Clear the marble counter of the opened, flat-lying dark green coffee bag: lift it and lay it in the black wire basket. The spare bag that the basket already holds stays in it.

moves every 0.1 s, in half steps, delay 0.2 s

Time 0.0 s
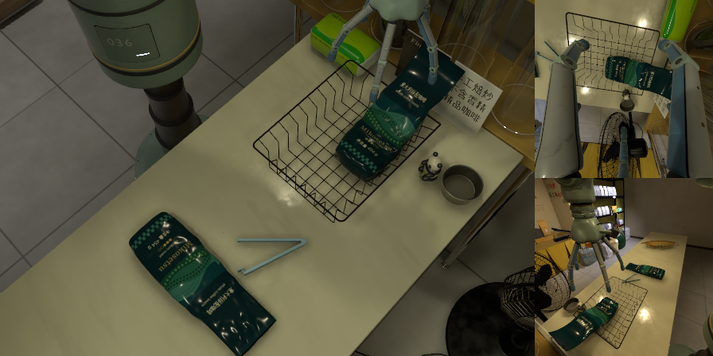C564 R549707421500600500600500502182t500400692i595469692m559581692r441581692l405469692e501627440

hold
Ri504499499l496499499
Ri515495493l485495493
Ri527491486l473491486
Ri530490483l470490483
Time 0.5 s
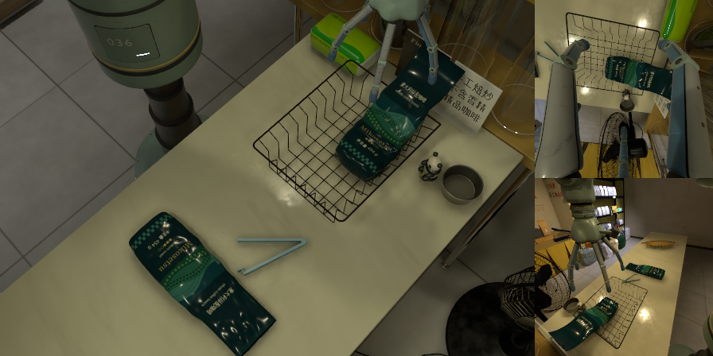C564 R549707421500600500600500502182t500400692i596469691m559581692r441581692l404469691e501627440

Ri526492483l474492483
Ri516495487l484495487
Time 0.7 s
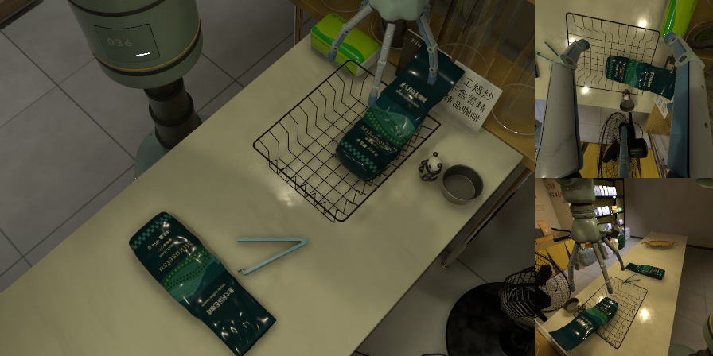C564 R549707421500600500600500502182t500400691i611464685m559581692r441581692l389464685e501627440

hold
hold
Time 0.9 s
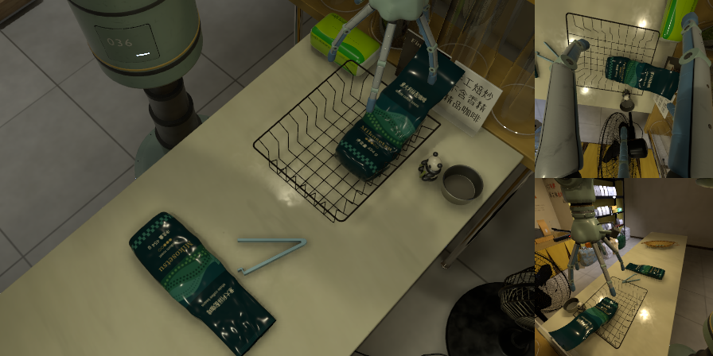C564 R549707421500600500600500502182t500400691i631458672m559581692r441581692l369458672e501627440

R498502496500502500500
R485508480502518499500
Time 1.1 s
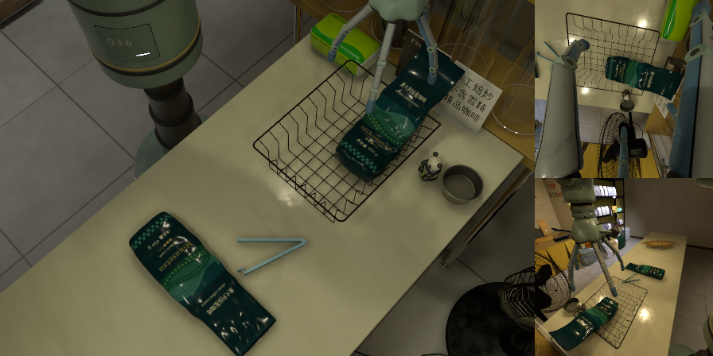C564 R549707421500600500600500502182t500400692i637455666m559581692r441581692l363455666e501627440

R469516462504536495500
R456522444505552493500
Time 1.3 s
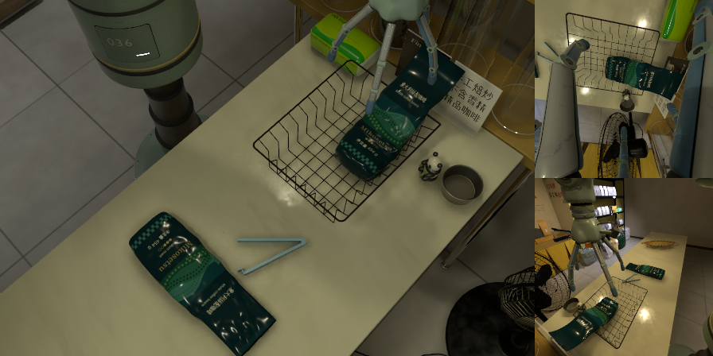C564 R549707421500600500600500502182t500400691i638455665m559581692r441581692l362455665e501627440

R446528433505564493500
R442532426504568494500
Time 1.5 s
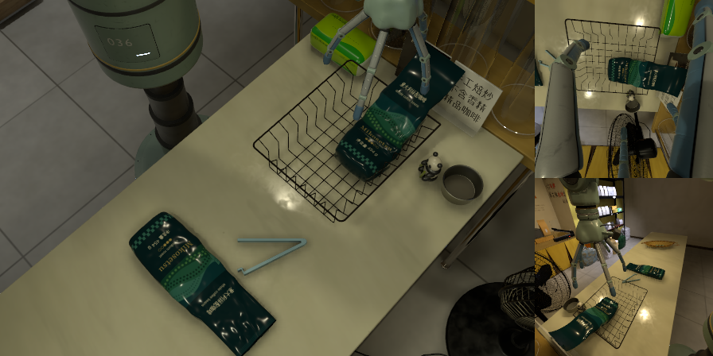C564 R546709417502600501599499489182t500400691i639455665m559581692r441581692l361455665e498624437

R436534423503568492500
R433536422503568492500
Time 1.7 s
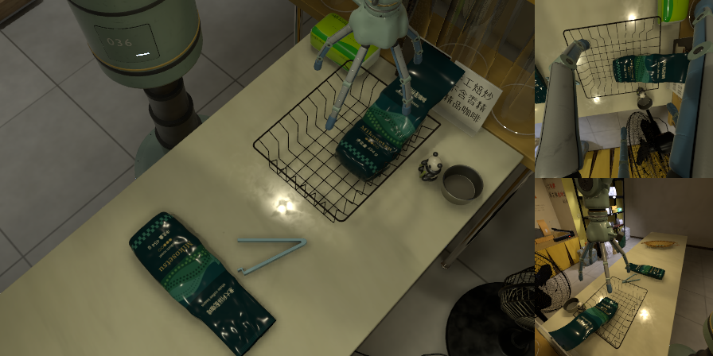C564 R542711412504600503596497472182t500400691i639455665m559581692r441581692l361455665e493621433

R435536421501568493500
R437540420499568494500
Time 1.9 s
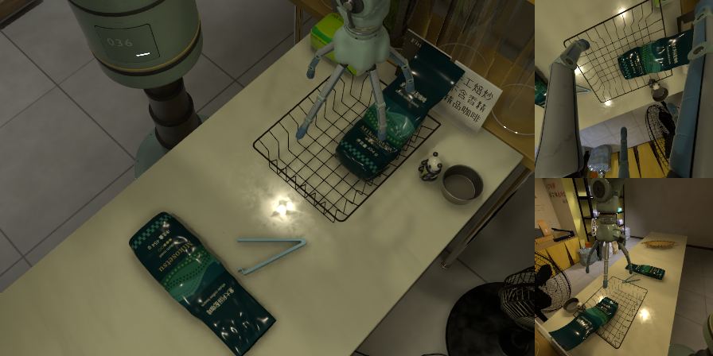C564 R534716402508600503582495444182t500400691i639455665m559581692r441581692l361455665e488620429

R435544421499566494500
R435542421498564492500
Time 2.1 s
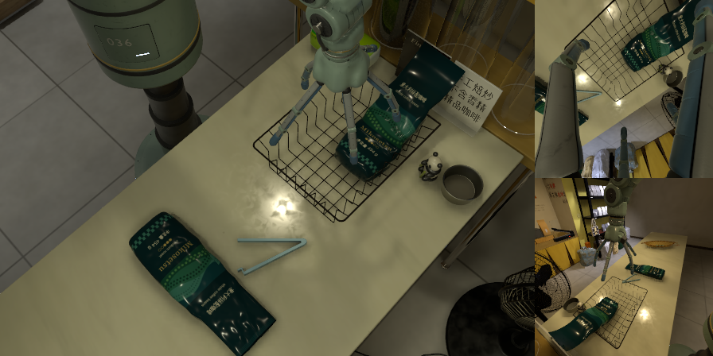C564 R527720394512599501565493424182t500400691i639455665m559581692r441581692l361455665e482620424

R437544420498560492500
R439544421497558495500
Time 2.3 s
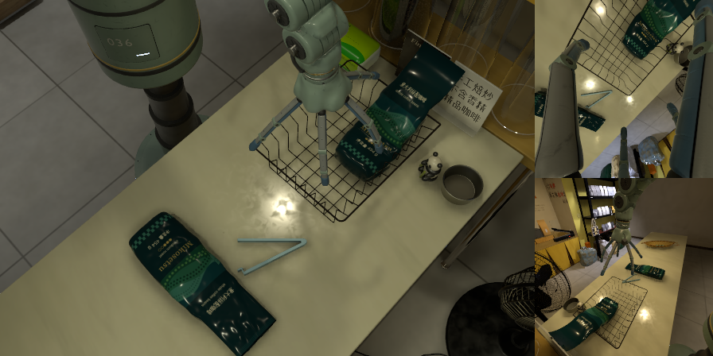C564 R520724385514599498544492411182t500400691i639455665m559581692r441581692l361455665e477621419

R436546423497556495500
R437548422497554495500
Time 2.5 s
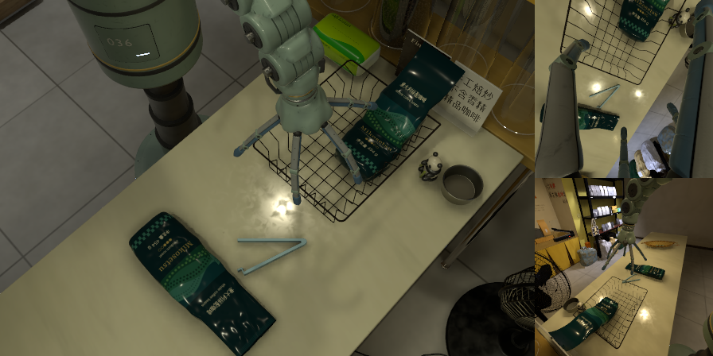C564 R514729377516598494523491403182t500400691i639455665m559581692r441581692l361455665e472623414

R436548423497552495500
R437548422495550496500
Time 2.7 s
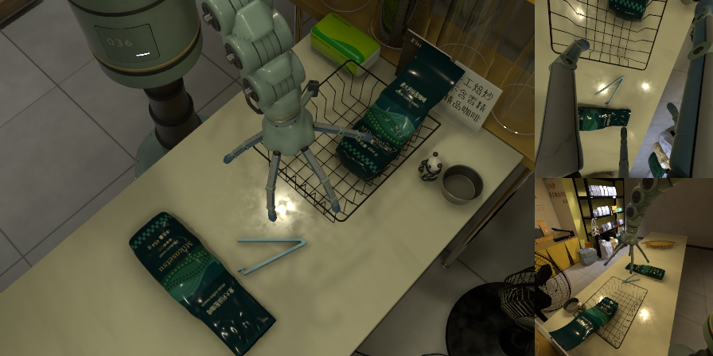C564 R507734368516598491502490400182t500400691i639455665m559581692r441581692l361455665e468626409

R439546421495548496500
R440548423495546496500
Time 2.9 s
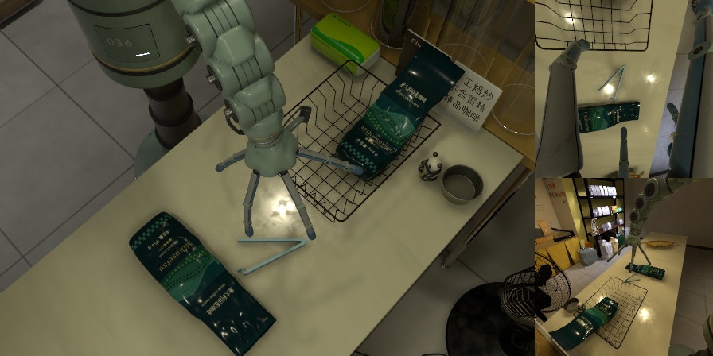C564 R501738362516598488487490401182t500400691i639455665m559581692r441581692l361455665e464631404

R440548423495544496500
R442548426496540497500
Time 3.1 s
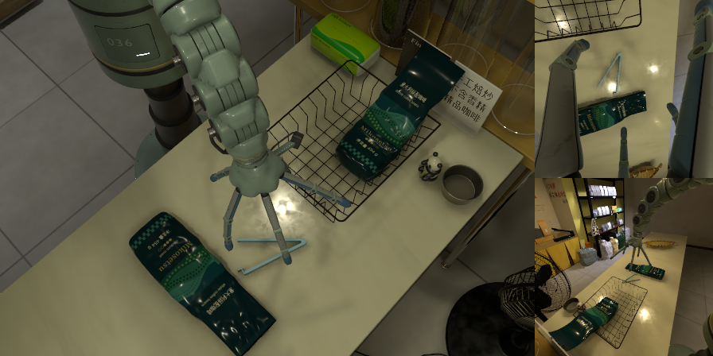C564 R493744351515598484464490407182t500400691i639455665m559581692r441581692l361455665e460636400

R444548430496534497500
R449544432496530497500
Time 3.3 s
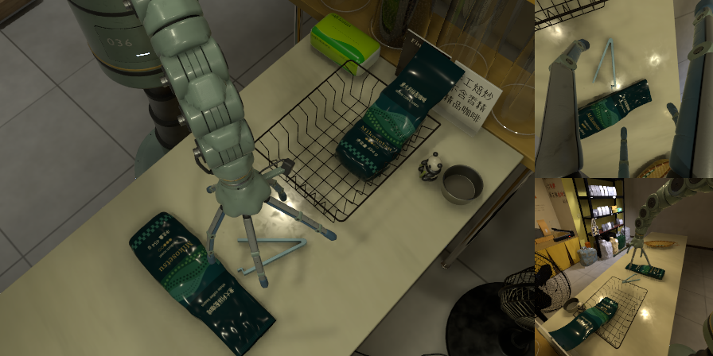C564 R486749342514597481449490414182t500400691i639455665m559581692r441581692l361455665e457641395

R450546438498526496500
R456542440498522496500
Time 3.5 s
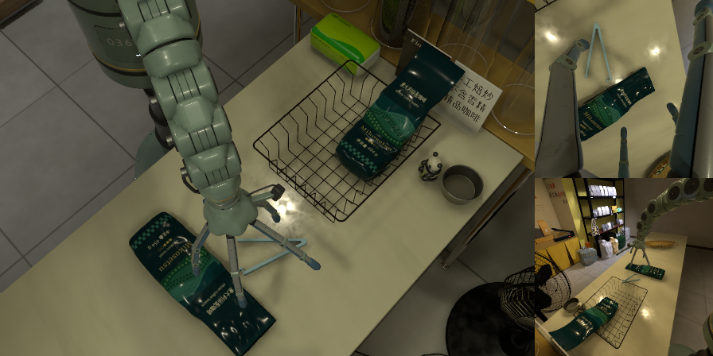C564 R480754335512597479438491422182t500400691i639455665m559581692r441581692l361455665e454648391

R462538448496520497500
R476524467496512497500
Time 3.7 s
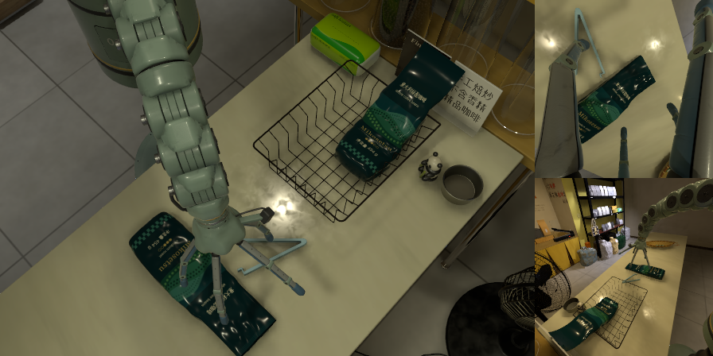C564 R475759328511597478430492429182t500400691i639455665m559581692r441581692l361455665e452656388

hold
hold
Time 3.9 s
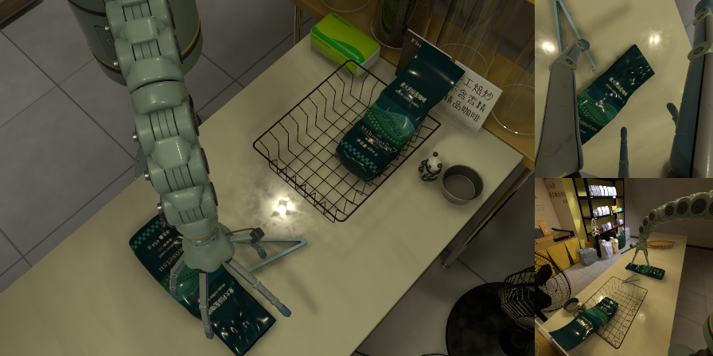C564 R470763322510597477425492434182t500400691i639455665m559581692r441581692l361455665e450663385

hold
R506530495496502502500
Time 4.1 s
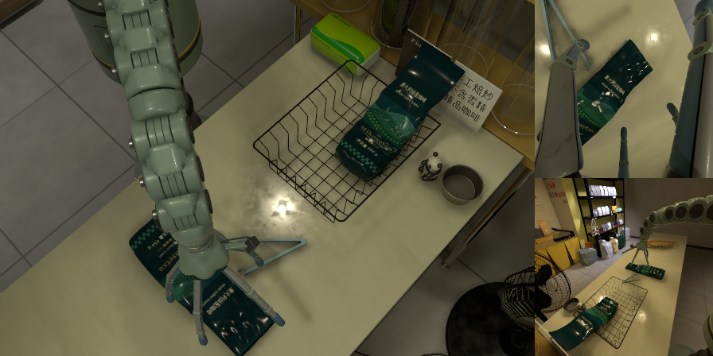C564 R469764321510597477424493436182t500400691i639455665m559581692r441581692l361455665e449665385

R510560488495504503500
R509572491e514584506
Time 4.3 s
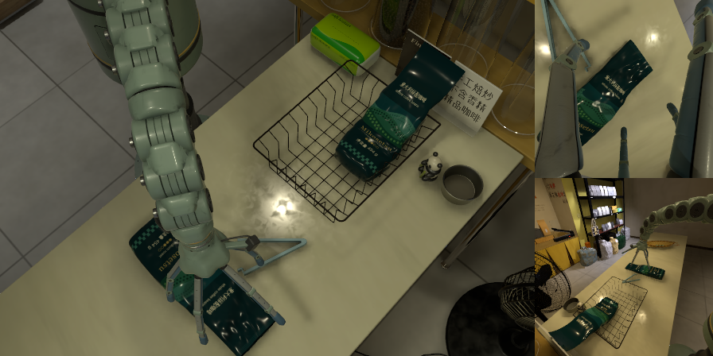C564 R469764321510597476424493436182t500400691i639455665m559581692r441581692l361455665e449665385

R504566495e504574503
R501556497e492552497
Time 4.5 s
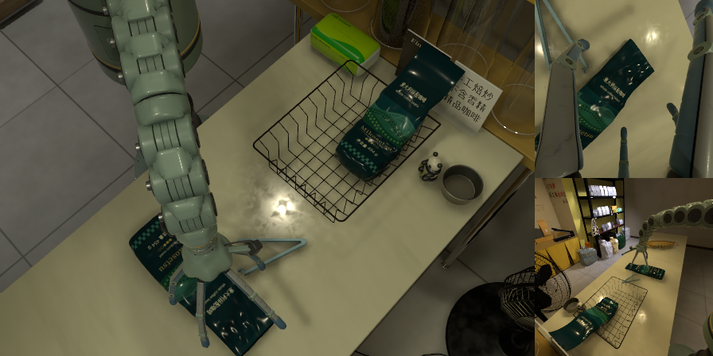C564 R470770320509596475423491437182t500400691i639455665m559581692r441581692l361455665e450672385

R503546496e488536495
R502538499e489532497
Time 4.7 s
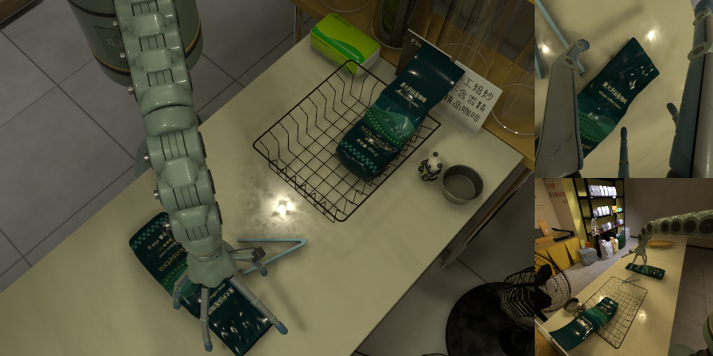C564 R470777319508596475423491437182t500400691i639455665m559581692r441581692l361455665e451680385

R500530500e490528498
R499516498
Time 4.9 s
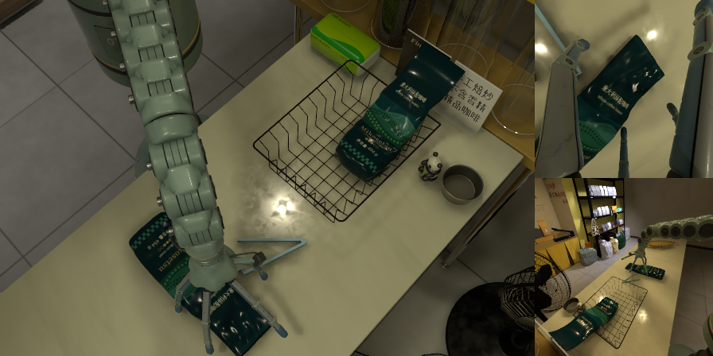C564 R470782319508596475423490437182t500400691i639455665m559581692r441581692l361455665e450685385

hold
hold
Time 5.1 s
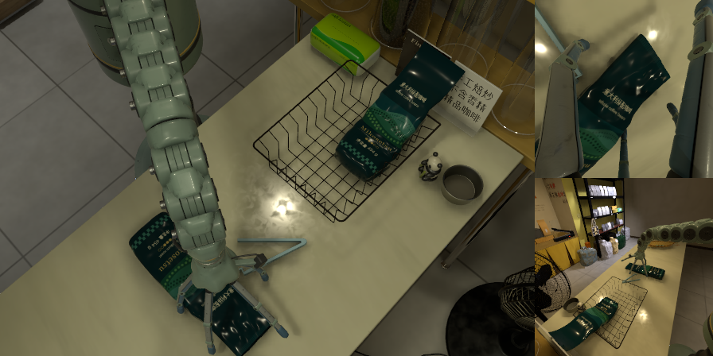C564 R470786319508596475423490437182t500400691i639455665m559581692r441581692l361455665e449689385

Rl501500501
Rl502501502
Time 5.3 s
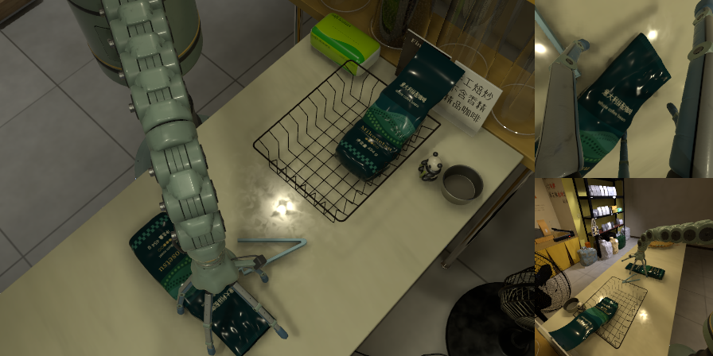C564 R470786319508596474423490437182t500400691i639455665m559581692r441581692l361455664e449689385

Rt500505500m497496500r503496500l501500501
Rt500511500m494492500r506491500
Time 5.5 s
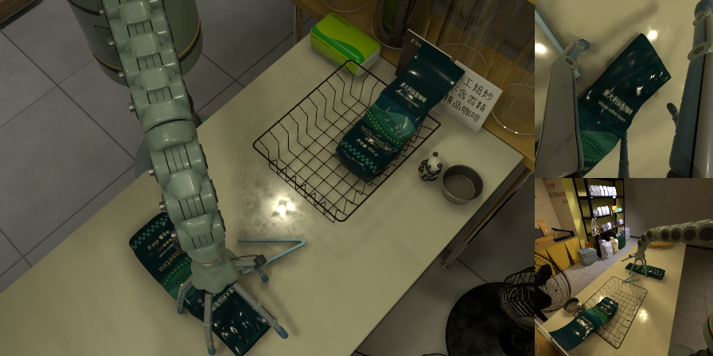C564 R470786319509596474423490437182t500400691i639455665m559581692r441581691l361455664e449689385

Rt500512500m493491500r507491500
Rt500509500m494491500r507491500
Rt500506500m494491500r507490500
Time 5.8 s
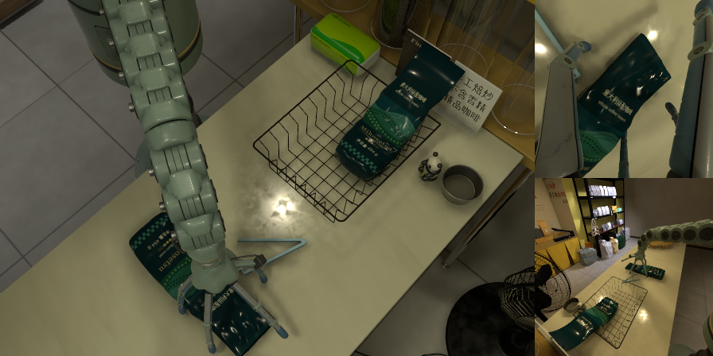C564 R470786319509596474423490437180t500403692i639455665m557578692r443578692l361455665e449689385

Rt500505500m494491500r507490500
Rt500506500m494491500r507490500
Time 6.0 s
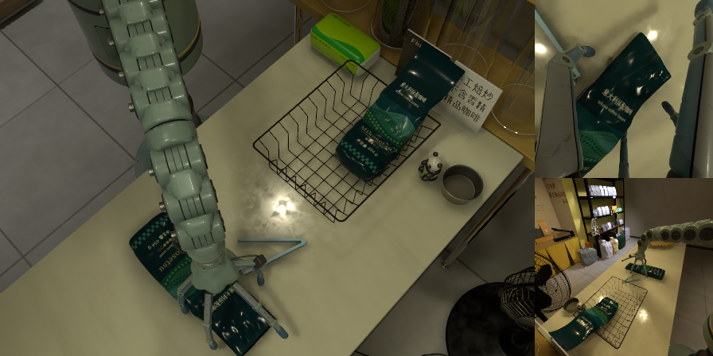C564 R470786319509596474423490437161t500414692i639455665m551570692r448571691l361455664e449689385

Rt500507500m493491500r507490501
Rt500507500m493491500r508489501
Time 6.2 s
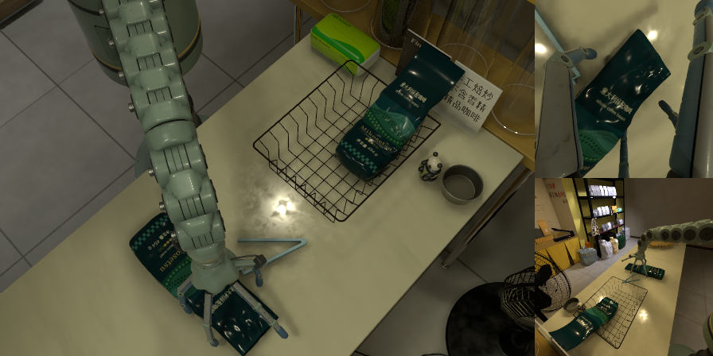C564 R470786319509596474423490437149t500417692i639455665m547564692r453565691l361455664e449689385

Rt500508500m493491500r507490500
Rt500508500m493491500r507491500
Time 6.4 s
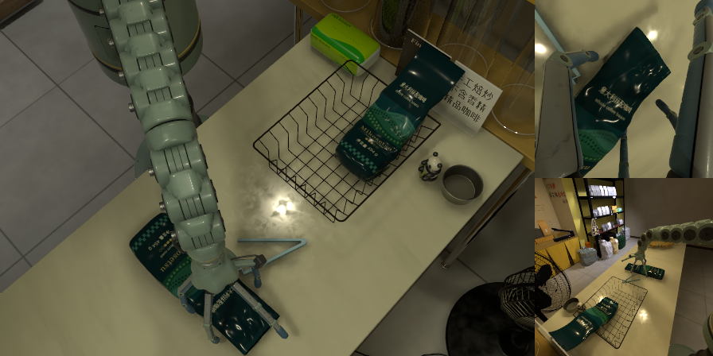C564 R470786319509596474423490437137t500422692i639455665m542558692r456560691l361455664e449689385

Rt500508500m493491500r507491500
Rt500509500m493491500r507490500
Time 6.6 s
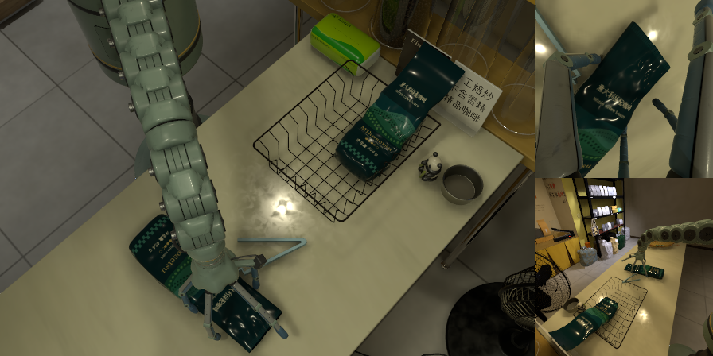C564 R470786319509596474423490437124t500427692i639455665m538552692r461554692l361455664e449689385

Rt500509500m493490500r507491500
Rt500510500m493490500r507490500
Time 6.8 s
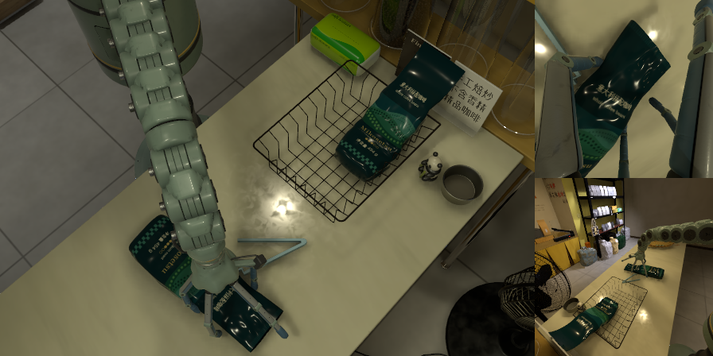C564 R470786319509596474423490437112t500432692i639455665m534546692r464550692l361455664e449689385

Rt500510500m493490500r507490500
Rt500510500m493490500r507490500
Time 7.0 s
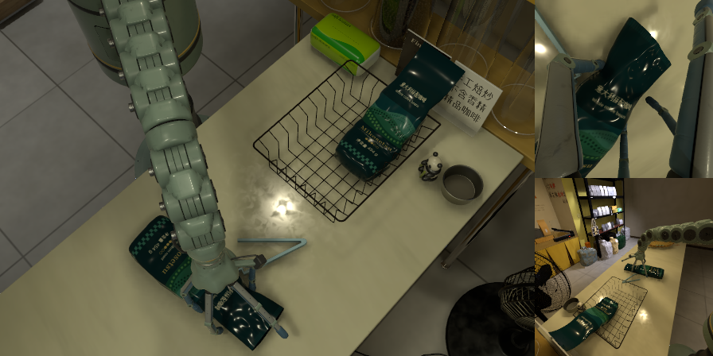C564 R470786319509596474423490437100t500437692i639455665m529540692r467545692l361455664e449689385

Rt500512500m493490500r507490500
Rt500512500m492490500r507490500
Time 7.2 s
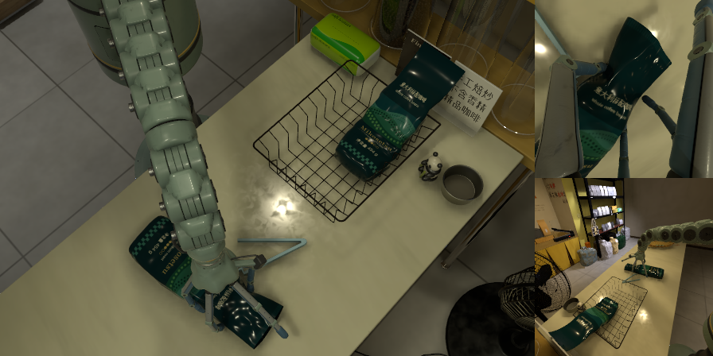C564 R470786319509596474423490437088t500443692i639455665m525534692r470541692l361455664e449689385

Rt500512499m492490499r508489499
Rt500513500m492489500r508489499
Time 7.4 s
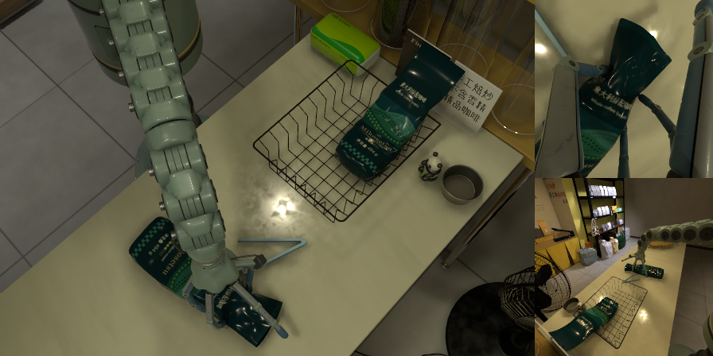C564 R470786319509596474423490437076t500448692i639455665m520528692r472538692l361455664e449689385

Rt500513500m492490500r509488499
Rt500513500m493490500r508488499
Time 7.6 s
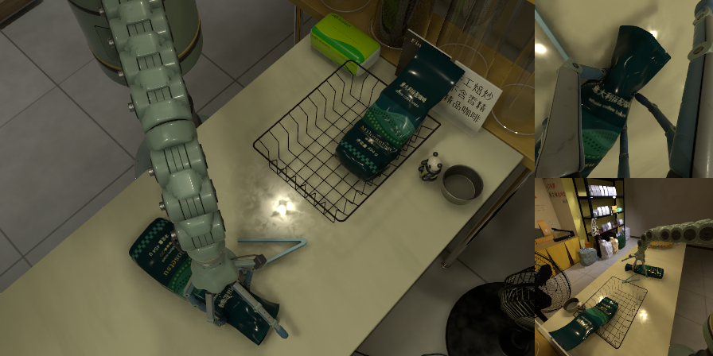C564 R470786319509596474423490437067t500453692i639455665m517523692r474535693l361455665e449689385

Rt500514499m496494499r500500499
Rt500514499m497496499
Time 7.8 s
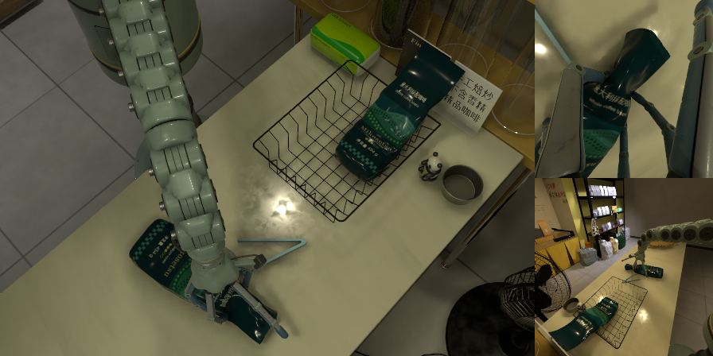C564 R470786319509596474423490437051t500461692i639455665m511516692r478530693l361455665e449689385

R499502498t500514499
Rt500513500
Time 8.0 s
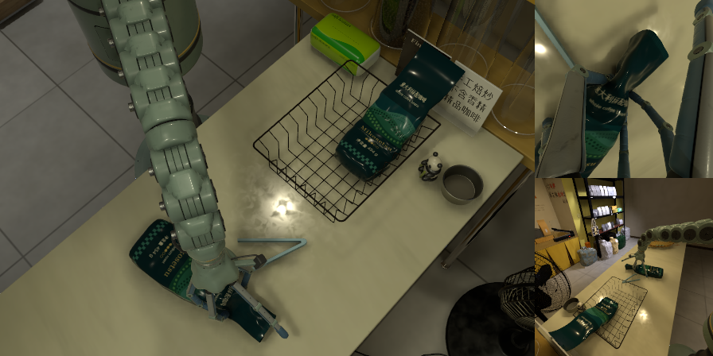C564 R471786319509596474423490437040t500468692i639455665m508511692r481526692l361455665e449689385

Rt500513500
Rt500510496i497501503m493491496r507491498l504501503
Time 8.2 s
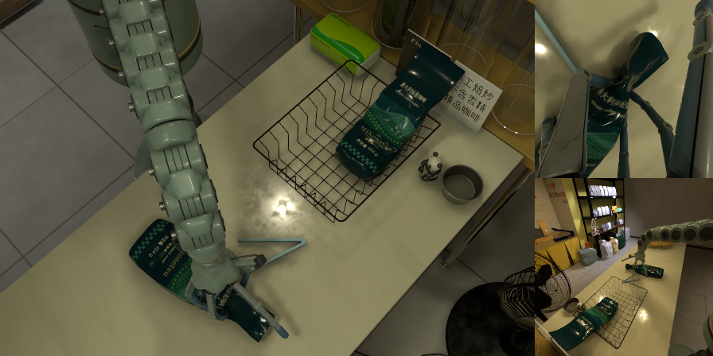C564 R471786319509596474423490437038t500474692i639455665m508511692r479530692l361455665e449689385

Rt500520490i491503508m486481491r514481494l508503507
Rt500528485m482475487r519474491l509503508
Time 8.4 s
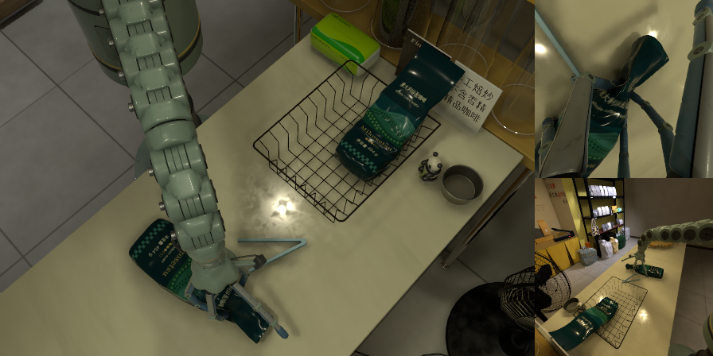C564 R470786319509596474423490437035t500481693i639455665m508511692r478531692l361455664e449689385

Rt500525488i491503507l509503507
Ri491503507l509503507
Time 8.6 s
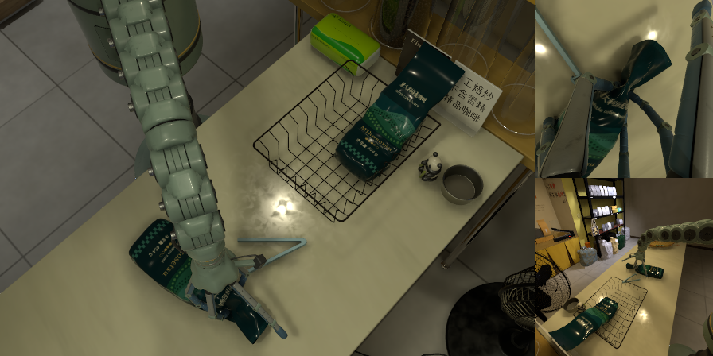C564 R470786319509596474423490437023t500486690i635456669m505507690r482525691l363455666e449689385

Rt500520491i491503507m487482490r505493498l509503507
Ri490503506l509503507
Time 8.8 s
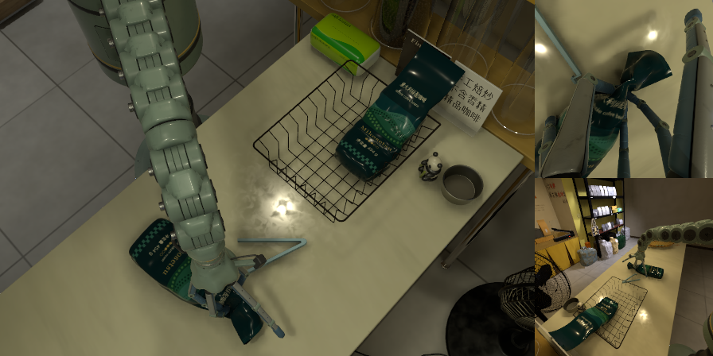C564 R470786319509596475423490437004t500492687i629458673m502502689r492511686l365456668e449689385

Rt500520491i490503506m487482490l509503507
Rt500521490i490503506m486481489r504494497l509503507
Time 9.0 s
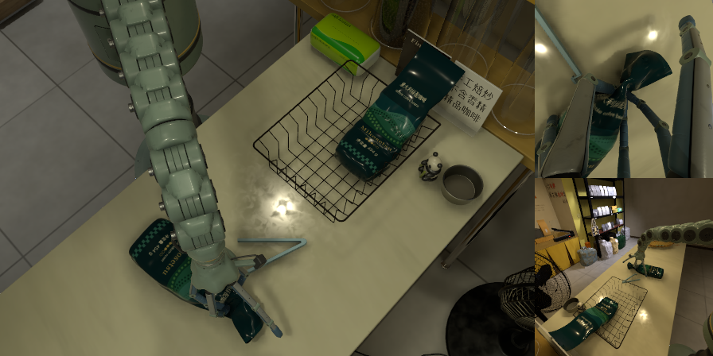C564 R470786319509596475423490437002t500492687i623460678m502502689r494509685l367457670e449690385

Ri490503505l509503507
Rt500521490i491503504m486480489r505493497
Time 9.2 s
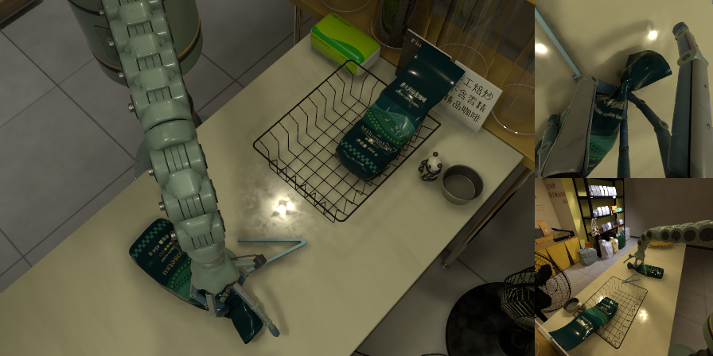C564 R470786319508596475423490437001t500493688i616462682m502502690r494508686l368457671e449690385

Ri494502503l509503507
Rt500522490i496501502l509503507
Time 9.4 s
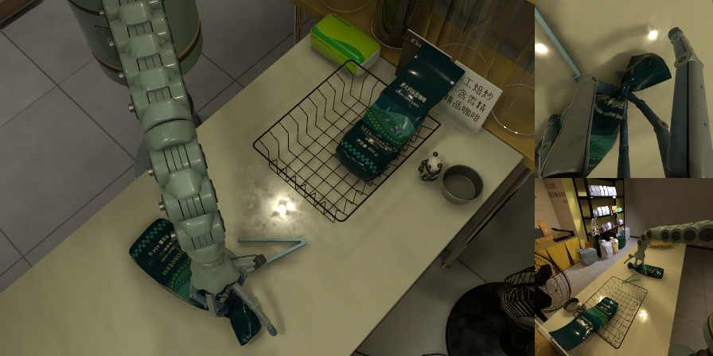C564 R470786319508596475423490437001t500493688i610464686m501502690r494508686l369457671e449690385

Rt500522489m485480488
Rt500522489r505493497l509503507
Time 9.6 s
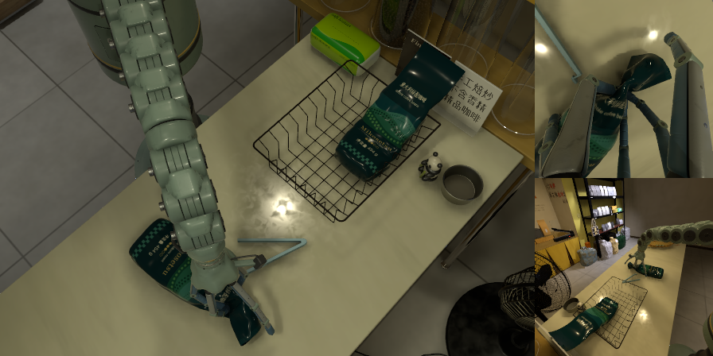C564 R470786319508596475423490437000t500493688i605466688m501502690r494508686l369458672e449690385

Rt500523489m485479488
Rr505493496l509503507
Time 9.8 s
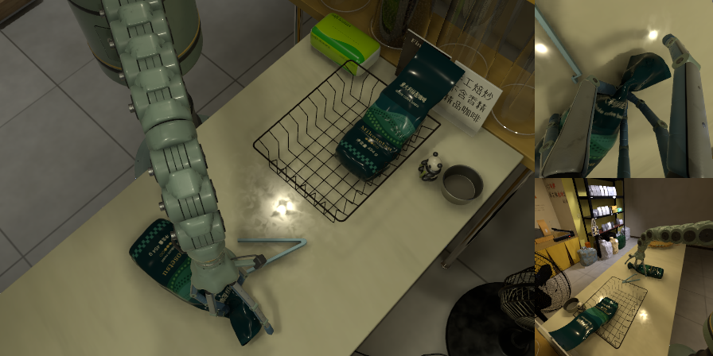C564 R470786319508597475423491437000t500494689i603467689m501502691r494508686l370458672e449690385

Rm484478487r506492496
hold
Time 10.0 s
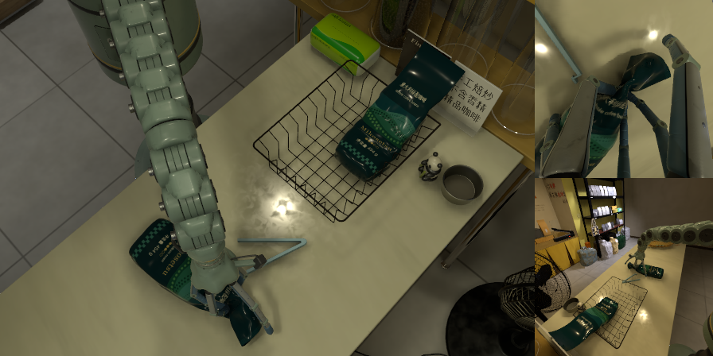C564 R470786319508597475423491437000t500494689i603467689m501502691r495507686l370458673e449690385

Rt500523488l509503507
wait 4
Rm483477486r506492496l509503507
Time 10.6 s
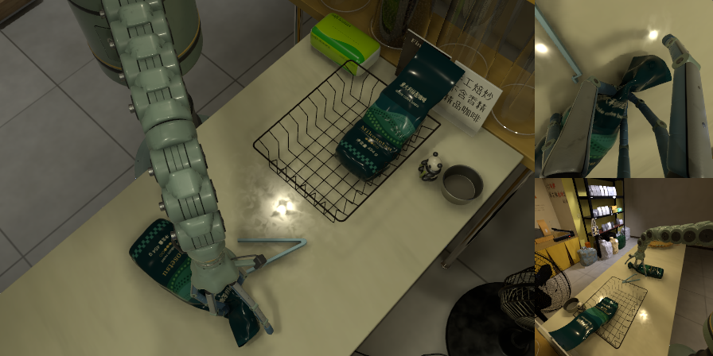C564 R470786319508597475423491437000t500495689i603467689m501502692r495507687l370458673e449690385

hold
hold
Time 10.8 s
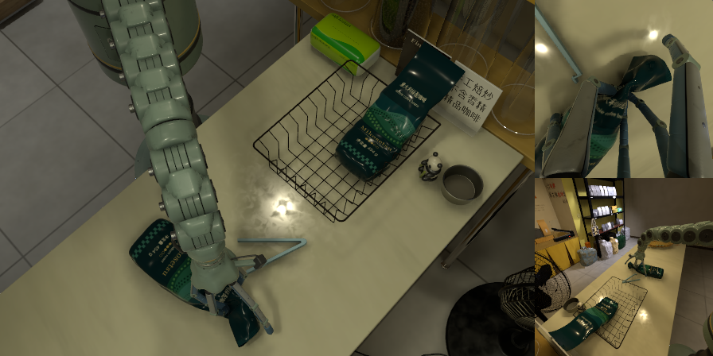C564 R470785319508597475423491437000t500495689i603467689m501502692r495507686l370458673e449690385

R499496498
R498478501
R496456505t500523488l509503507
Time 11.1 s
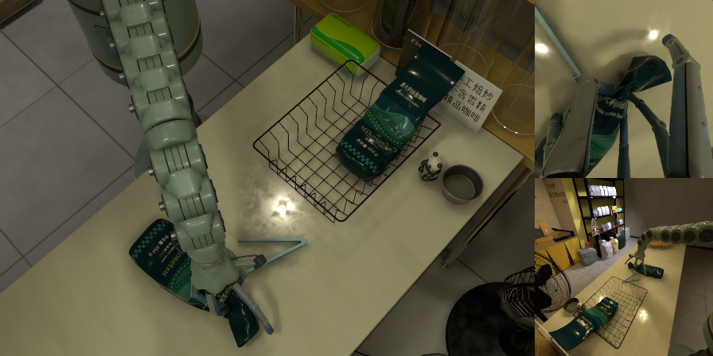C564 R470785319508597475423491437000t500495689i603467689m501502692r495507687l371458673e449690385

R493438508l510503506
R489430510l509503506
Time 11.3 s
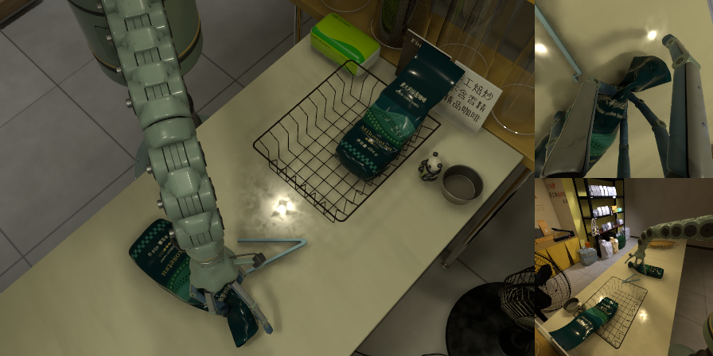C564 R470782319509596474423490437000t500496689i603467689m501502692r495507687l377460678e449685384

R486430512
R483430515l507502504
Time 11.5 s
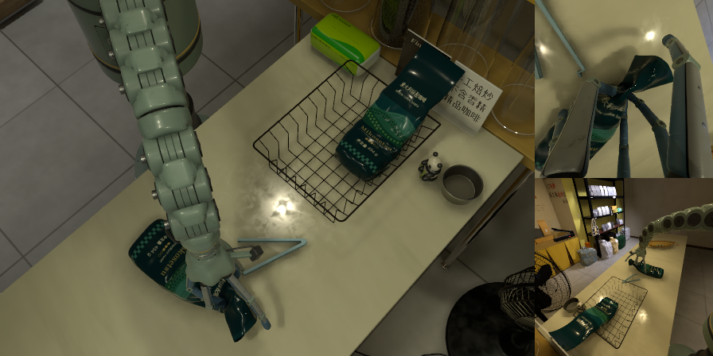C564 R469776320509596473423490437000t500496688i603467689m502502693r495507687l383462683e449675384

R478428518t500522489l503501502
R474426520m482476484r506491495l502501501
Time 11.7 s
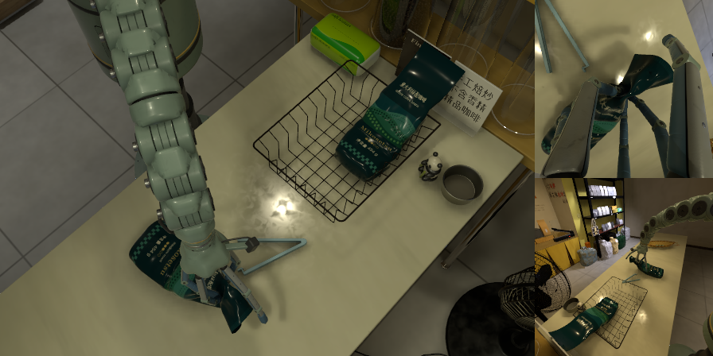C564 R468768322509596473423490437000t500496688i603467689m502502693r495507687l387463685e448666385

R469428523m482475484l501500500
R468428525t500522489l501500500
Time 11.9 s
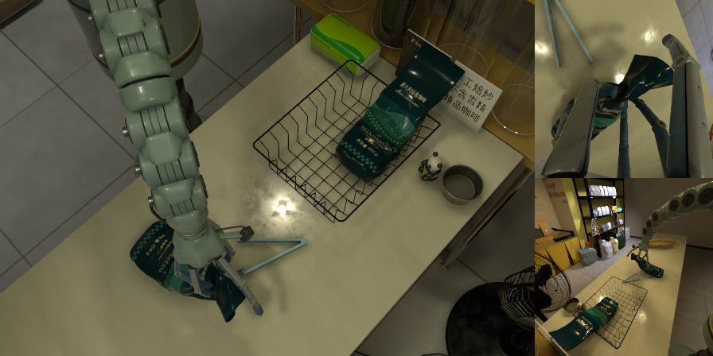C564 R465761324509596473423490437000t500497688i603467689m502503693r495507687l389464686e446657386

R466426526l502501501
R463428528l503501501
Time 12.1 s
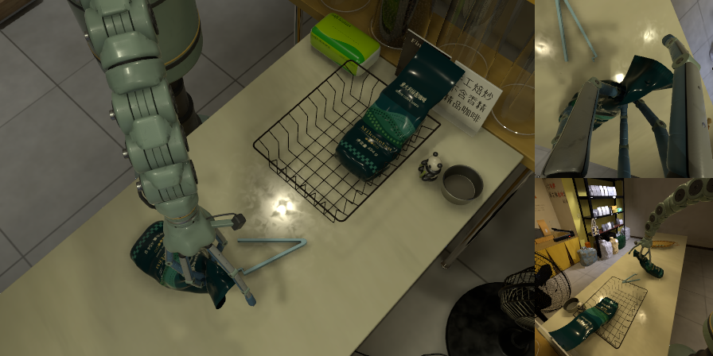C564 R462754327509596473423490437000t500498688i603467689m502503693r495507687l391464687e443648388

R460434527r507491495
R460436527l503501501
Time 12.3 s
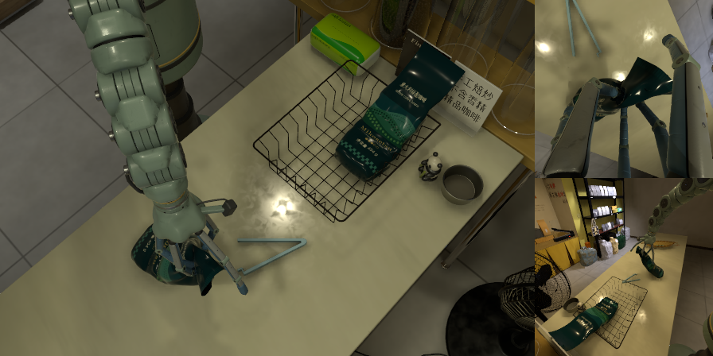C564 R459746331509596473423490437000t500498688i603467689m502503693r495507687l391465687e440639390

R465436525l504501501
R473436523
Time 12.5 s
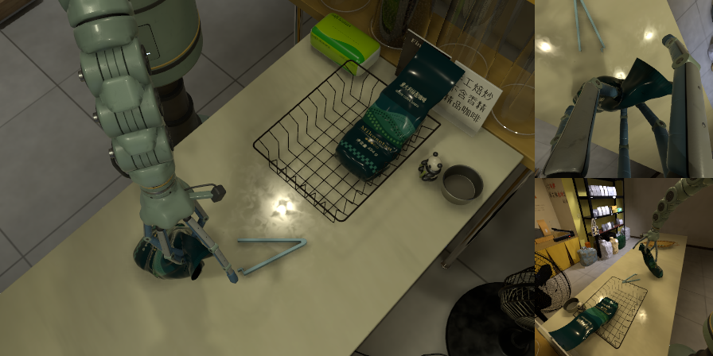C564 R454740334509596473423490437000t500498688i603467689m502503693r495506687l394466688e436632393

R485432519
R493432517
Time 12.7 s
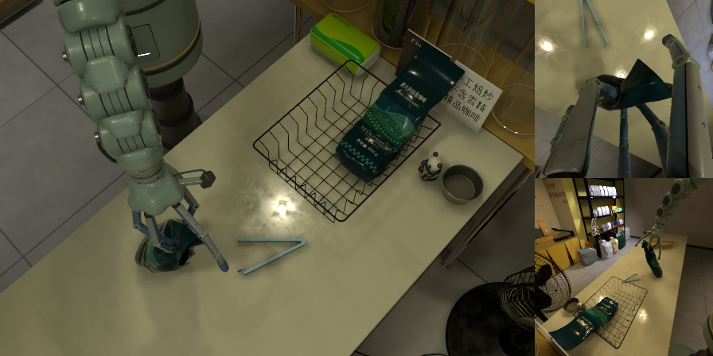C564 R451733338509596473423490437000t500498688i603467689m502503693r495506687l397466689e433625396

R494430514
R495430512
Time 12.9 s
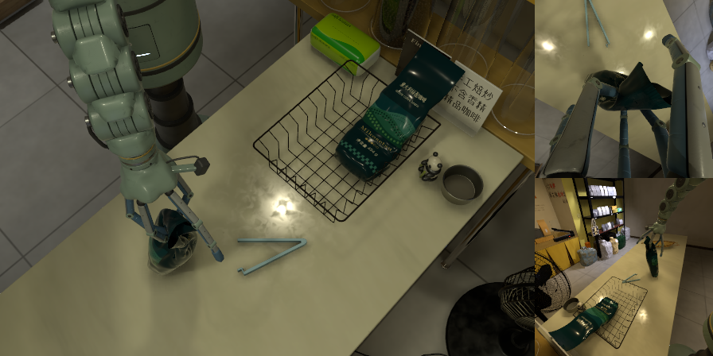C564 R450726340509596473423490437000t500499688i603467689m502503694r495506687l398467689e431619400

R496434513
R499434512t500521489
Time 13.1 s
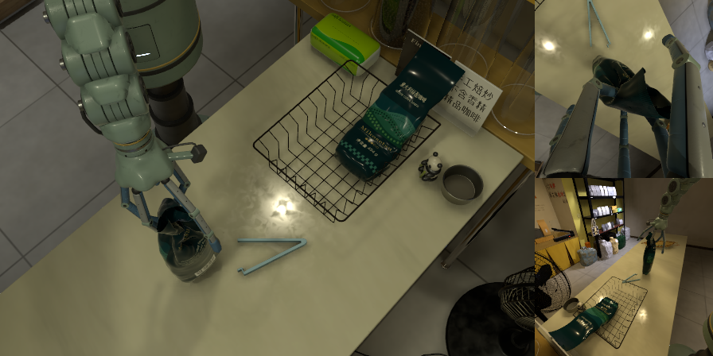C564 R449719341509596473423490437000t500499688i603467689m502503694r495506687l398467689e430614403

R498436510
R499456507
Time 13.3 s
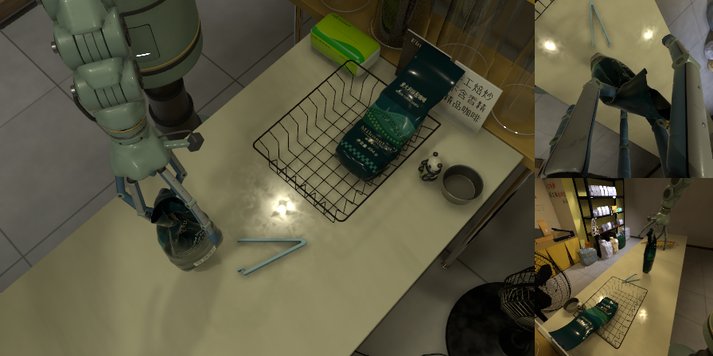C564 R449712343509596473423490437000t500499688i603467689m502503694r496506686l398467689e430610406

R499480503r507491495
hold
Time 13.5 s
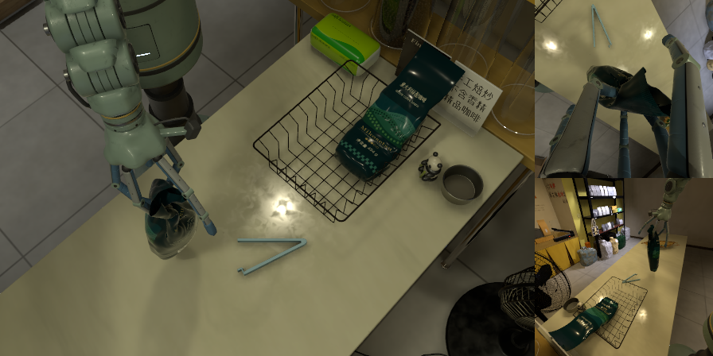C564 R449706344509596473423490437000t500500688i603467689m502503694r495506686l398467689e429605408

hold
hold
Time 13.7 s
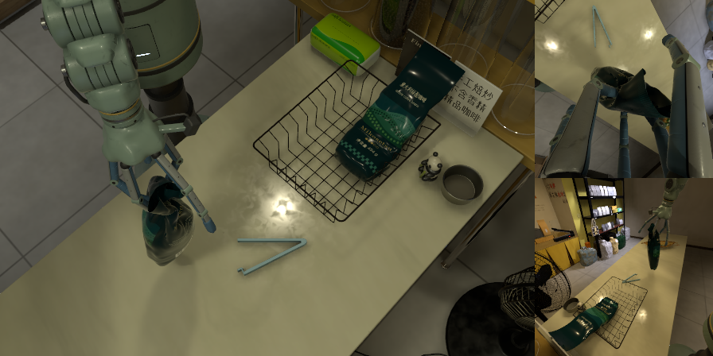C564 R449705344509596474423490437000t500500688i603467689m502503694r495506686l398467689e429604409

hold
hold
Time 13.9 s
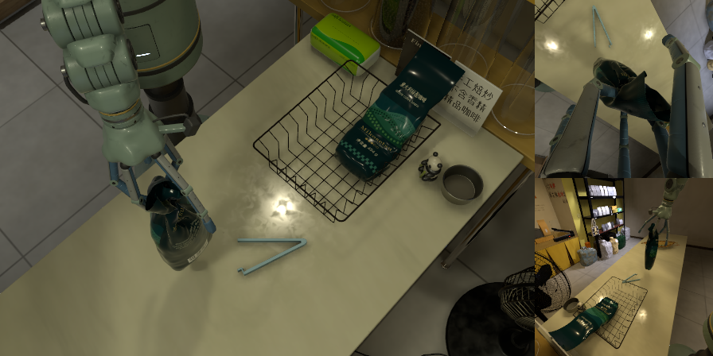C564 R449705344509596474423490437000t500500688i603467689m503503694r495506687l398467689e429604409

hold
hold
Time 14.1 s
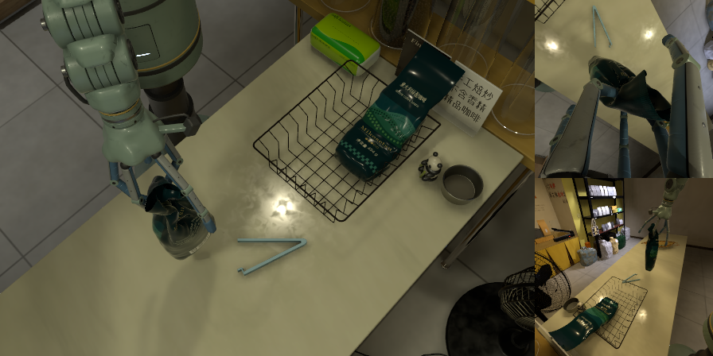C564 R449705344509596474423490437000t500500688i603467689m503503694r495506687l398467689e429604409

hold
hold
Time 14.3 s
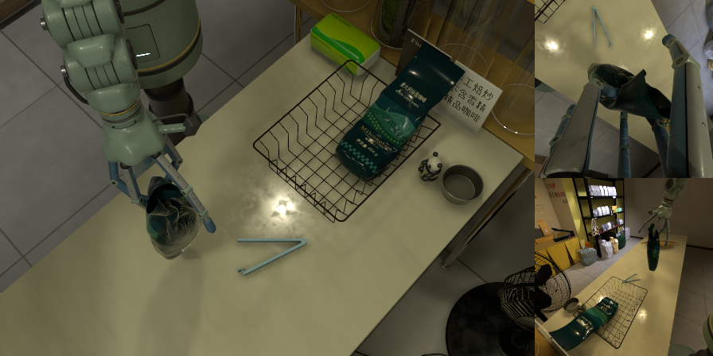C564 R449705344509596474423490437000t500500688i603467689m503503694r495506687l398467689e429604409

hold
hold
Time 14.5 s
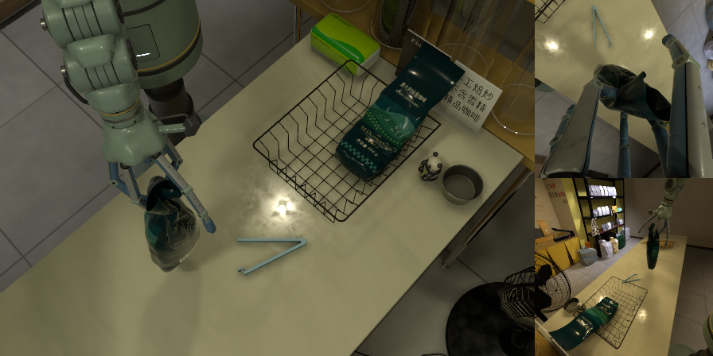C564 R449705344509596474423490437000t500500688i603467689m503504694r495506687l398467689e429604409

hold
hold
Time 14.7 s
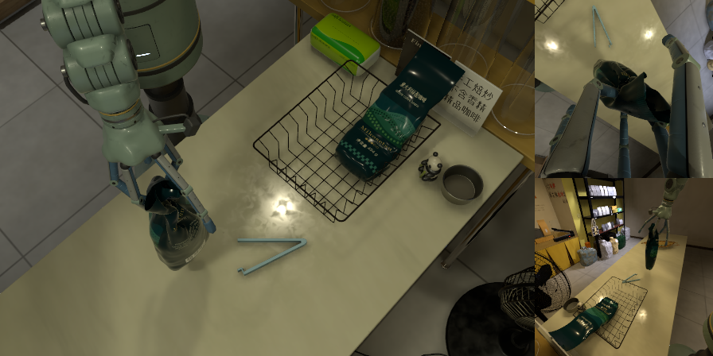C564 R449705344509596474423490437000t500500688i603467689m503504694r495506687l398467689e429604409

hold
hold
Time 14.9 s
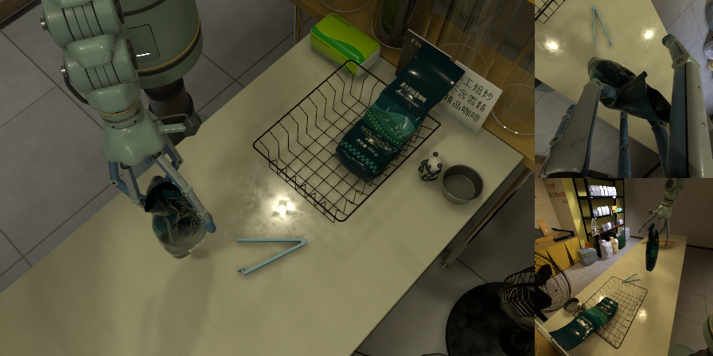C564 R449705344509596474423490437000t500500688i603467689m503504694r495506687l398467689e429604409

hold
hold
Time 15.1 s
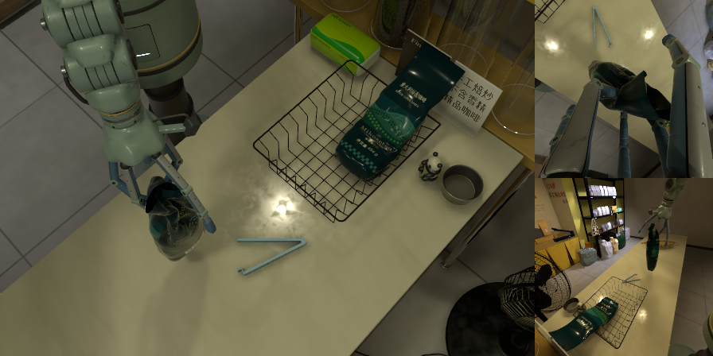C564 R449705344509596474423490437000t500501688i603467689m503503694r495506687l398467689e429604409

R504494503
R517484516503492501500
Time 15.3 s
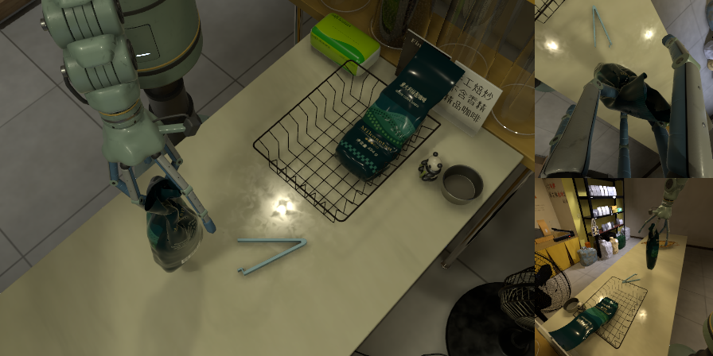C564 R449705344509596474423490437000t500501688i603467689m503504694r495506687l398467689e429604409

R534472532505482504500
R549464547504474507500
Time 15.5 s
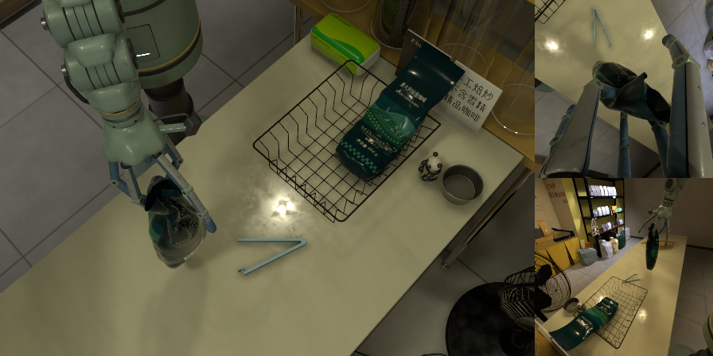C564 R450705345509596474423490437000t500501688i603467689m503503694r495506687l398467689e429604409

R560462555505468509500
R565472561506464508500
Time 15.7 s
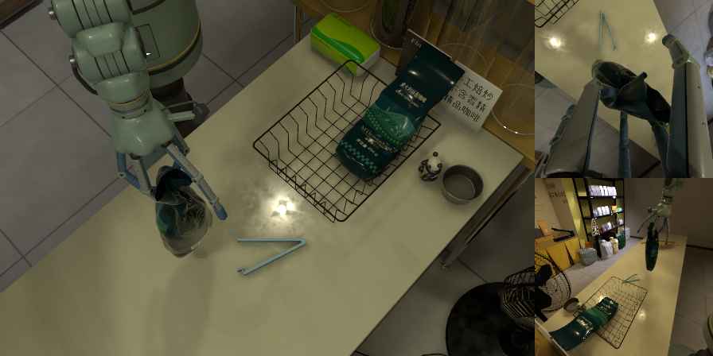C564 R454702349509597476429489431000t500501688i603467689m502503694r495506687l398467689e431602411

R566486563508464507500
R566494563505464506500
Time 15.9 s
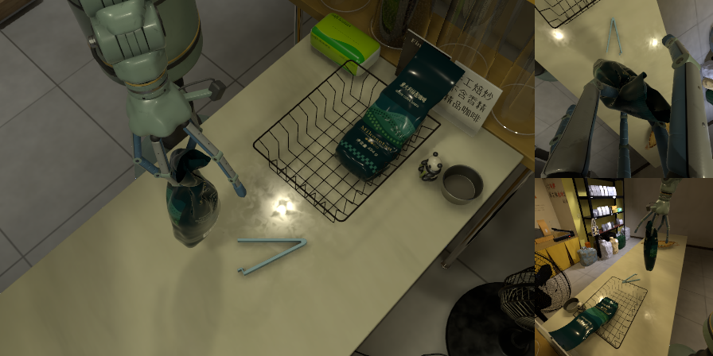C564 R461698355508597478438488422000t500501688i603467689m503503694r495506687l398467689e435599415

R569498564505466506500
R568498566507468505500
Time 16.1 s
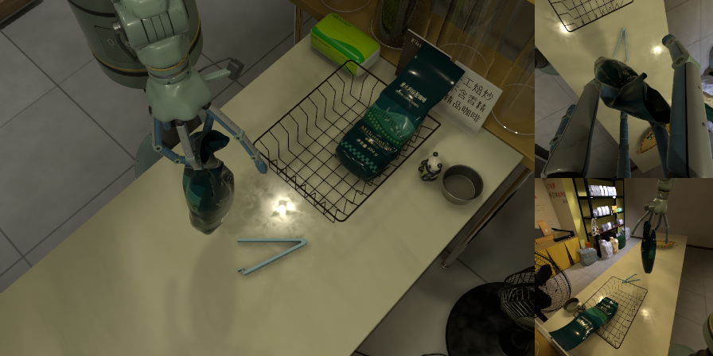C564 R466697360508598481447488416000t500501688i603467689m502503694r495506687l398467689e440598418

R567498565507468505500
R566498563505468504500
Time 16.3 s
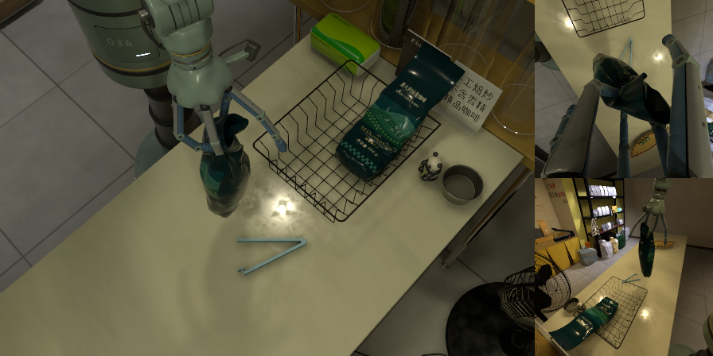C564 R475697369508598484461488409000t500501688i603467689m502503694r495506687l398467689e444597421

R566498563505468504500
R563500562505468504500
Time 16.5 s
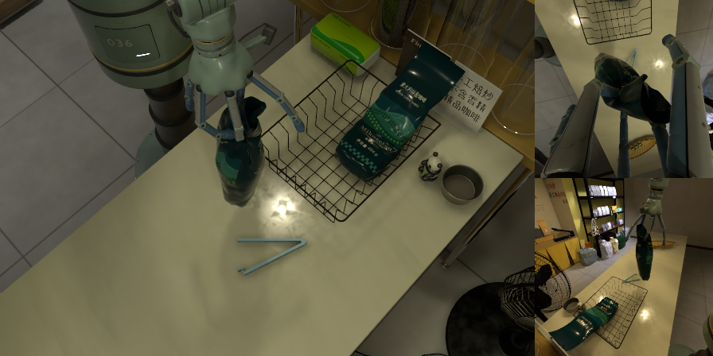C564 R482698375508599486472489405000t500501688i603467689m502503694r495506687l398467689e449597424

R561500558505468504500
R561500558505466504500
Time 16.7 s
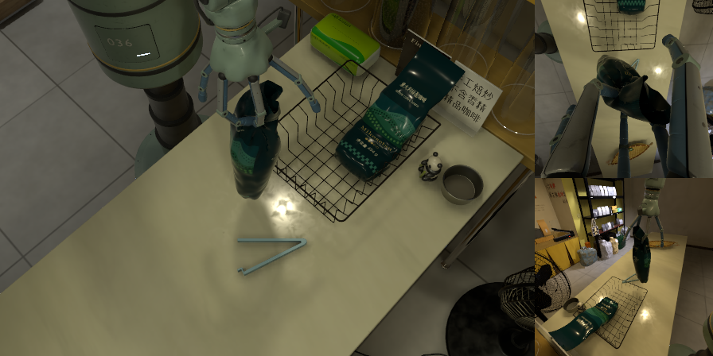C564 R490698382508599488484490402000t500501688i603467689m503503694r495506687l398467689e454596428

R561500557505466504500
R555502550505464504500
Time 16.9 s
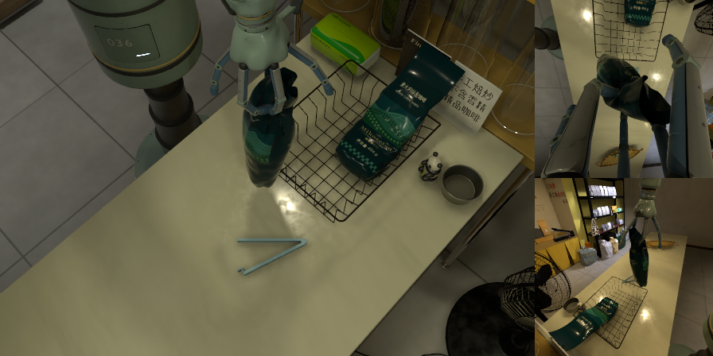C564 R496698389507599491496491401000t500501688i603467689m503503694r495506687l398467689e459597431

R547502543505464504500
R534504532505464504500
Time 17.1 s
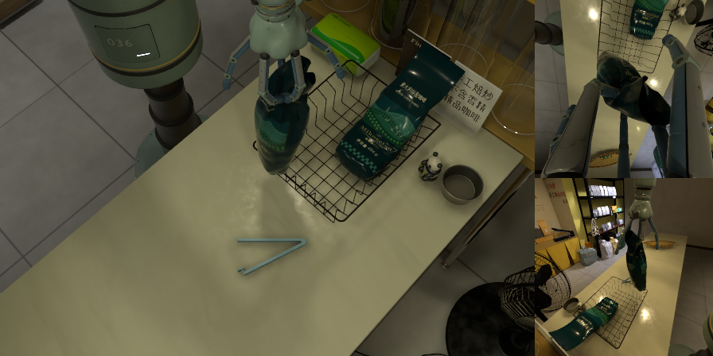C564 R503698395506600493509492401000t500501688i603467689m502503694r495506687l398467689e464597433

R522506520505462504500r507490495
R511520508504462503500
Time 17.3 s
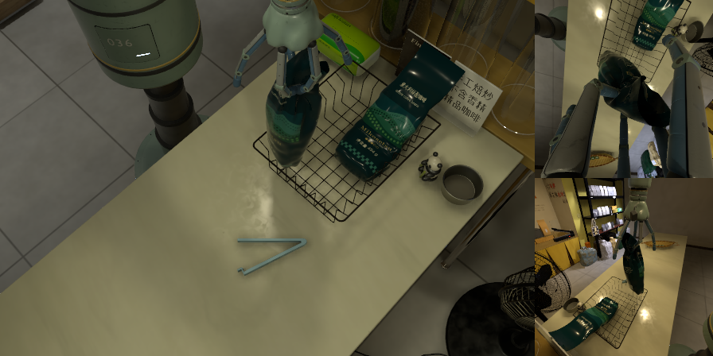C564 R507699399505600495522494403000t500501688i603467689m503503694r495506687l398467689e468599435

R503536501504464503500
R499552498502466504500
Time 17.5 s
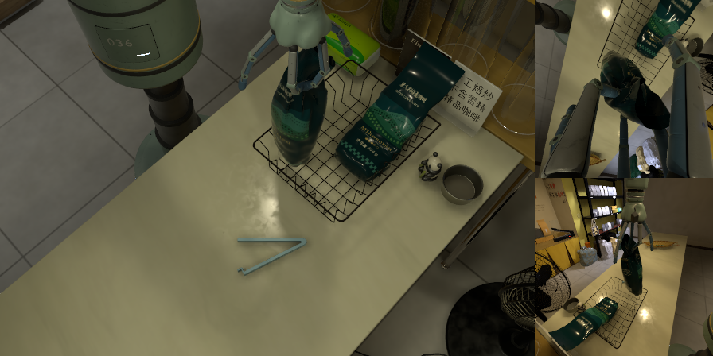C564 R509700401504600497536495407000t500501688i603467689m502503694r495507687l398467689e470600435

R500560496502470504500
R500562496502474504500
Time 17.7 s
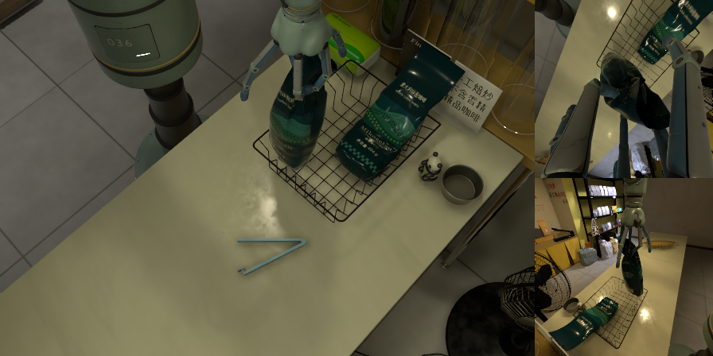C564 R509705401503600499548497412000t500501688i603467689m503503694r495507687l398467689e471602433

R498566496501478502500
R497564499501482502500
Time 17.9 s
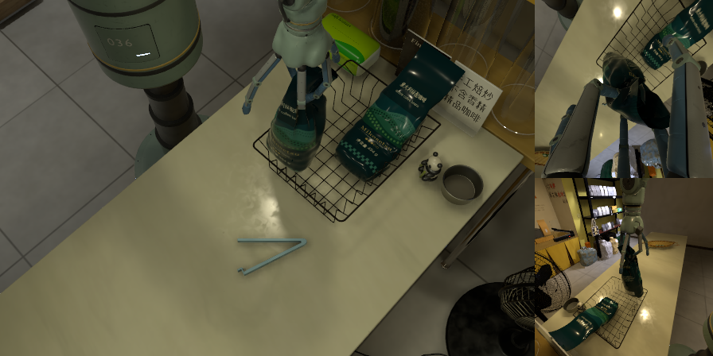C564 R509712400502600500557499418000t500501687i603467689m503503694r495507687l398467689e473606431

R497558499501484502500
R499556498500488500500
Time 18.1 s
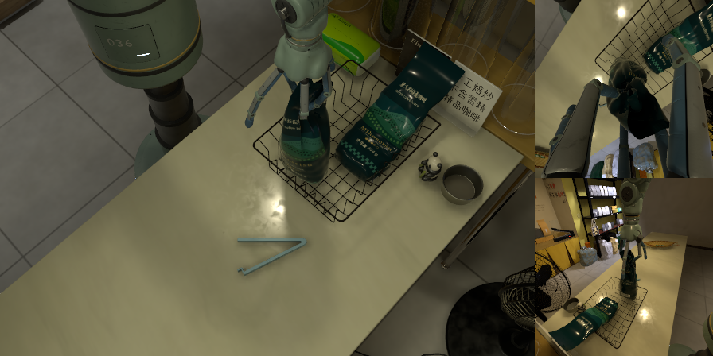C564 R509719400501600500563499423000t500501688i603467689m503503694r495507687l398467689e475611429

R500554500498492501500
R505550509
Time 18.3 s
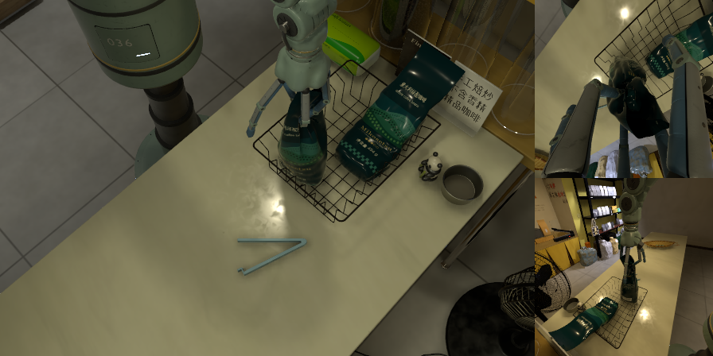C564 R509726400500600501568500426000t500501687i603467689m503503694r495507687l398467689e477615427

R514550518
R521546528
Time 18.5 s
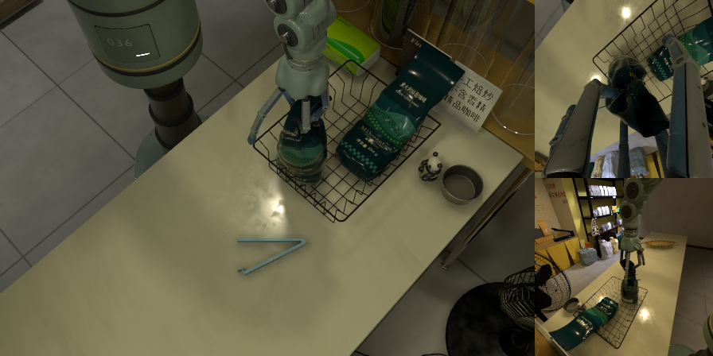C564 R509731400500600501569501428000t500502687i603467689m503503694r495507687l398467689e478619426

R525540536
R531536543
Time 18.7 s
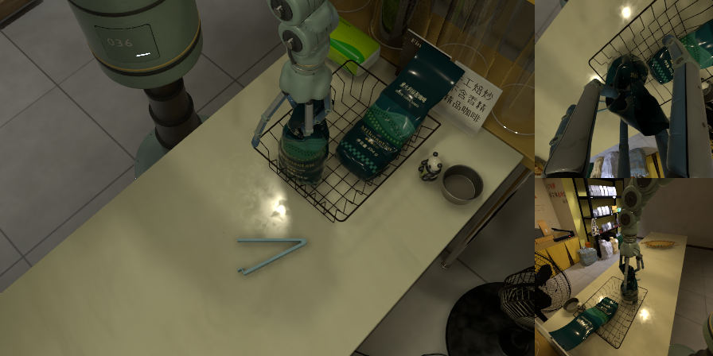C564 R511737402500600501569501428000t500502687i603467689m503503694r495507687l398467689e481622427

R534536545
R536536544
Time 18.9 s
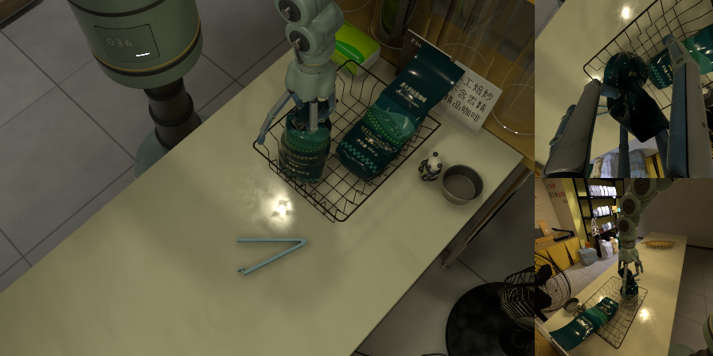C564 R514740406499600500569501428000t500502687i603467689m503503694r495507687l398467689e484625429

R538538543
R537538542
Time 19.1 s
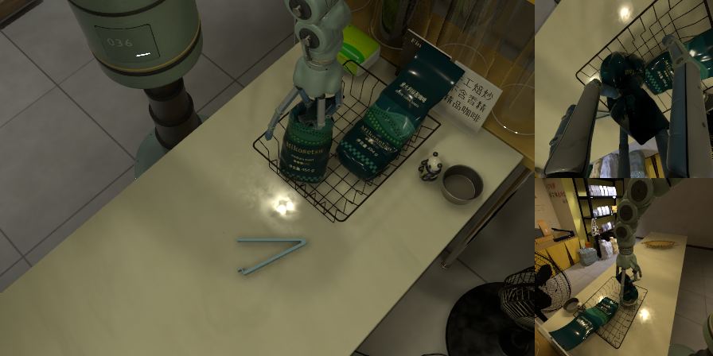C564 R518744411500600500569500428000t500502687i603467689m503504694r495507687l398467689e487628432

R537536537
R535530534
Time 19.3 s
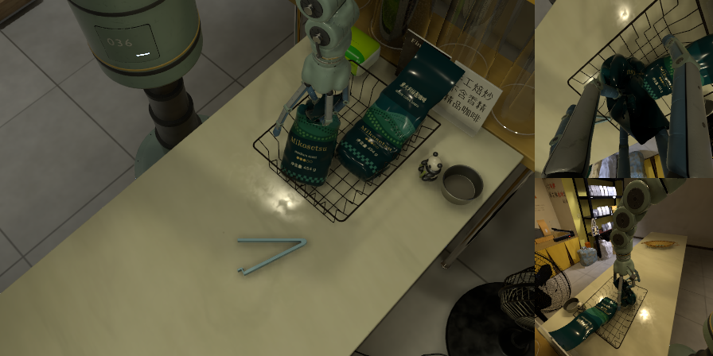C564 R522748416499600500569501428000t500502687i603467689m503503694r495507687l398467689e491631435

R535528534
R533528533
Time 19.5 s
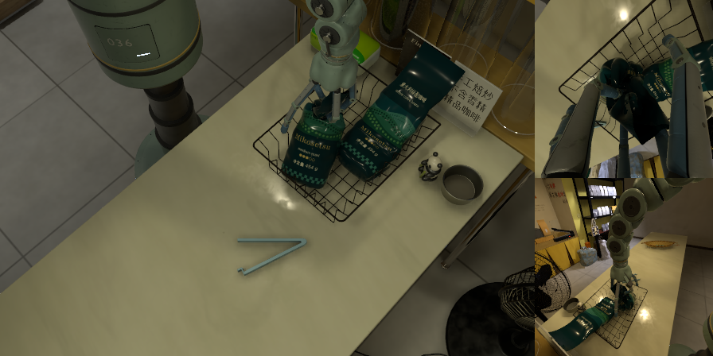C564 R526752419499600500569500428000t500502687i603467689m503503694r495507687l398467689e495635437

R532526528t500516492m483476485r506492496
R533520526501500497500t500508497i498501501m487483490r502498500l501500501
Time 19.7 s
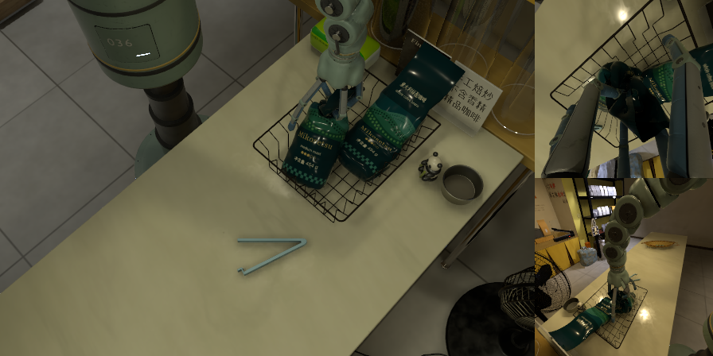C564 R530755423499600500569501428000t500502687i603467689m503503694r495507687l398467689e498638440

R532518524t500504499i499500501m489485492r500500501
R528518524t500505498
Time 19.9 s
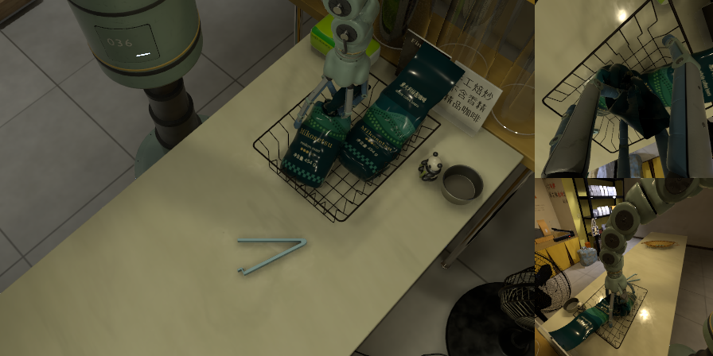C564 R533758426499600500569501428000t500501687i602467689m503504694r495507687l398467689e500641442

R524516521i501500500
R517508511l499500500
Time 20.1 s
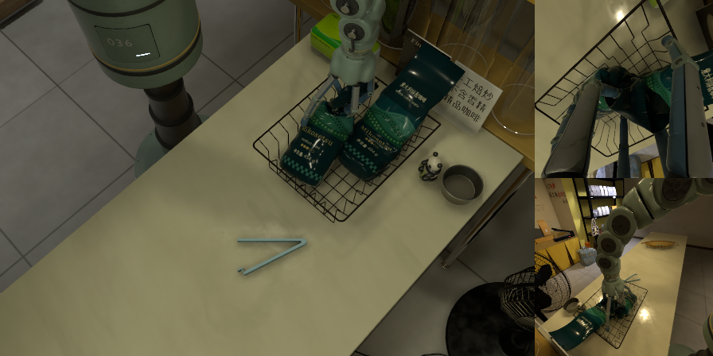C564 R537760429500600500569501428000t500501688i602467690m503504694r494508689l398467690e502643443

R508502503
Ri500500499
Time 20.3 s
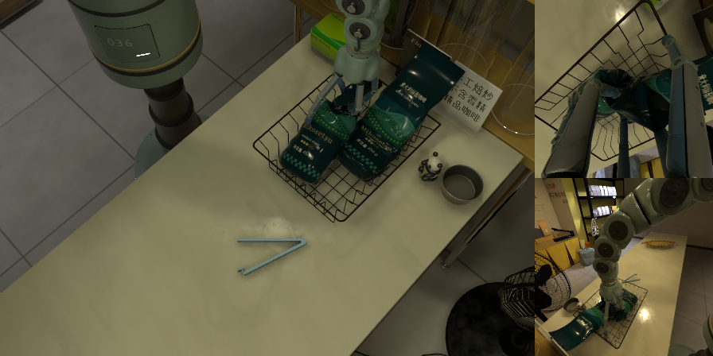C564 R539761431499600500569501428000t500501688i602467690m503504694r494509689l398467690e504646445

hold
hold
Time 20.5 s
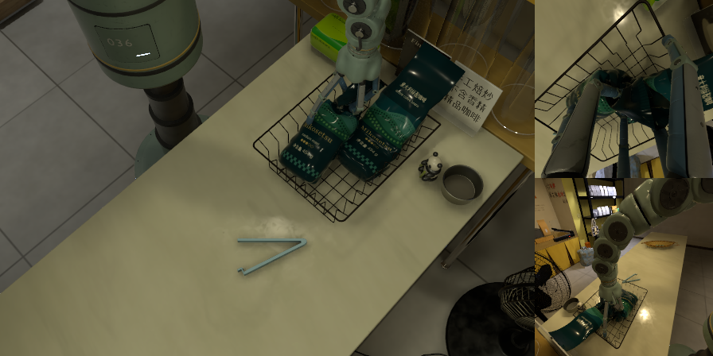C564 R539761431500600500569500428000t500501688i602467690m503504694r494509689l397467690e505646445

hold
hold
hold
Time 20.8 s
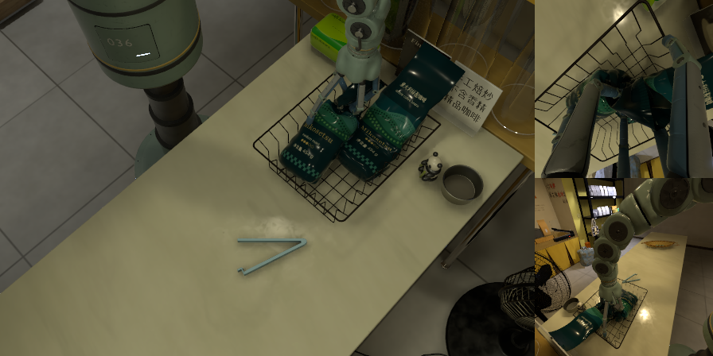C564 R539761431500600500569500428000t500501688i602467689m503504694r494509689l397467690e505646445

R500498500t500497502i504499499m495493496r497504502l497499498
R500496500t500459512i516495492m519526506r478531509l483494490
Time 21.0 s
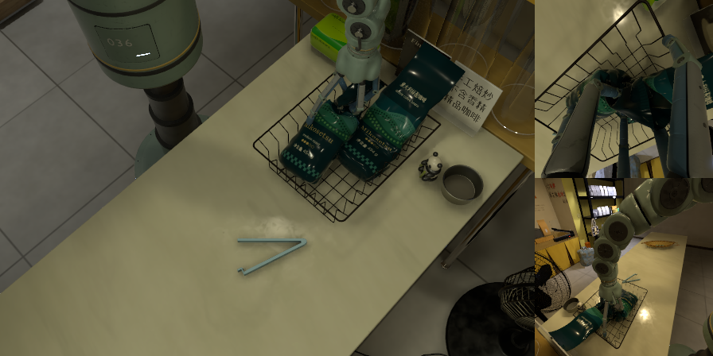C564 R539761431500600500569500428000t500501688i602467689m503504694r494509689l397467690e504646445

R500492500t500422510i529491482m543559504r459557507l480494489
R500490500t500417501i525492483m548567500r456561499l475492483
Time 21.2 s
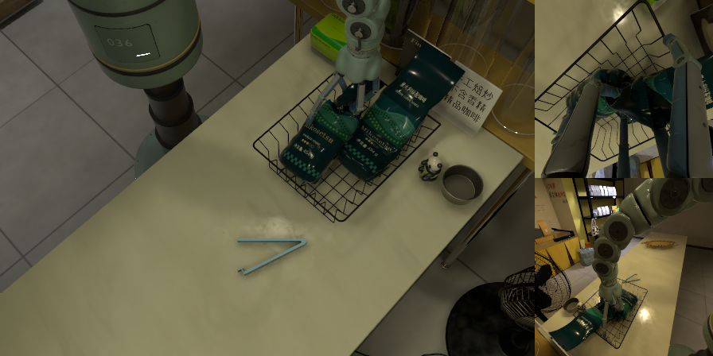C564 R539761431500600500569500428001t500498689i605466688m503504694r492512690l395466688e504646445

R500486500t500429486i518494486m537551490r470541493l480493485
R500478500t500468490i509497492m518524492l486495488
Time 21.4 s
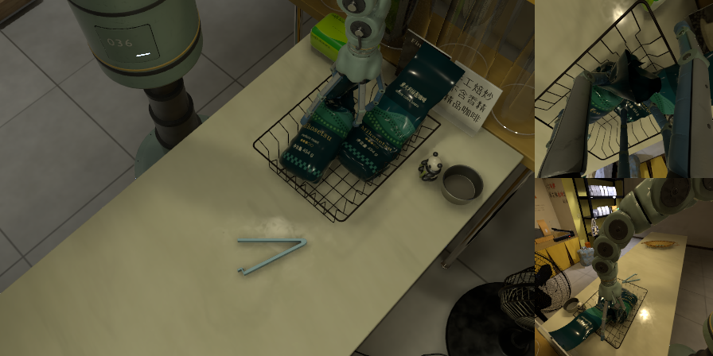C564 R539760431500600500569500428107t500441701i625459676m533545701r462552698l379461680e504646445

R500462500t500492497
R500448500t500505503
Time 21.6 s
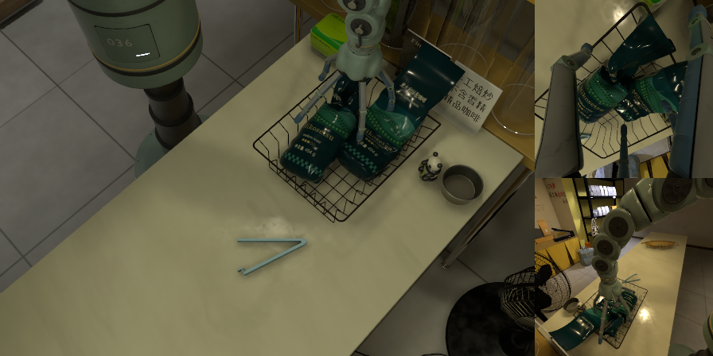C564 R539758431500600500569500428182t500398690i635456668m555576694r443578692l364456668e504644445

R500436500t500505502l495498495
R500426500t500503501l497499497
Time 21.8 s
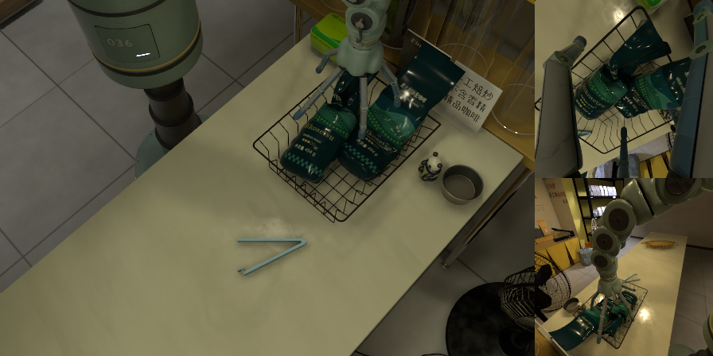C564 R539754431501600500569500428182t500396690i638455666m559581692r441581691l366456669e503641446

R500418500l495498495
R500420500
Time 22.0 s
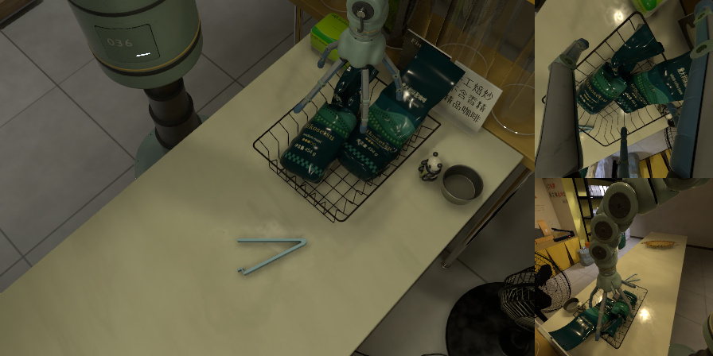C564 R539747431501600500569500428182t500399691i638455665m559581692r441581691l365456669e502636446

R500434500
R500450500
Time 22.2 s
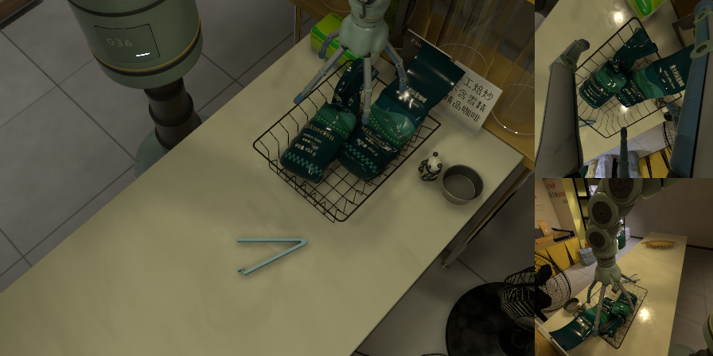C564 R539738431501600500569499428182t500400691i638455665m559581692r441581691l365456669e500630448

R500474500
R499492498
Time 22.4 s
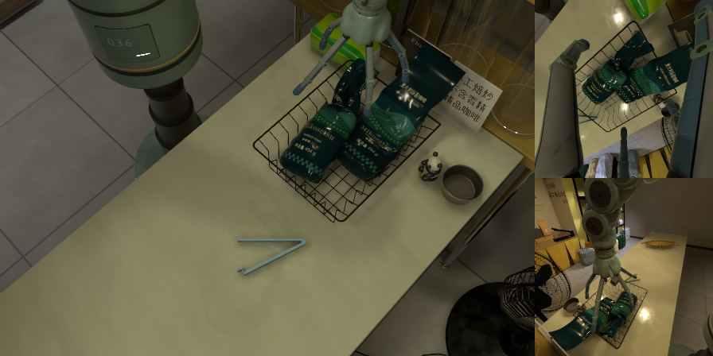C564 R540731431501600500569499428182t500400692i638455665m559581692r441581691l364456668e499625448

hold
hold
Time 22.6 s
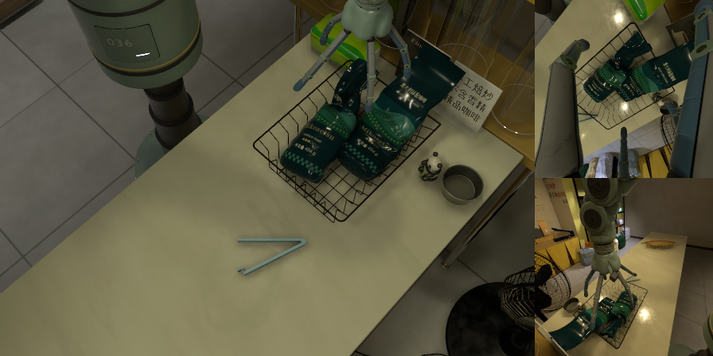C564 R540729431501600500569499428182t500400692i638455665m559581692r441581691l364456668e498623449

hold
hold
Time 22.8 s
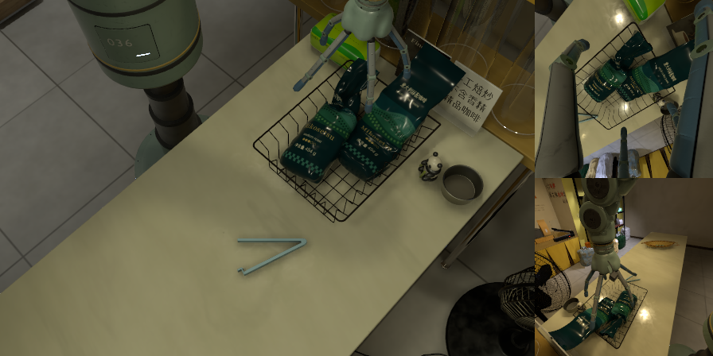C564 R539729431500600501569500428182t500400692i638455665m559581692r441581691l364456668e498623448

hold
hold
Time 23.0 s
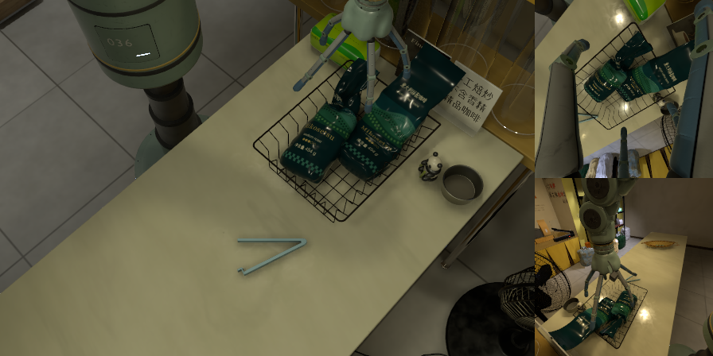C564 R539729431500600501569500428182t500400692i638455665m559581692r441581691l364456668e498623448

hold
hold
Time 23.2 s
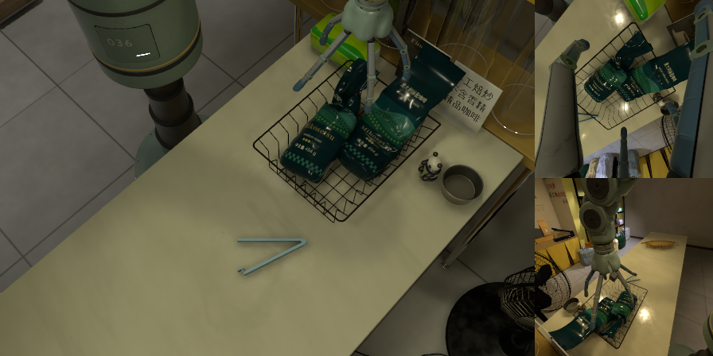C564 R539729431500600501569500428182t500400692i638455665m559581692r441581691l364456668e498623448

hold
hold
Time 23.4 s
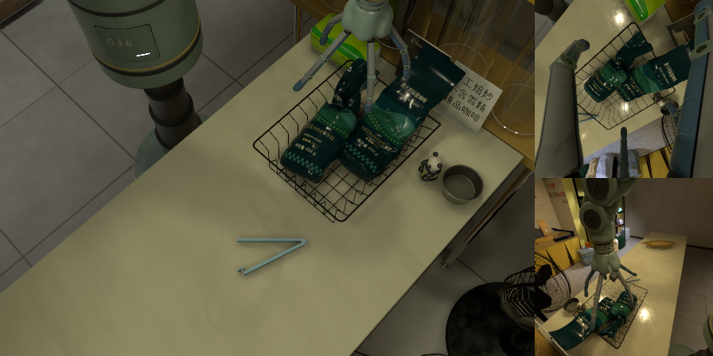C564 R539729431500600501569500428182t500400692i638455665m559581692r441581691l364456668e498623448

done
